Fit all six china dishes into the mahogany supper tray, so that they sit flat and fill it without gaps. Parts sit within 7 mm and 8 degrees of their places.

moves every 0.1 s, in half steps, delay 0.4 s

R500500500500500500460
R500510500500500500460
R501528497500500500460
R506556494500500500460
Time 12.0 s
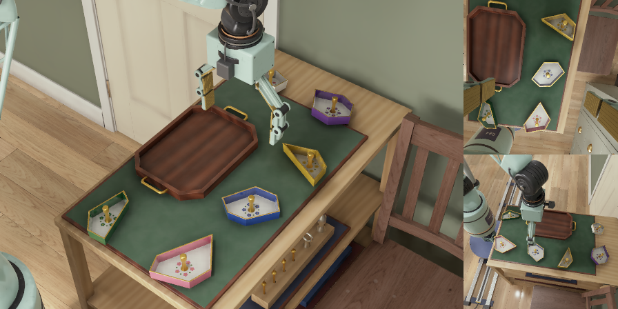C545 R499788559500600500579500439176e405650512

R512582489500500500460
R516604484500500500460
R518614483502500499460
R516614484501500497460
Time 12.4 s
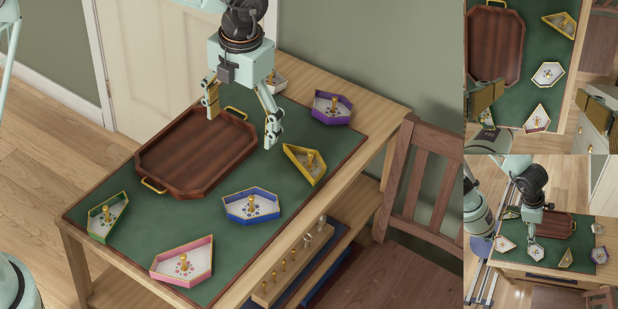C545 R499792559500600500579500439141e406650513

R515608485501500497460
R511586487501500497464
R507560492
R503532496
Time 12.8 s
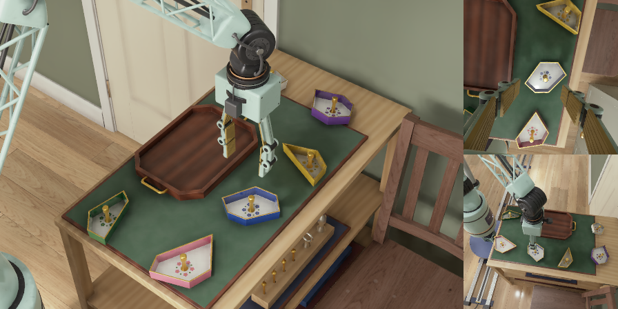C545 R503815555499600500579501439083e418655517

hold
R500500500499500498500
R498498501
hold
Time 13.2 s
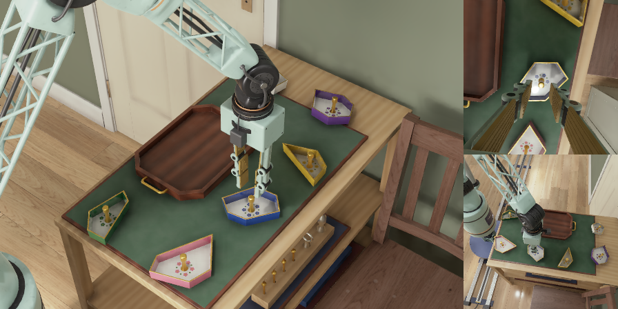C545 R505832553499600500579501439040e430662520

R500510500
R500524500
R500536500
R500538500
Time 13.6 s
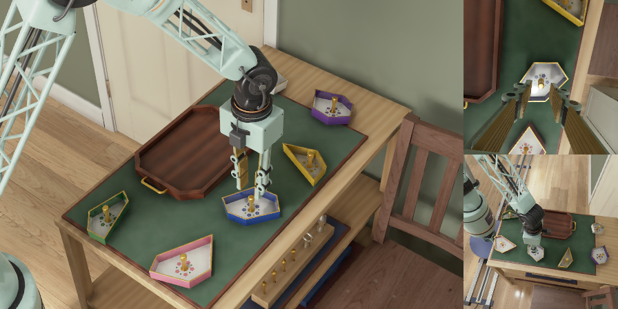C545 R505832553500600500579500439040e430662521

R500532500
R500522500500500500460
R500512500
hold
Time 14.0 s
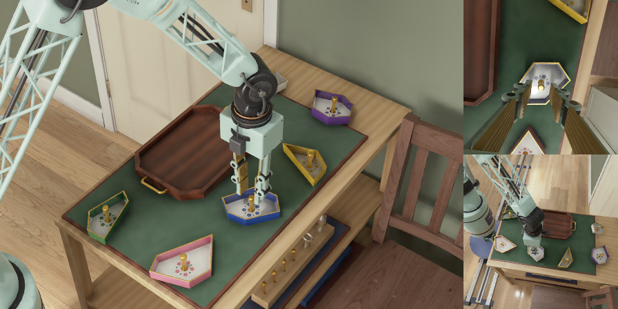C545 R505838553500600500579500439040e433664522

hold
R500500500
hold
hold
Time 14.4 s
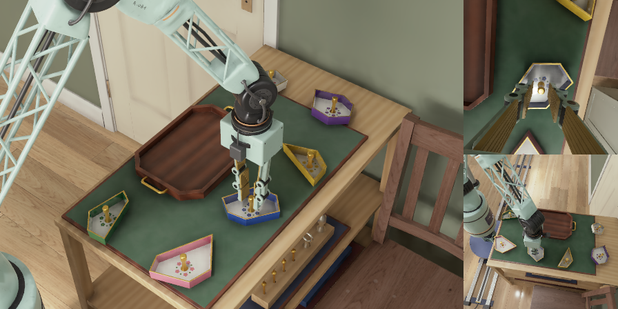C545 R505842553500600500579500439033e436666523

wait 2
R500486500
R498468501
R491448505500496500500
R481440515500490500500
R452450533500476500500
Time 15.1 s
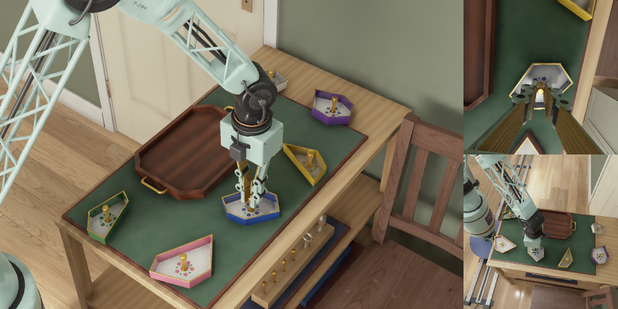C545 R505842553500600500579500439015e436666523

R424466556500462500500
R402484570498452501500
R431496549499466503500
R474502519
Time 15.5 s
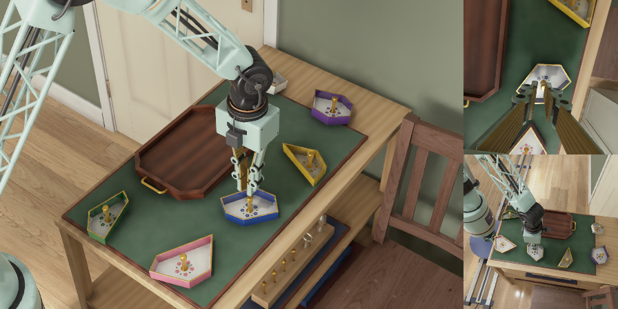C545 R502831555501600500582500443010e429662521

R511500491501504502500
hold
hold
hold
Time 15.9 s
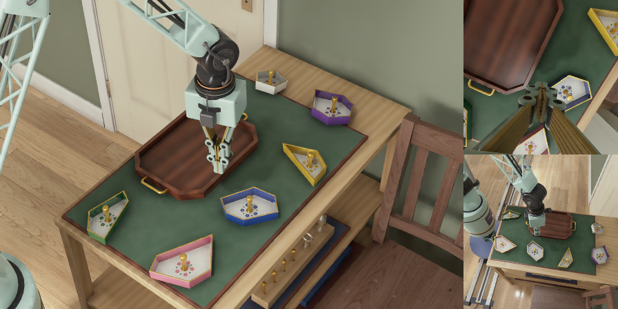C545 R486828567502600499594498467000e417657526

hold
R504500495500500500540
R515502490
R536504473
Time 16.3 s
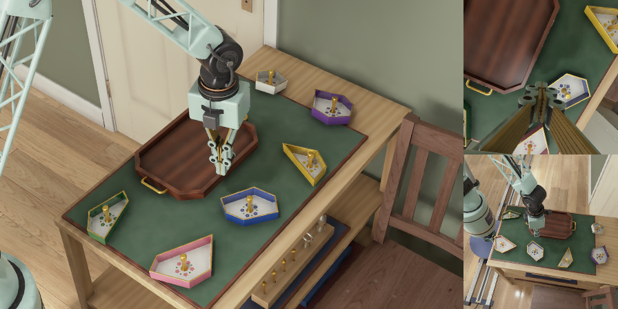C545 R488828565501600499593499464000e417657525

R551506460
R560512451501500502500
R557516455
R542518468
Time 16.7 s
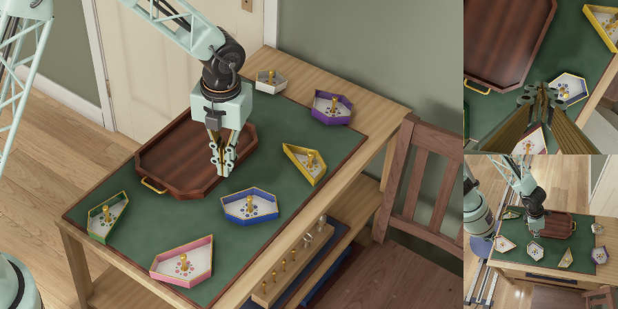C545 R490828564501600499594499465008e418657525

R521512484
R508508493
hold
hold
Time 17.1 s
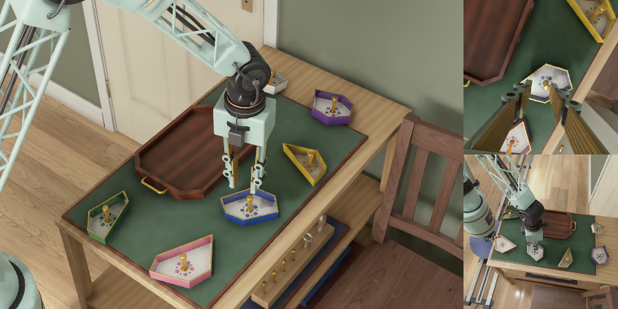C545 R501831555499600500593501465040e427660521

hold
R500514500
R502528499
R502538499
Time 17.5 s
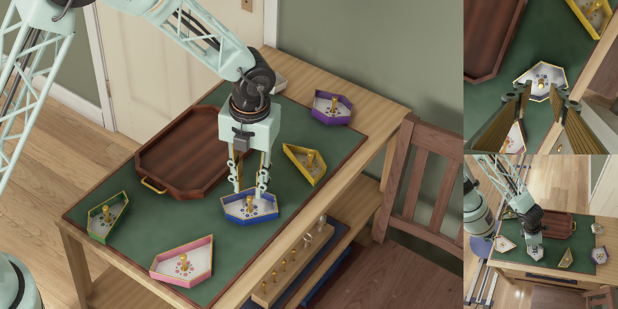C545 R504832553500600500594500465040e430662520

R500536500
R500528500
R500518500500500500460
R499508498
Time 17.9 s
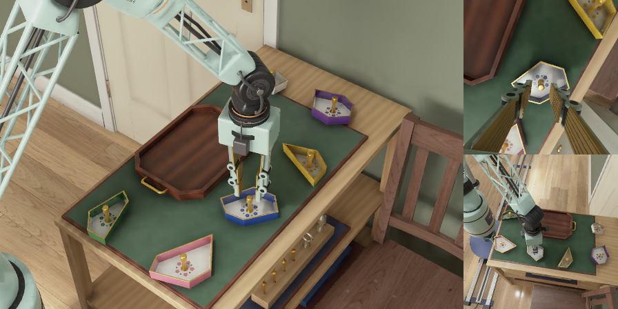C545 R504835553500600500594500465040e431663521

R500504500
R500502500
hold
hold
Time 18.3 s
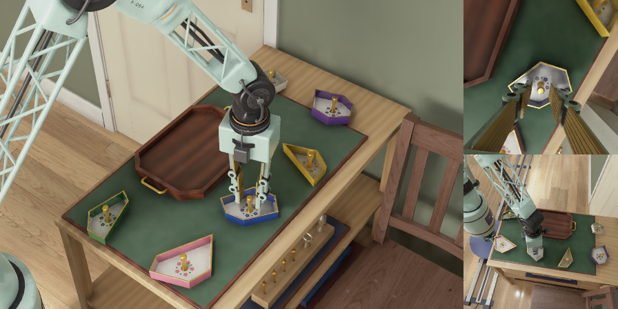C545 R504842553500600500594500465032e435665523

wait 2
R500486500
R498470501
R491450505500496500500
R481442515500490500500
R453446535500476500500
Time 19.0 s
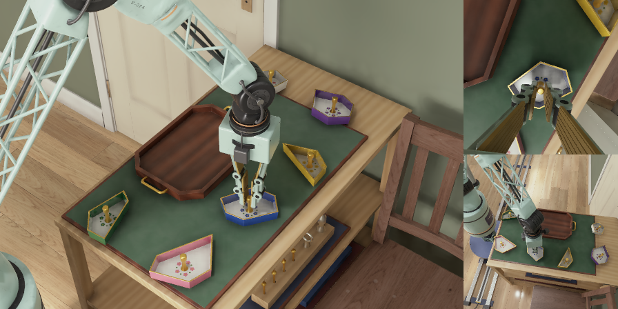C545 R504842553500600500593500465015e436666523

R424462558500462500500
R400482576500450500500
R392496582501444502500
R398508577502448504500
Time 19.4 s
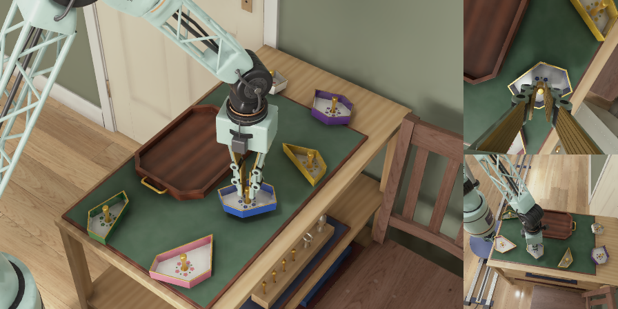C545 R503835553500600500594500467015e429661521

R412514564501456506500
R442514544503470505500
R470510524503484505500
R490504508503494505500
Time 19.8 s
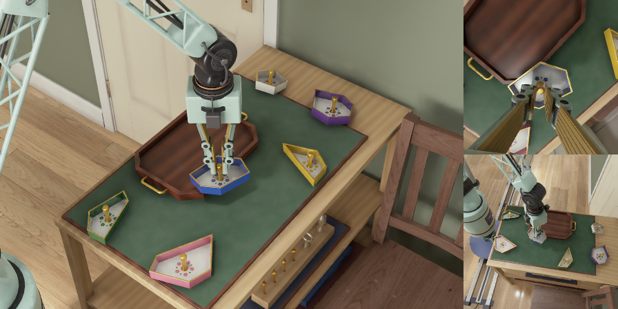C545 R483828569503600499600497502015e414656526

hold
hold
R503508501
R501518502
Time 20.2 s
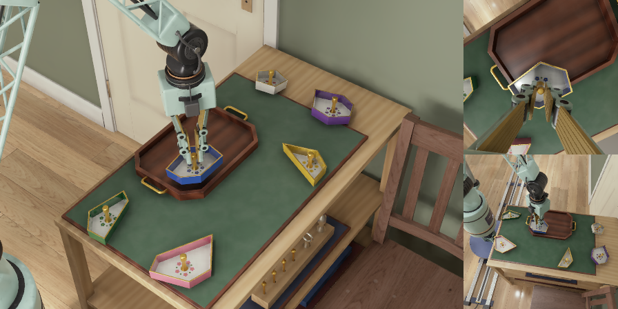C545 R469831579502600499597498525015e409655532

R500526500
R500530500
R500530500
R500526500
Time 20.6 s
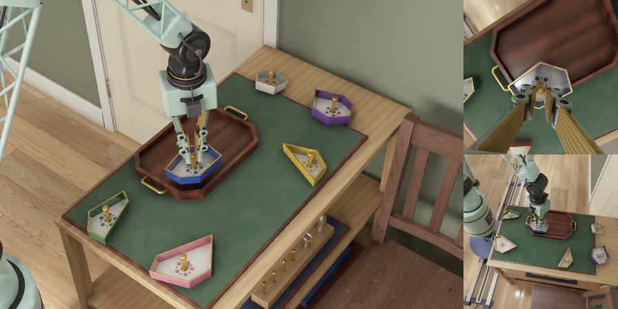C545 R469831579500600500597500526015e410656532

R500518500
R500512500
hold
R500502500
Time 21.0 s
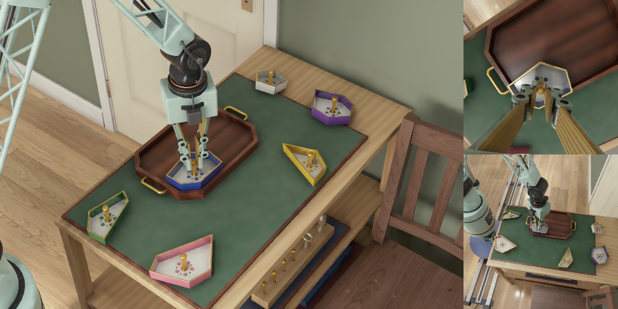C545 R469838579500600500597500526015e414658535

hold
hold
R500504500500500500511
hold
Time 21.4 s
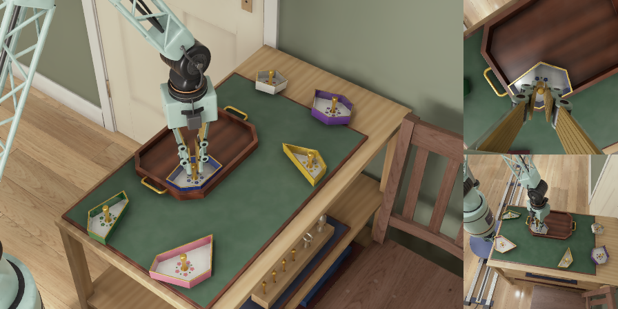C545 R469841579500600500597500526015e416660537

hold
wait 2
R500498500
hold
hold
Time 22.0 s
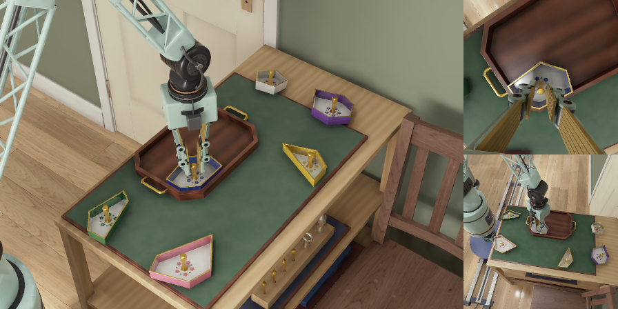C545 R469841579500600500597500526026e416660537

R500488500500500500514
R499474498
R499462489
R500460475
R498468442
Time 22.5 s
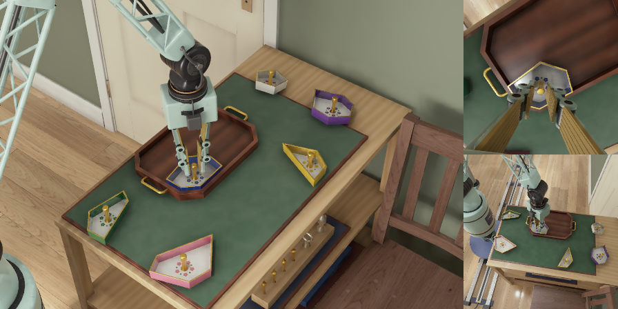C545 R469841579500600500597500526026e416660537

R496480406
R494494378
R493498362
R494500357
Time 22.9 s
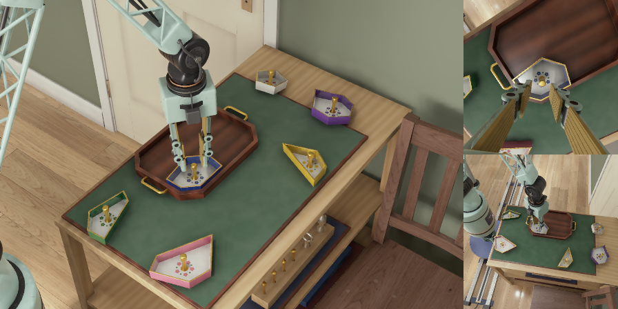C545 R469834577501600500597500526040e411656532

R492500358
R494502364496500500500
R494502369
R493502385
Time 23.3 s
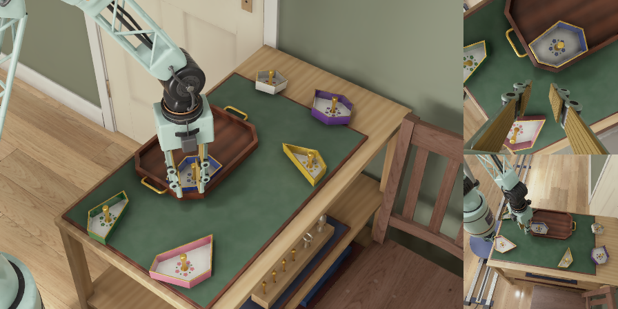C545 R468831549500600502597499526040e407651517

R493504405
R496504438
R497506470
R500504491
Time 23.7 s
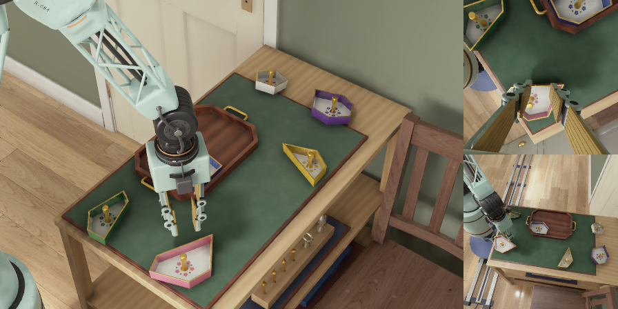C545 R466832521500600504597499526040e404648503

hold
hold
R500514500
R502528499
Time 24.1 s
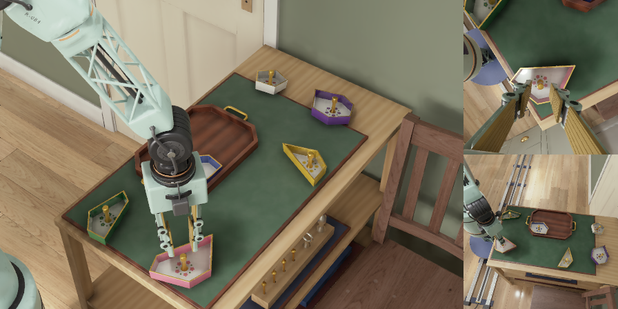C545 R465832510500600502597499526040e404647496

R503538501
R500538500
R500530500
R499518498500500500460
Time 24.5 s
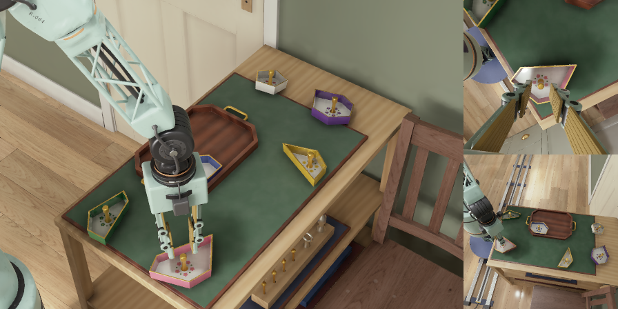C545 R466834509500600500597500526040e405648497

R497508499
R500504500
hold
hold
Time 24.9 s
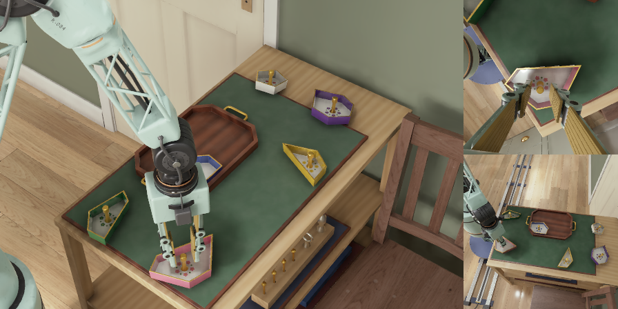C545 R466841509500600500597500526040e414651499

hold
hold
R501484502
R501464506
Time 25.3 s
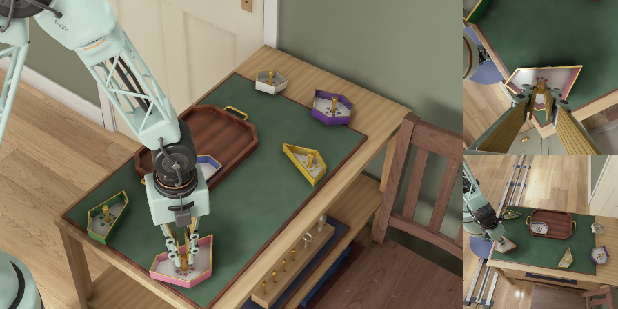C545 R466842509500600500597500526015e415652499

R502442524500506500500
R506430549500514500500
R510432584500524500500
R512444612502532499500
R514468634503536501500
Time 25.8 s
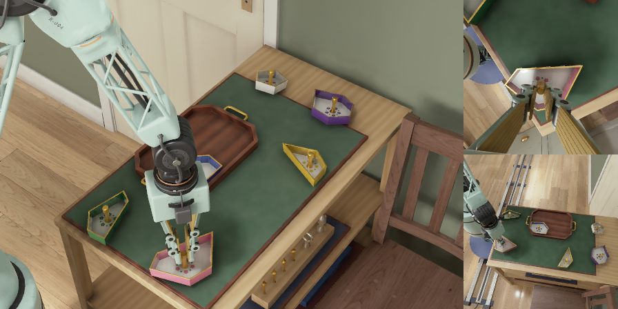C545 R466840510500600500597500526015e411650499

R517486642505538502500
R519500647507540501500
R517502646507540501500
R517502646507540501500
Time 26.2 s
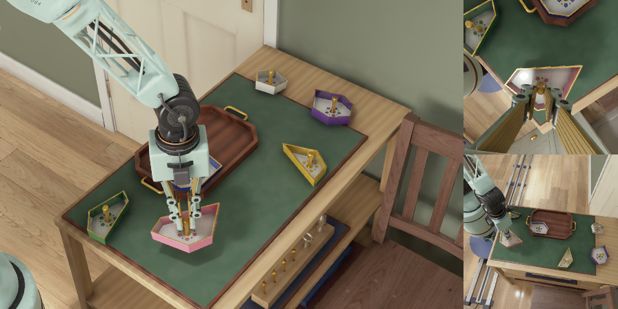C545 R468825526501600498600499509015e400647504

R517502646507540501500
R516502644508540498500
R516502644508540498500
R517500646506542499500
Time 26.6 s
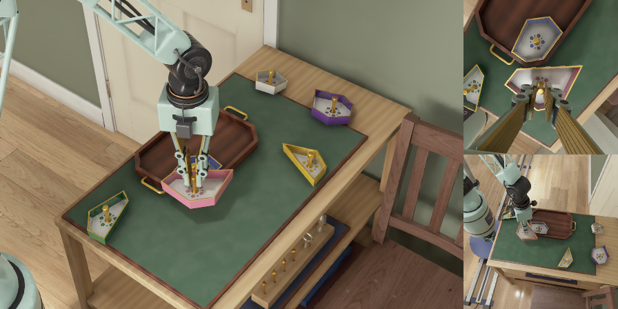C545 R472823556500600497598499480015e404650518

R518502645506542499500
R518510643506538499500
R516516633506536499500
R514526604506528499500
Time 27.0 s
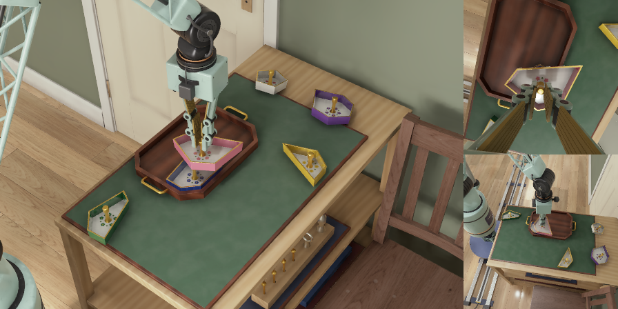C545 R475823587500600498587498452015e410656534

R508532569506518499500
R506530536508510498500
R502522512
R500512500
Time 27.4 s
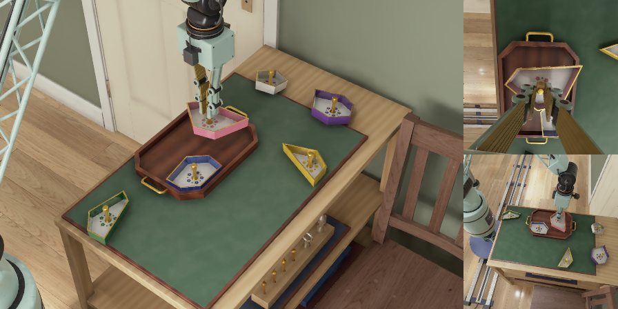C545 R479824616500600497570498428015e416666552

hold
hold
hold
R500508500
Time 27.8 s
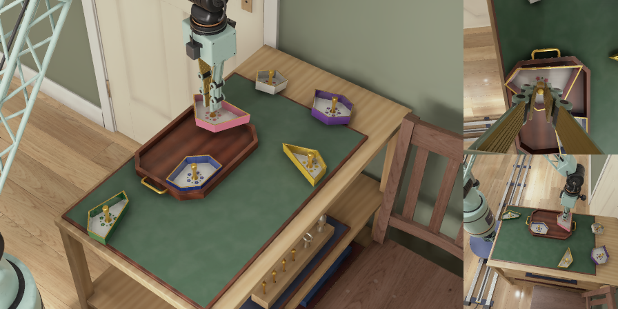C545 R480830626500600499563499422015e419671559

R500518500
R501528502500502500500
R501530502
R500530500
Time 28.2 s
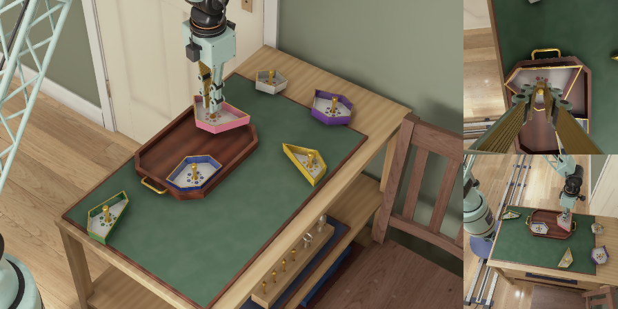C545 R480831626500600500563500422015e419670558

R499528498
R500520500
R500512500
hold
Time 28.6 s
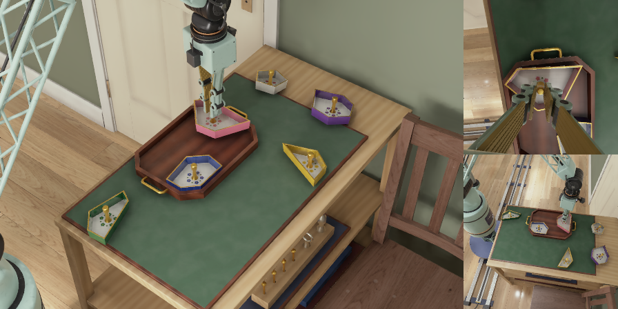C545 R480836626500600500562500422015e421673561

hold
R500504500500500500511
hold
hold
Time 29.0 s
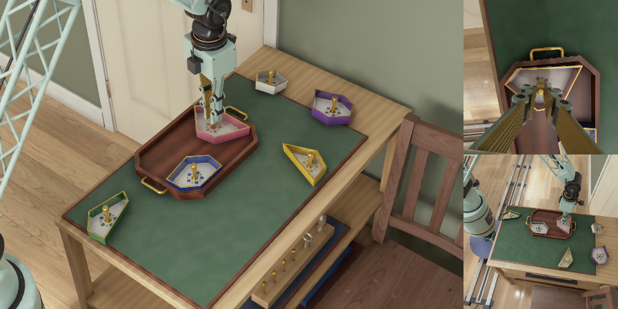C545 R480841626500600500562500422015e423675562

hold
hold
hold
hold
hold
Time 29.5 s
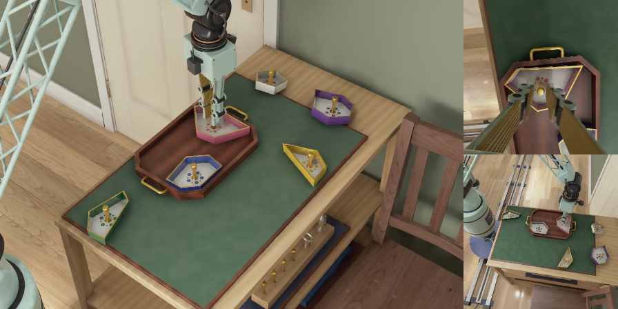C545 R480841626500600500562500422025e423675563

R500488500500500500514
R500474500
R508460502
R525458504498500501500
R560468513
R594482521496500502500
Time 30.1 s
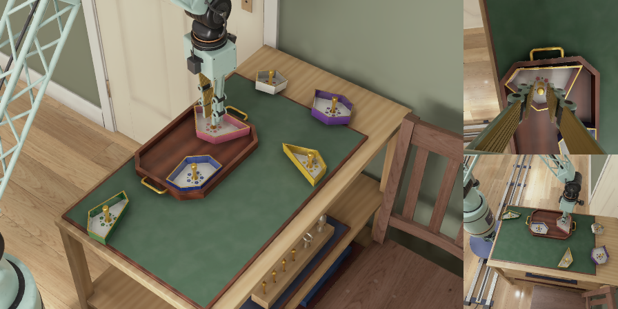C545 R480840626500600500562500422026e422675562

R624496530496500502500
R639500533496500502500
R646502533496500502500
R646504533
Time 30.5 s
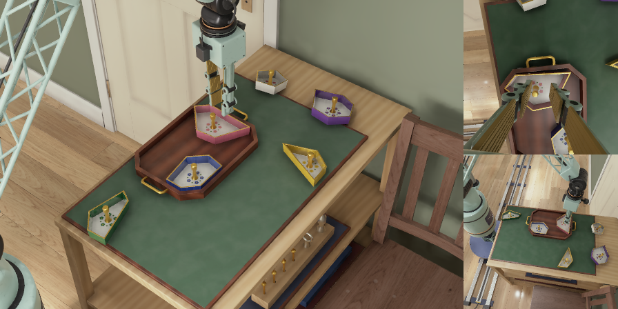C545 R489832628500600500562500422040e423674560

R641504532499500498500
R636504530499500498500
R623506528498500496500
R608506525498500496500
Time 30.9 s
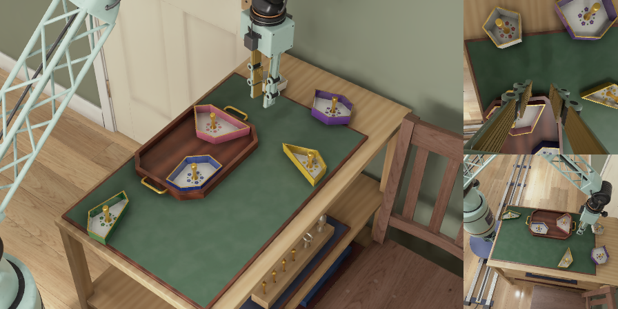C545 R514831634497600496562499422040e441689567

R598504524
R589508520500500496500
R578510517
R558510514499500498500
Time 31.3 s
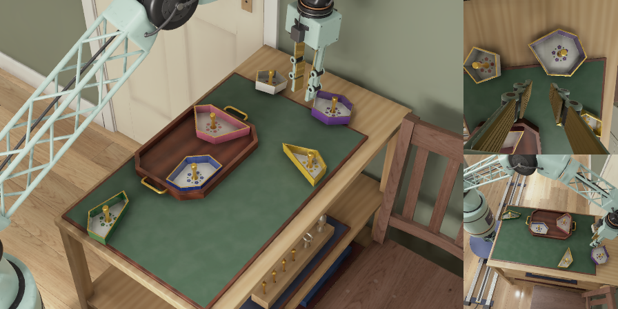C545 R542831640494600494563499422040e459712573

R534510508
R514510504
hold
hold
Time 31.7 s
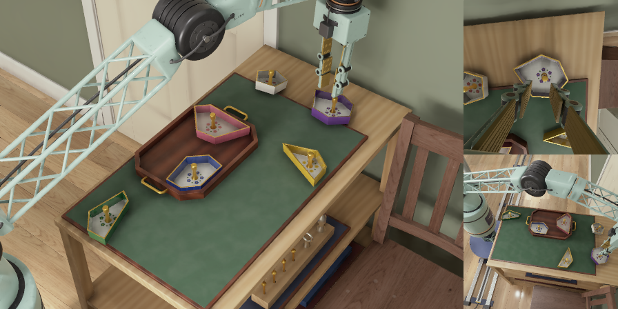C545 R562831644494600493563498422040e472735578

hold
hold
hold
hold
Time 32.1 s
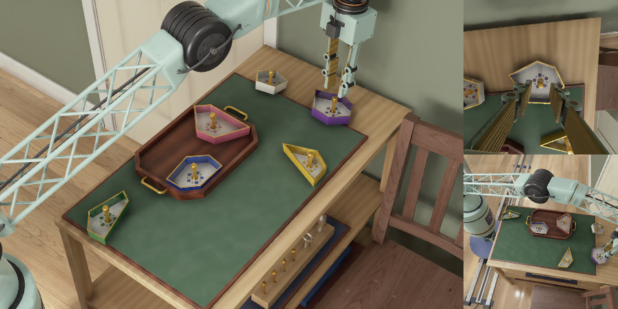C545 R565833645494600493563498422040e475744580

R501498502
hold
R501500502
hold
hold
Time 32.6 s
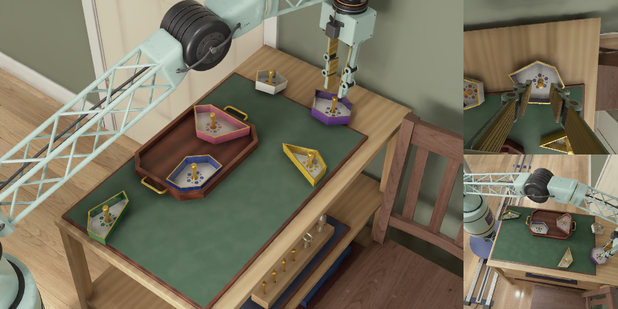C545 R565833645495600493563497422040e475743579

R497516499
R496532497501500497500
R496542497
R497536495
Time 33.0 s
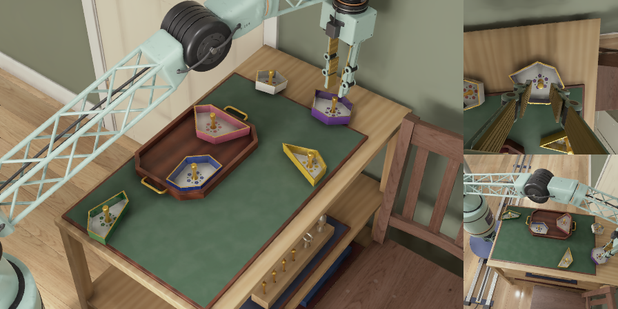C545 R565833645495600493563497422040e475744580

R499530498
R499518498500500500460
R500508500
hold
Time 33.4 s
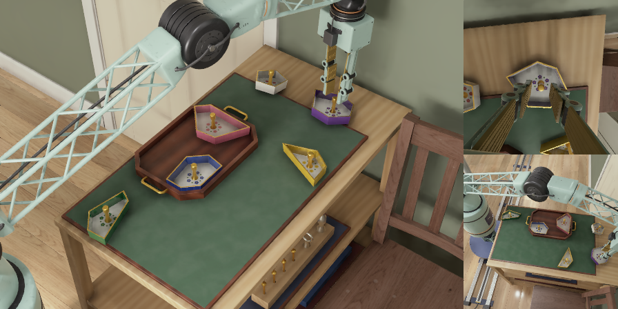C545 R564839645496600493563497422040e475742579

hold
R500500500
hold
hold
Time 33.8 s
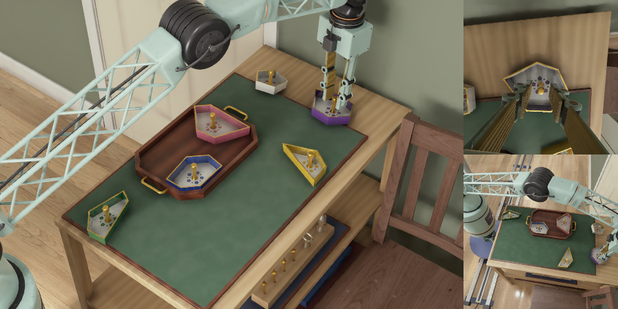C545 R564843644496600493563497422039e475742579

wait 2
R500484500
R498464501
R497440499
R494428497500496500500
R473428488501482502500
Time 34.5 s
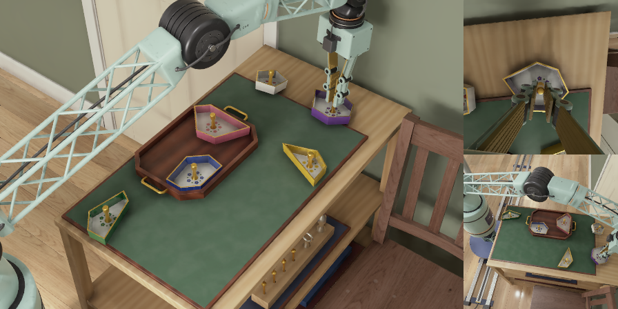C545 R564843644496600493563497422015e475742579

R450438480504466503500
R432462471506454503500
R420482467505448504500
R412494462505444504500
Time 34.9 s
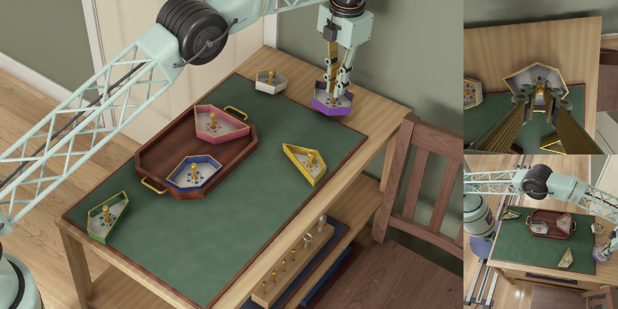C545 R563833644496600493563497423015e473737578

R403494457506436506500
R392494453505428509500
R383496450505422509500
R381498449504420507500
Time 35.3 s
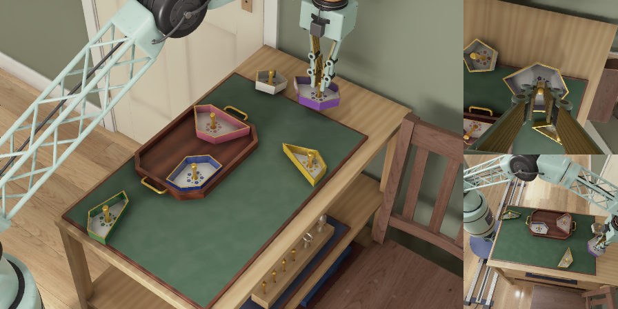C545 R550824638497600496584500446015e462713571

R379496446504418507500
R377496447502416508500
R375498448501416506500
R374500446501416506500
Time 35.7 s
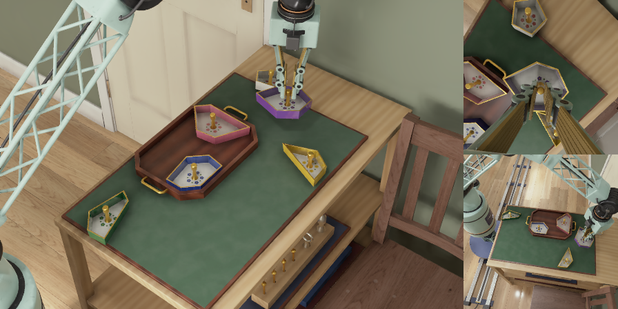C545 R528824629497600499600503496015e447691562

R373498444501416506500
R372496445501412506500
R369500445500412504500
R369508445500410504500
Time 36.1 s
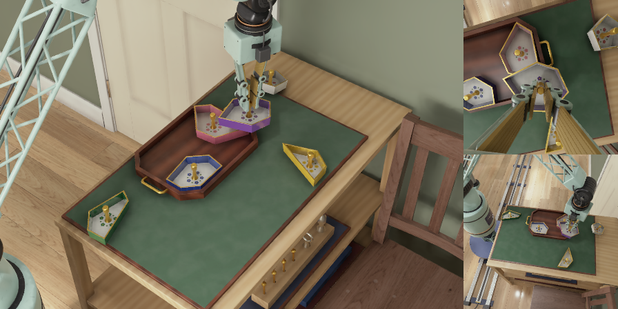C545 R505824619496600501587503549015e430674553

R374516446498414505500
R390524454498424505500
R413528463497440504500
R447526479497464504500
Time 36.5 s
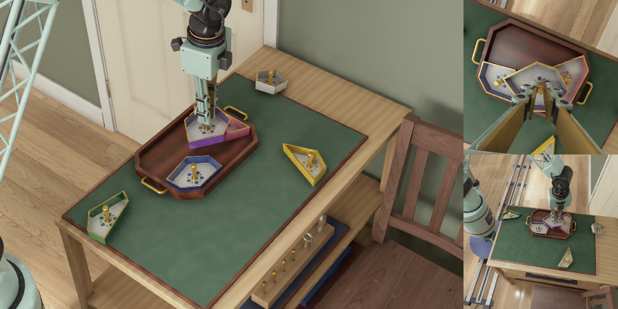C545 R473824606496600501533500595015e413661544

R475516491498482505500
hold
R501502502
hold
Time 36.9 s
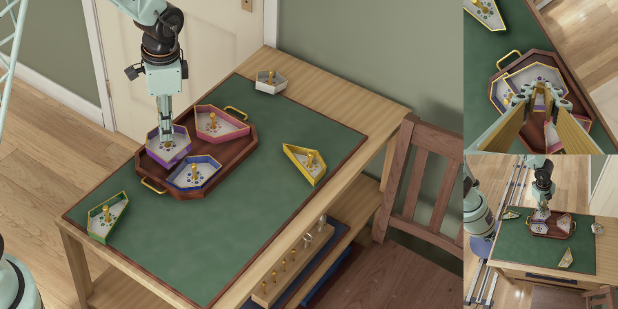C545 R450829596497600499477500597015e401655539

hold
R503506501
R503516501
R503524501
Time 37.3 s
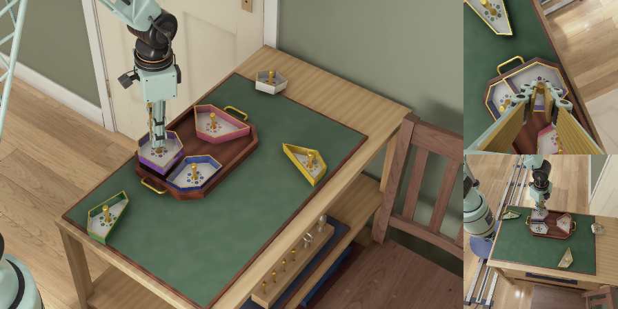C545 R446832594495600498469500595015e401655540

R500526500
R500528500
R500524500
R500518500
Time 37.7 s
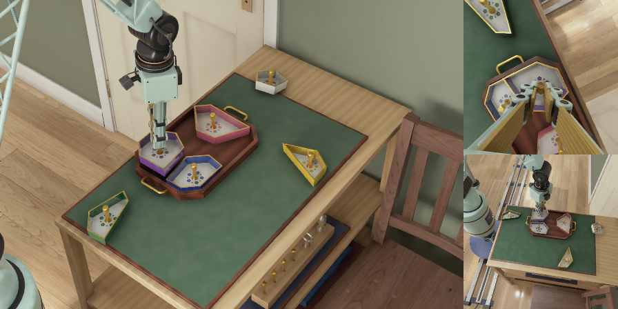C545 R447833595495600498469500595015e402656541

R500512500
hold
hold
R500504500500500500511
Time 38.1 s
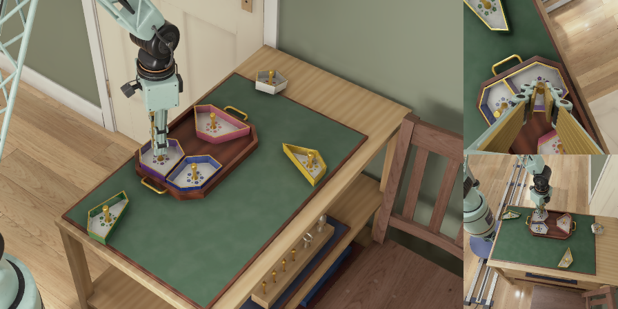C545 R447839595495600498469500595015e405659545

hold
hold
hold
hold
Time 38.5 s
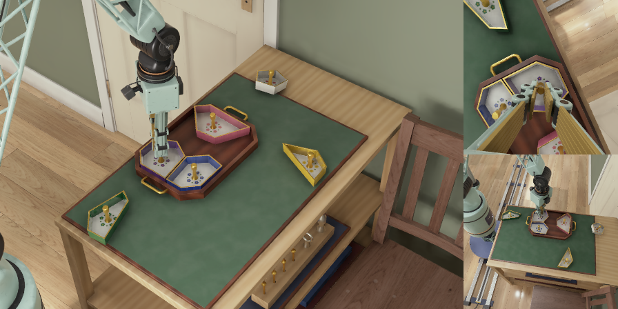C545 R447841595495600498469500595015e406659546

hold
R500488500500500500514
R499474498
R494460489
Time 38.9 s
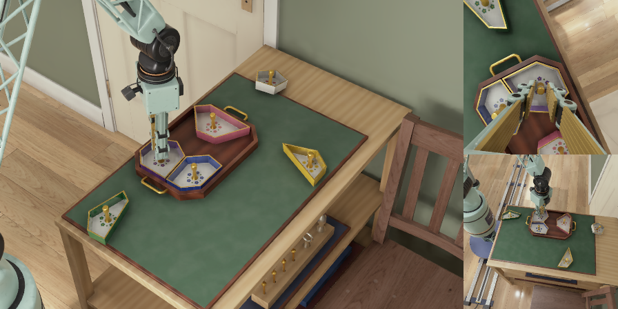C545 R447841595495600498469500595026e406660546

R487458477499502503500
R469466448498506505500
R452482417497508511500
R436492389496512514500
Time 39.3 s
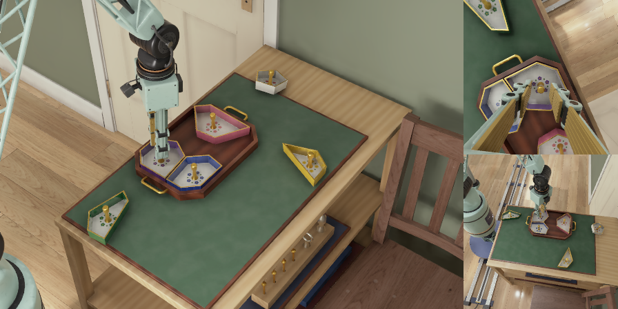C545 R446838594495600498469500595040e405658544

R430498377495512516500
R424500371494512517500
R427502376492512518500
R438502395493512516500
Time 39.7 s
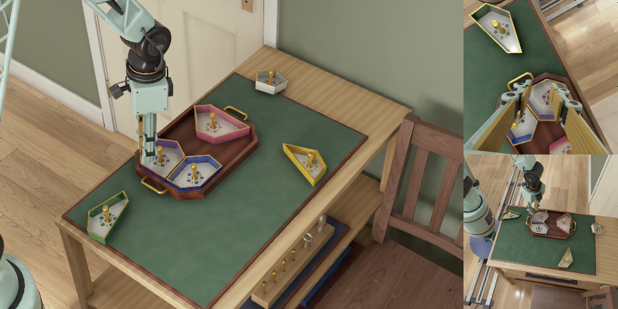C545 R440832584492600498473500596040e399653534

R454502420493508513500
R472502454493504508500
R488504479
hold
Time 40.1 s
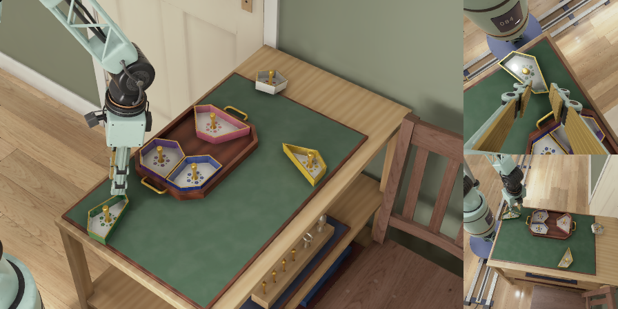C545 R423832555480598498483498599040e394648520

hold
hold
R500514500499500503500
R500530500499500503500
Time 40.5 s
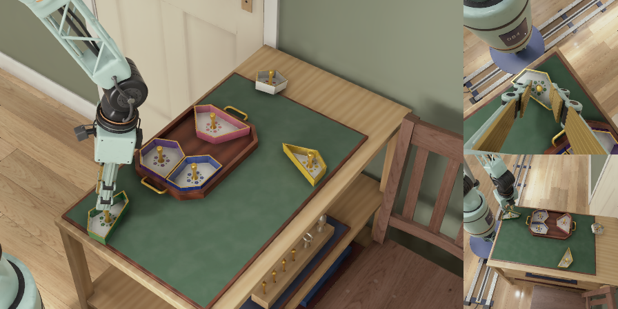C545 R418832546476597498486499599040e393646515

R503540501
R500536500
R500528500
R500518500500500500460
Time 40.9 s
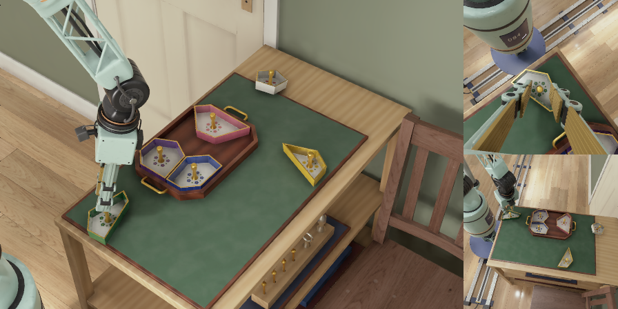C545 R418834546474597497486500599040e394647516

R500508500
R502504499
hold
R500500500
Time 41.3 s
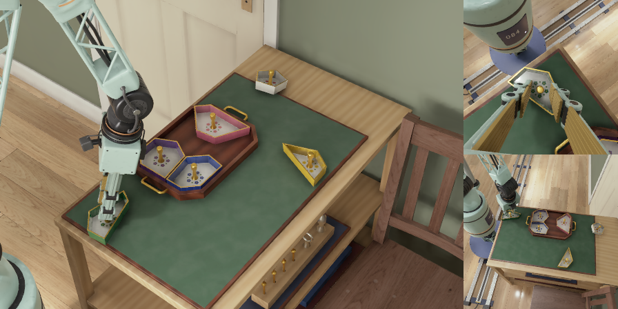C545 R418841546474596496486500599040e403651522

hold
hold
hold
hold
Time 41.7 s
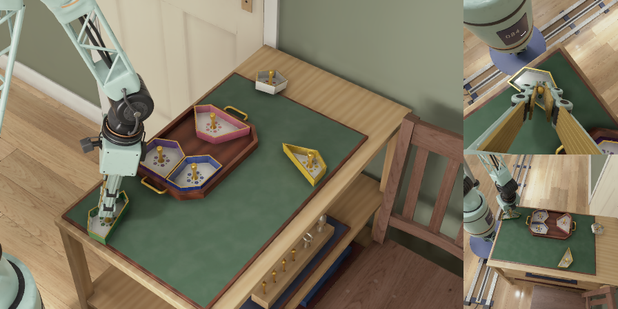C545 R418842546473596496486500599015e404651523

R500482500
R504462503
R519438514499502498500
R540422531500504500500
R567418552499506503500
R592428572501510502500
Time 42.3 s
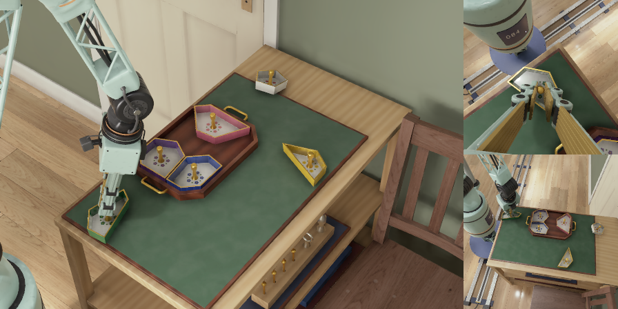C545 R418840546474596496486500599015e403651522

R608454584501512502500
R612476587500514500500
R616494589502514499500
R614500590503514496500
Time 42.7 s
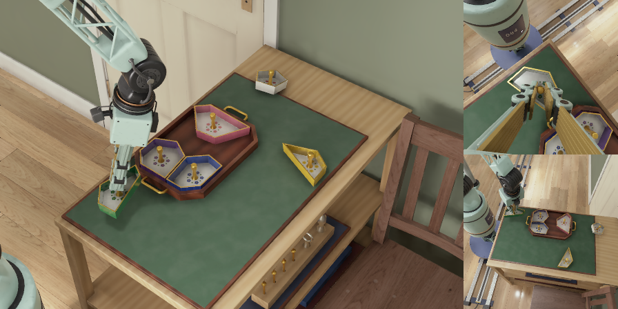C545 R429823554474597497490501599015e393647516

R615506587504514495500
R613510588504514495500
R615524587504514495500
R612536587503514496500
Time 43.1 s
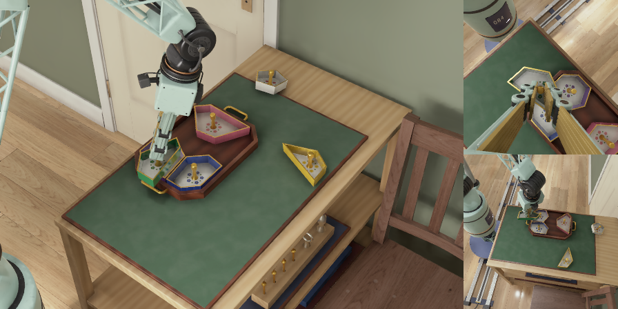C545 R453818572472596498499502600015e406652524

R603548578504512498500
R585550567505510497500
R556542544506508494500
R530530522
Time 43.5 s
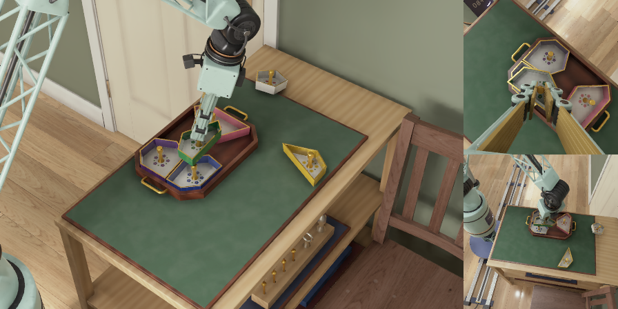C545 R476821590473596500509502600015e423663536

R511516508
R504506503
hold
hold
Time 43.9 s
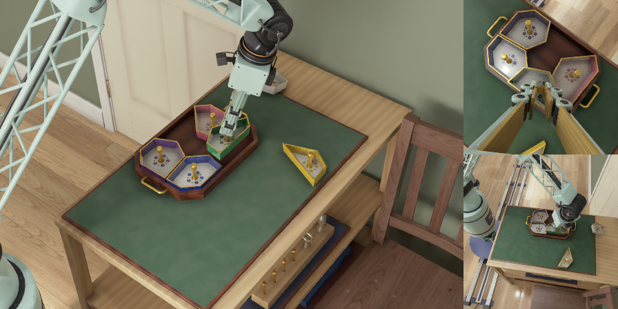C545 R492830602472596502514502599015e438676546

hold
hold
hold
hold
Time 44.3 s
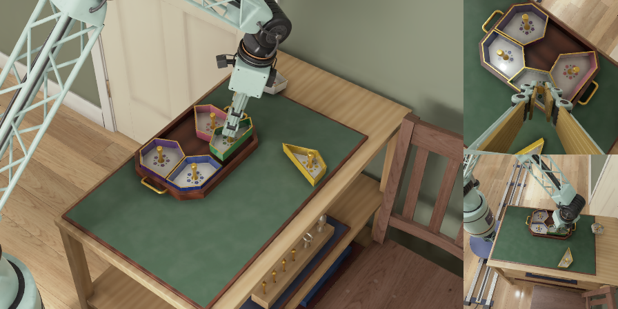C545 R493831603474597504515500599015e439676547

R499500498
hold
R502500499
hold
R500504500
R500512500
R501520502
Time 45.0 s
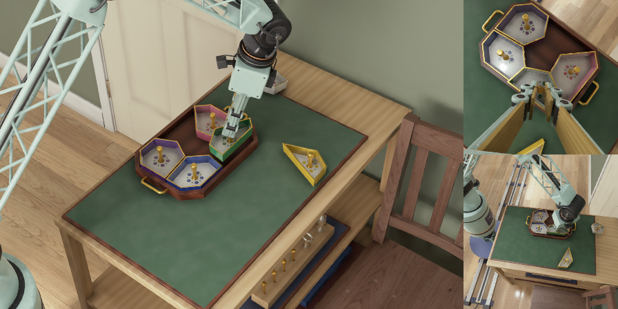C545 R493831603474597504515500599015e439676547

R501526502
R500528500
R500526500
R500522500
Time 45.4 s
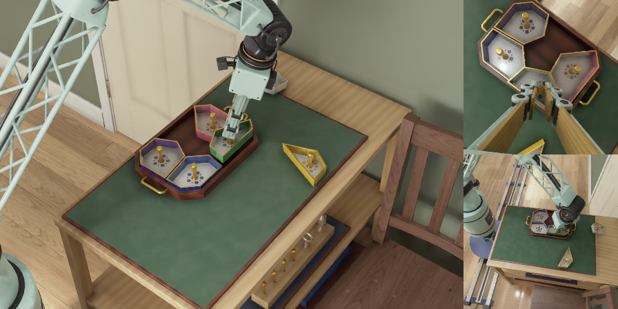C545 R493833603474597504515500599015e439677547

R500514500
R500508500
hold
hold
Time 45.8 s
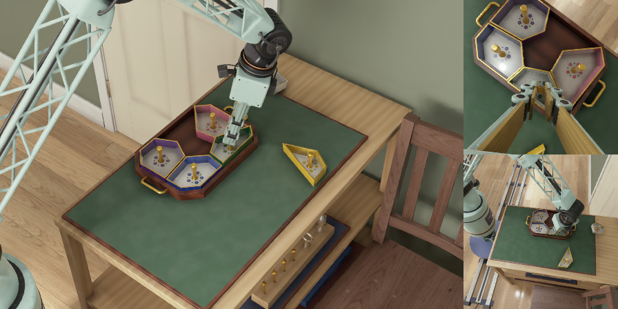C545 R493839603474596504515500599015e442679549

R500504500500502500511
hold
hold
hold
hold
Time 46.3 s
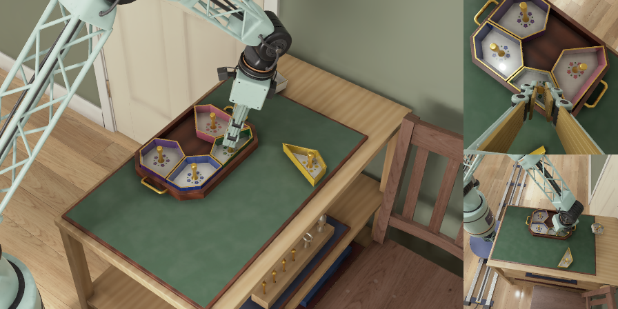C545 R493841603474596504515500599015e443680549

hold
hold
hold
R502488499500500500514
R506474499
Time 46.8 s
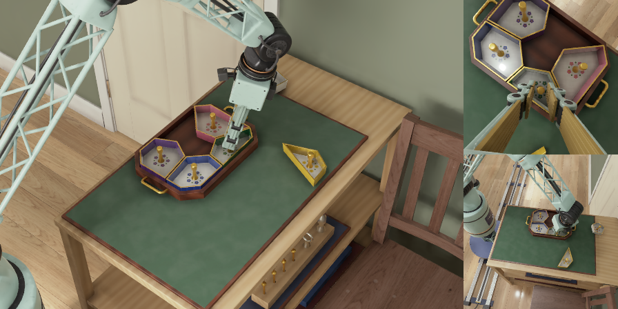C545 R493841603474596504516500599026e443680549

R526462493498500496500
R550460486498500492500
R588470477498498488500
R620482468498498483500
R640496464496500480500
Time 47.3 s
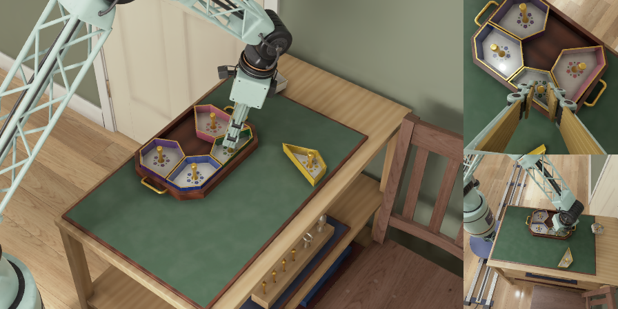C545 R493838603474597504516500599026e442679548

R643500462496500477500
R632504466496500477500
R612506470497500479500
R574506482498500483500
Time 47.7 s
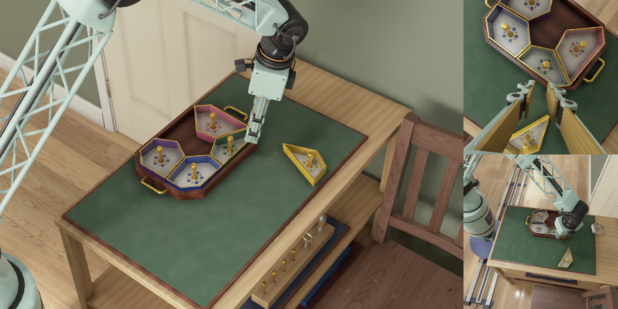C545 R511832598482598502515500599033e445679545

R538504490498500488500
R514504497
hold
hold
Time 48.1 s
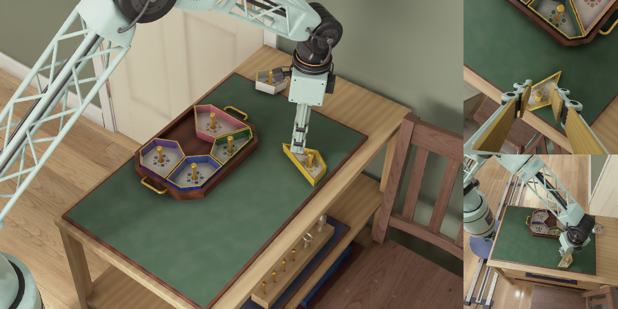C545 R538832591494600500515500599040e454686542

hold
hold
hold
R499516503
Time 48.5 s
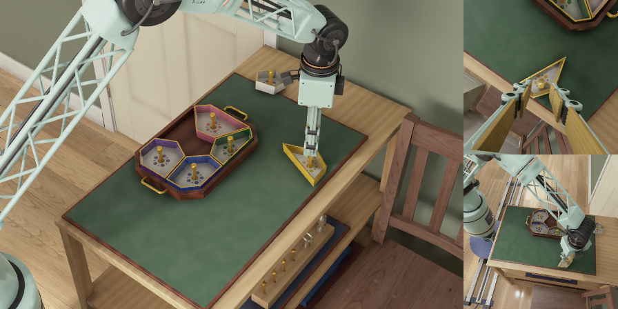C545 R543832589499600500515500599040e455686542

R499530503
R499540503
R498536501
R498528501
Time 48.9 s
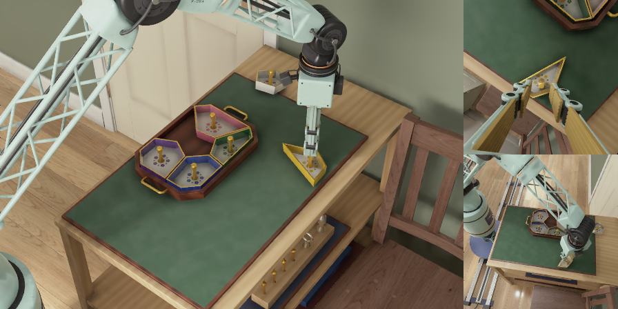C545 R543832589500600499515501599040e455686542

R500520500500500500460
R500508500
R500504500
hold
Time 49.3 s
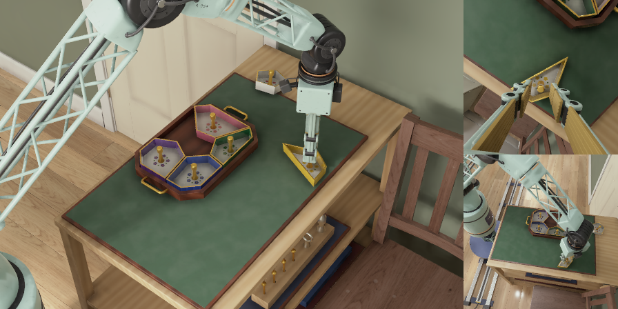C545 R543839590500600499515501599040e457689544

hold
hold
hold
hold
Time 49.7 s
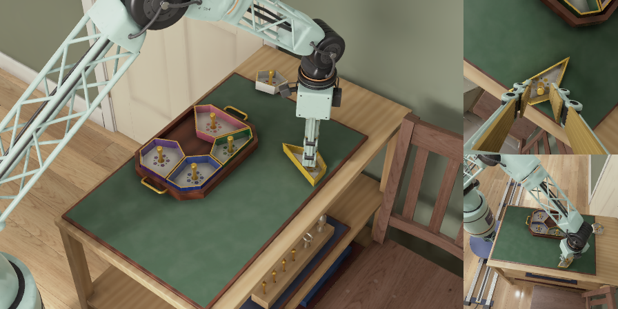C545 R543842590499600499515501599040e458690544

hold
hold
R500484500
R496464502500502500500
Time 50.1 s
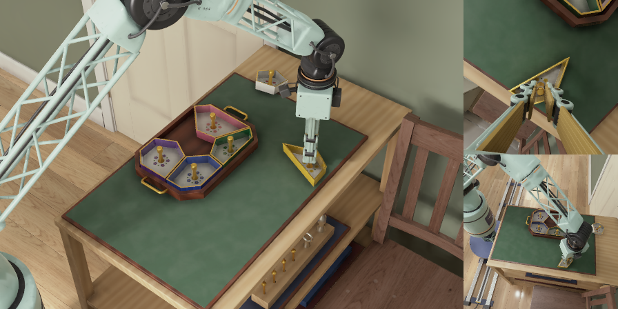C545 R543842590500600499515501599015e458690544

R477440508500508500500
R454430516500518500500
R418430529500532500500
R389442539498542501500
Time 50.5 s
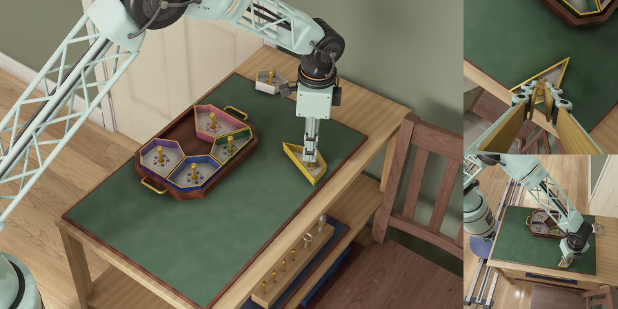C545 R543842590500600499515501599014e458690544

R371466544499548503500
R368486546499550503500
R366498547500552504500
R363498546501552506500
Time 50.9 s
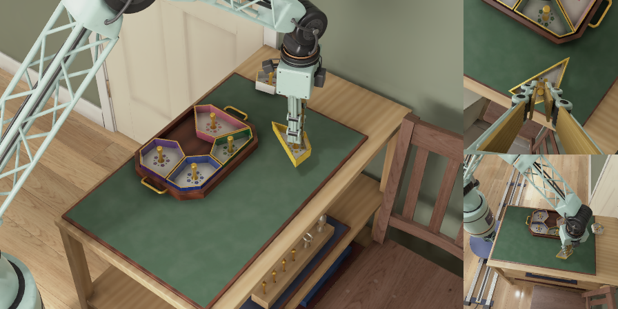C545 R530827594501600500533500594014e447680542

R365500545501552506500
R366500547500552504500
R366508547500552504500
R369514545500550504500
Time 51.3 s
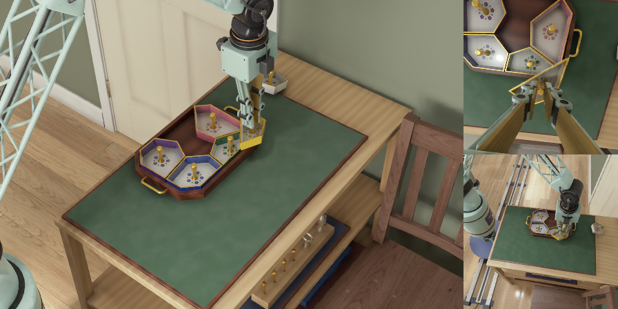C545 R502824604502600500566499575014e428669545

R392524537501542506500
R417530528501530506500
R454530516501518506500
R479522507
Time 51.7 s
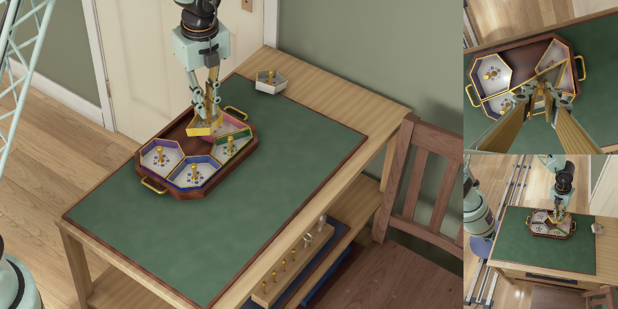C545 R473825614502600499589498545014e413663549

R496510502502502504500
hold
hold
hold
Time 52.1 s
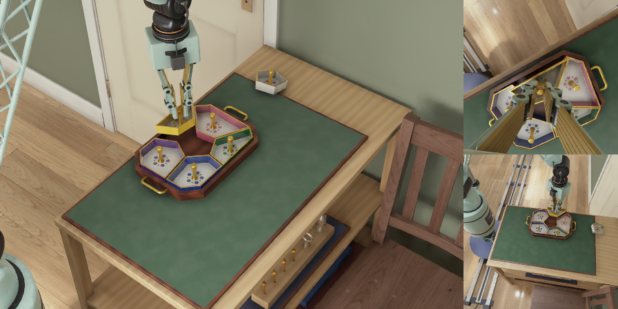C545 R458830619501600499596499527014e406663553

R498508501
R498518501
R498528501
R498532501
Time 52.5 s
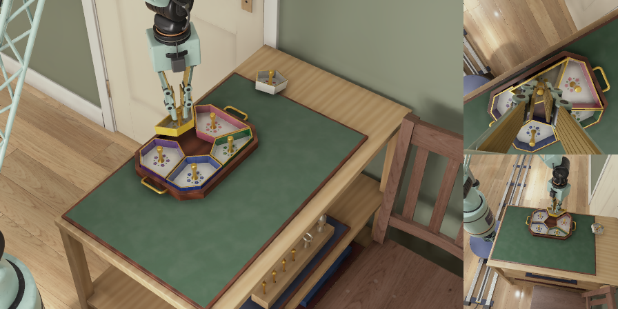C545 R458831619500600500596500526014e407663554

R500532500
R500526500
R500518500
R500512500
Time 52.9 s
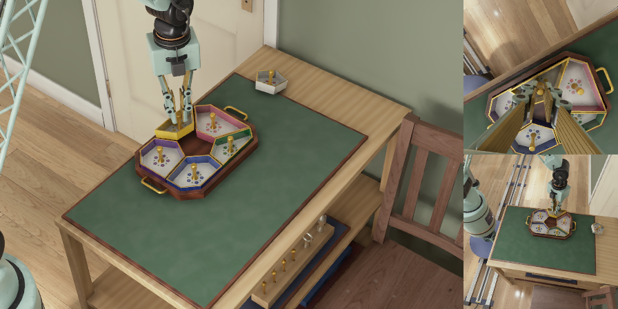C545 R458835619500600499596500526014e408664556

R500506500
hold
hold
R500502500500500500511
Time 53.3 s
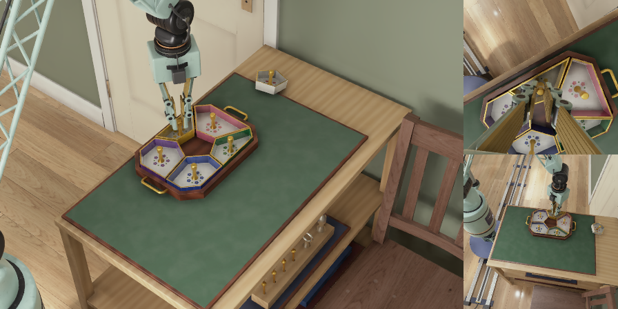C545 R458841620500600500596500526014e410667559

hold
hold
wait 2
R500500500
hold
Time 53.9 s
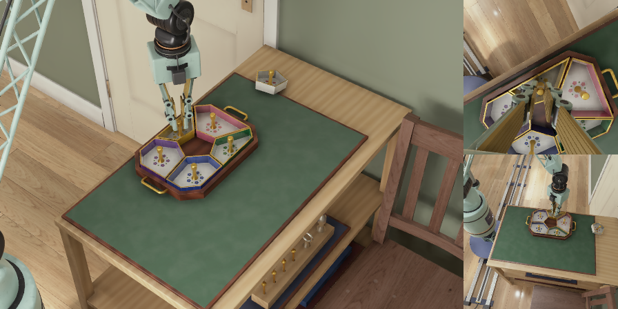C545 R458841620500600500596500526020e410667559

hold
R500488500500500500514
R501474502
R507462505
R519460517498500501500
R545468539497500504500
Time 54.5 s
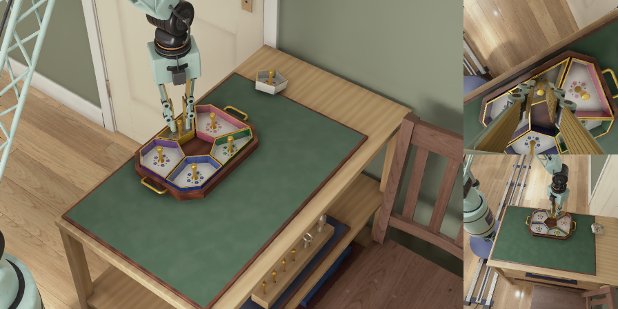C545 R458841620500600500596500526026e411667559

R572480563496500505500
R596496582493500504500
R607502594493500504500
R611504598493500504500
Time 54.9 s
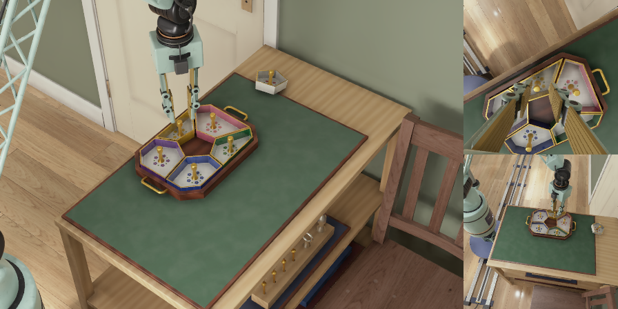C545 R461833622499600499596501526040e409665557

R610506597495500503500
R603506592496500502500
R598506586498500501500
R588506577499500498500
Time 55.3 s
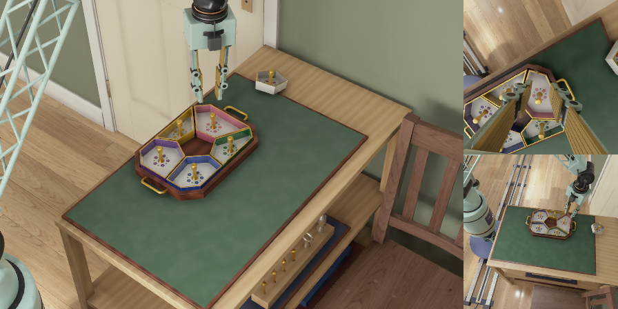C545 R481831640495600494596507526040e421677568

R579506568499500498500
R574506564499500498500
R570508560500500500500
R560510551500500500500
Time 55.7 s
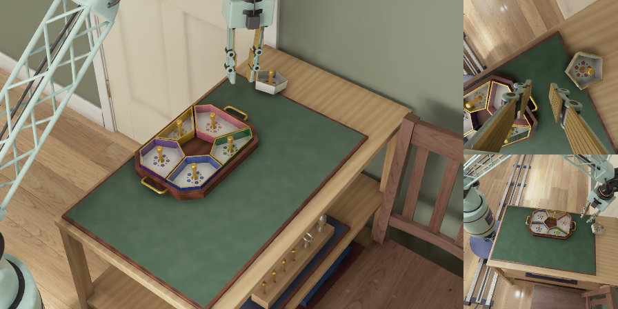C545 R502831658491599489596512526040e437700583

R550512541499500498500
R531512526499500498500
R514512513
R505506504
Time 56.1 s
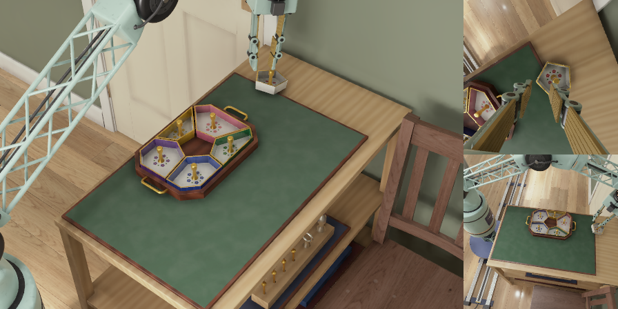C545 R515832670489599486596514526040e448723594

hold
hold
hold
R499514498
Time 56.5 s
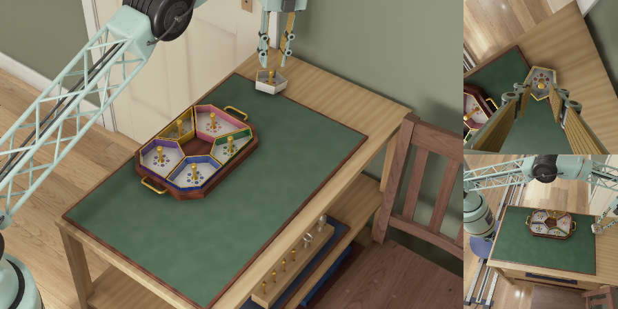C545 R522834676489598485596514525040e454739600

R497526495
R497536495
R497534495
R498528496
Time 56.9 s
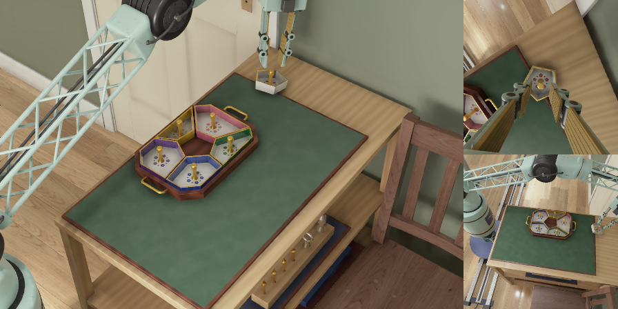C545 R522834676490598486596514526040e454739600

R498518496500500500460
R499508498
hold
hold
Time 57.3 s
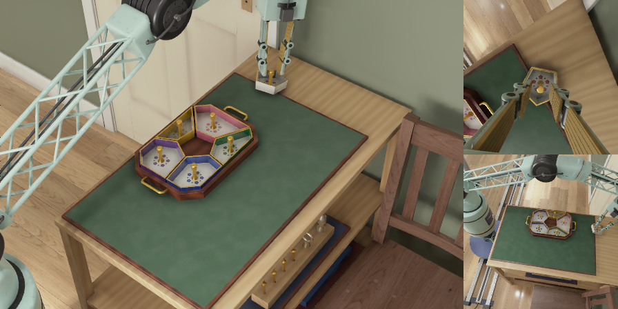C545 R522841675489598485596514526040e453738600

R500500500
hold
hold
hold
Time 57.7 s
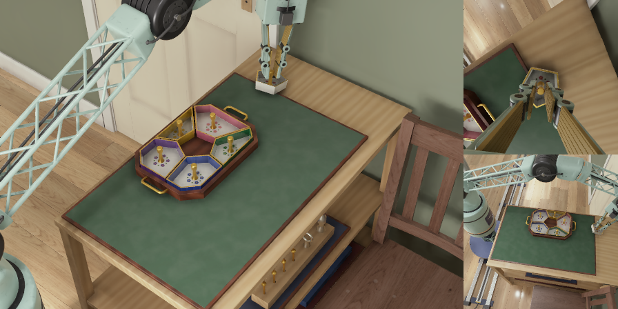C545 R522843674489598486596514526015e454738600

hold
R500484500
R497464495
R484440479502496499500
R473430463504492500500
R462434448504490500500
R457452439504488500500
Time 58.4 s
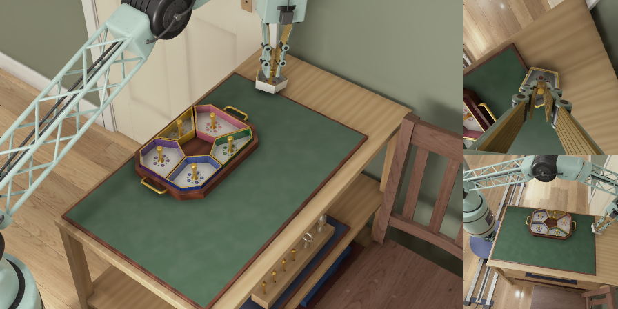C545 R521841674489598485596514526015e453738600

R454464437503486501500
R447472429503484501500
R441482418503484501500
R435492410504482500500
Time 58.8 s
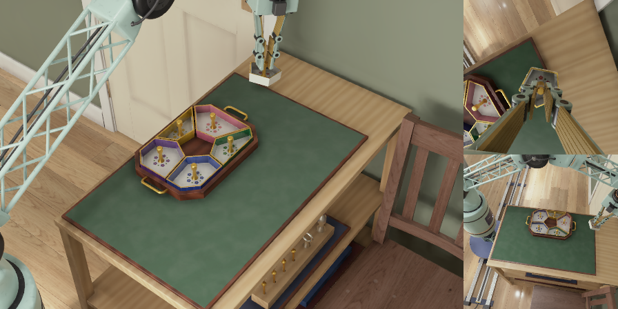C545 R515829666492599488594512532015e447719592

R431494403504480500500
R424496396503478501500
R420494389503476501500
R417496386503476501500
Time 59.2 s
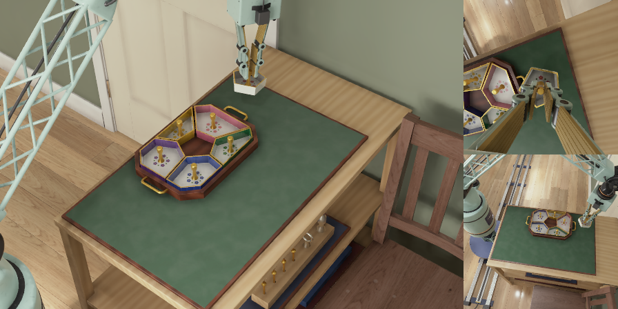C545 R503824650494600492590509543015e437695579

R417502386503476501500
R422510392503478501500
R439520415500482500500
R458528441498488501500
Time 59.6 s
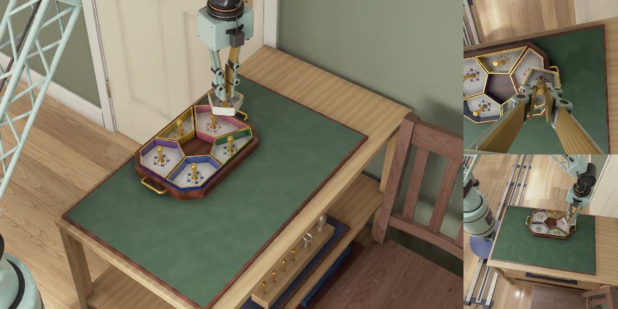C545 R487824627498600497581504558015e423675561

R477528471
R492522490497498504500
R500512500
hold
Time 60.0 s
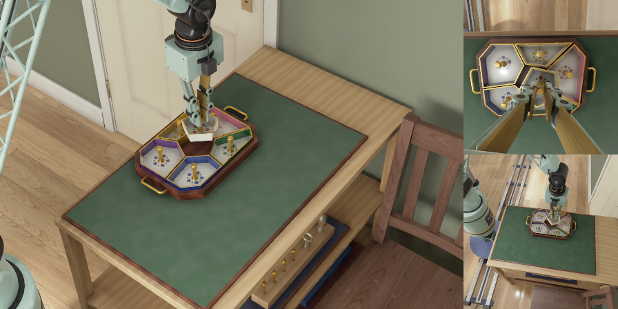C545 R471827606501600501572498570015e411661545

hold
hold
hold
R501508502
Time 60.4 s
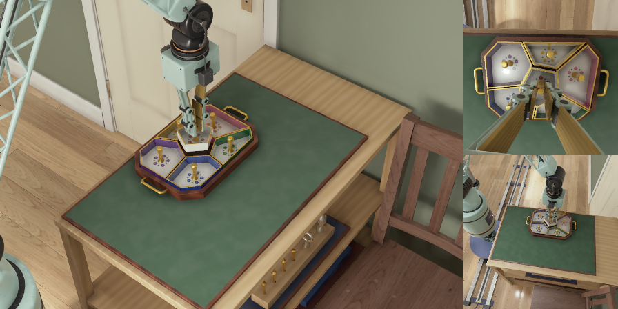C545 R469831604499600500570501571015e412661546

R501518502
R501528502
R500530500
R500530500
R500528500
R500520500
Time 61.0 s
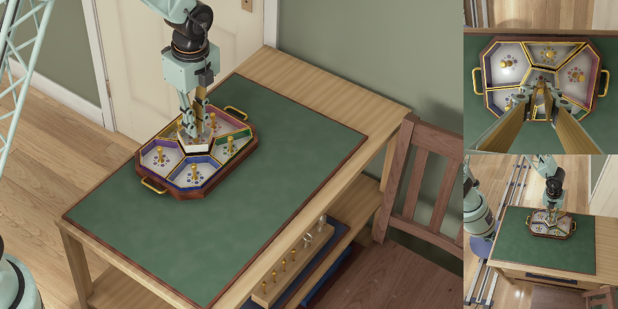C545 R470832604500600500570500571015e413662547

R500512500
hold
hold
R502504499500500500511
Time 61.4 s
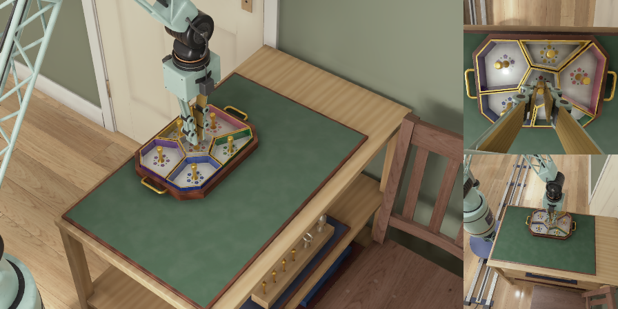C545 R470840604499600500570501571015e416665550

hold
hold
hold
R498488501500500500514
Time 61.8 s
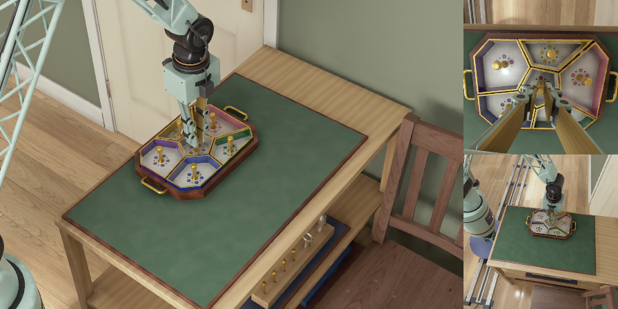C545 R470841604500600500570500571015e417666550

R500470500
R500442500500500500525
R500416500
R500400500500500500532
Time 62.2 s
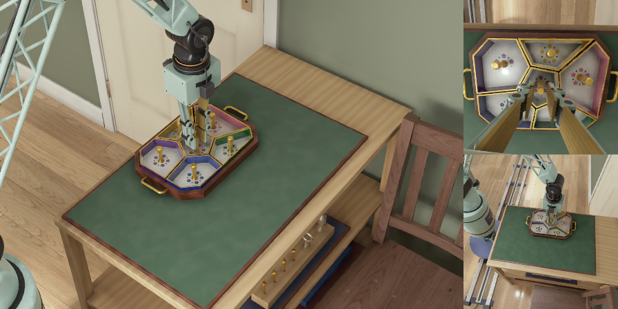C545 R470841604500600500570500571026e417666551

R500396500
R501410502498500501522
R500432500
R500460500
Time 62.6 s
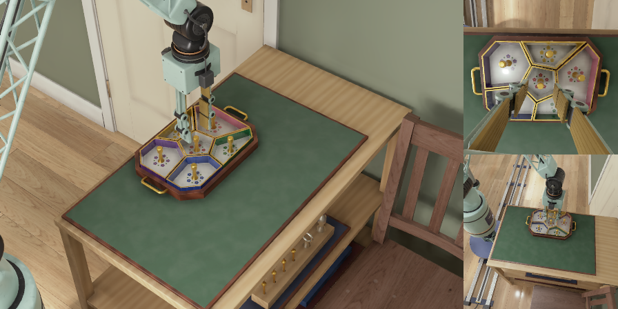C545 R470830604500600500570500571060e412661545

R500484500
hold
hold
hold
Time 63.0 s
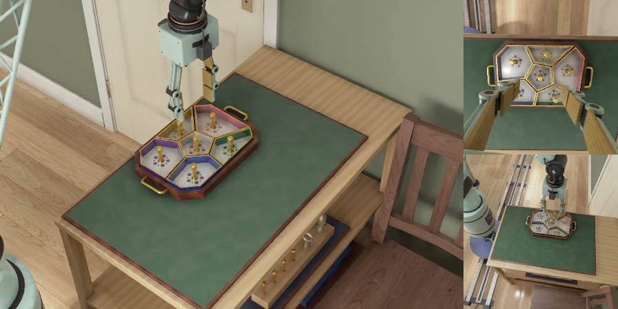C545 R470811604500600500570500571091e403655537

hold
hold
hold
hold
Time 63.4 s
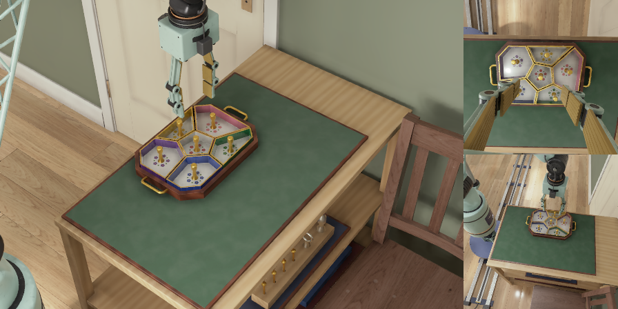C545 R470809604500600500570500571091e403655536

hold
hold
hold
hold
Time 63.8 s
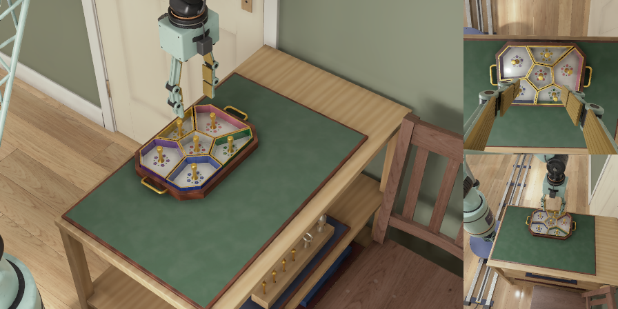C545 R470809604500600500570500571091e403655536

hold
hold
hold
hold
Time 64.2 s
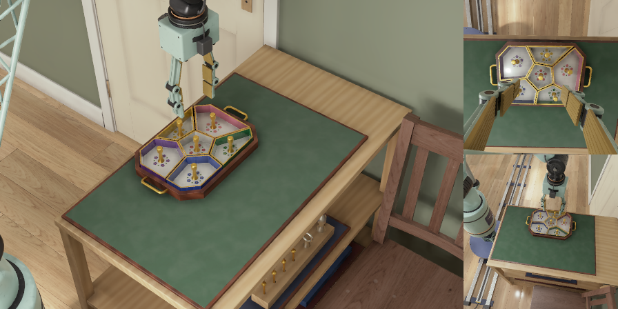C545 R470809604500600500570500571091e403655536

done
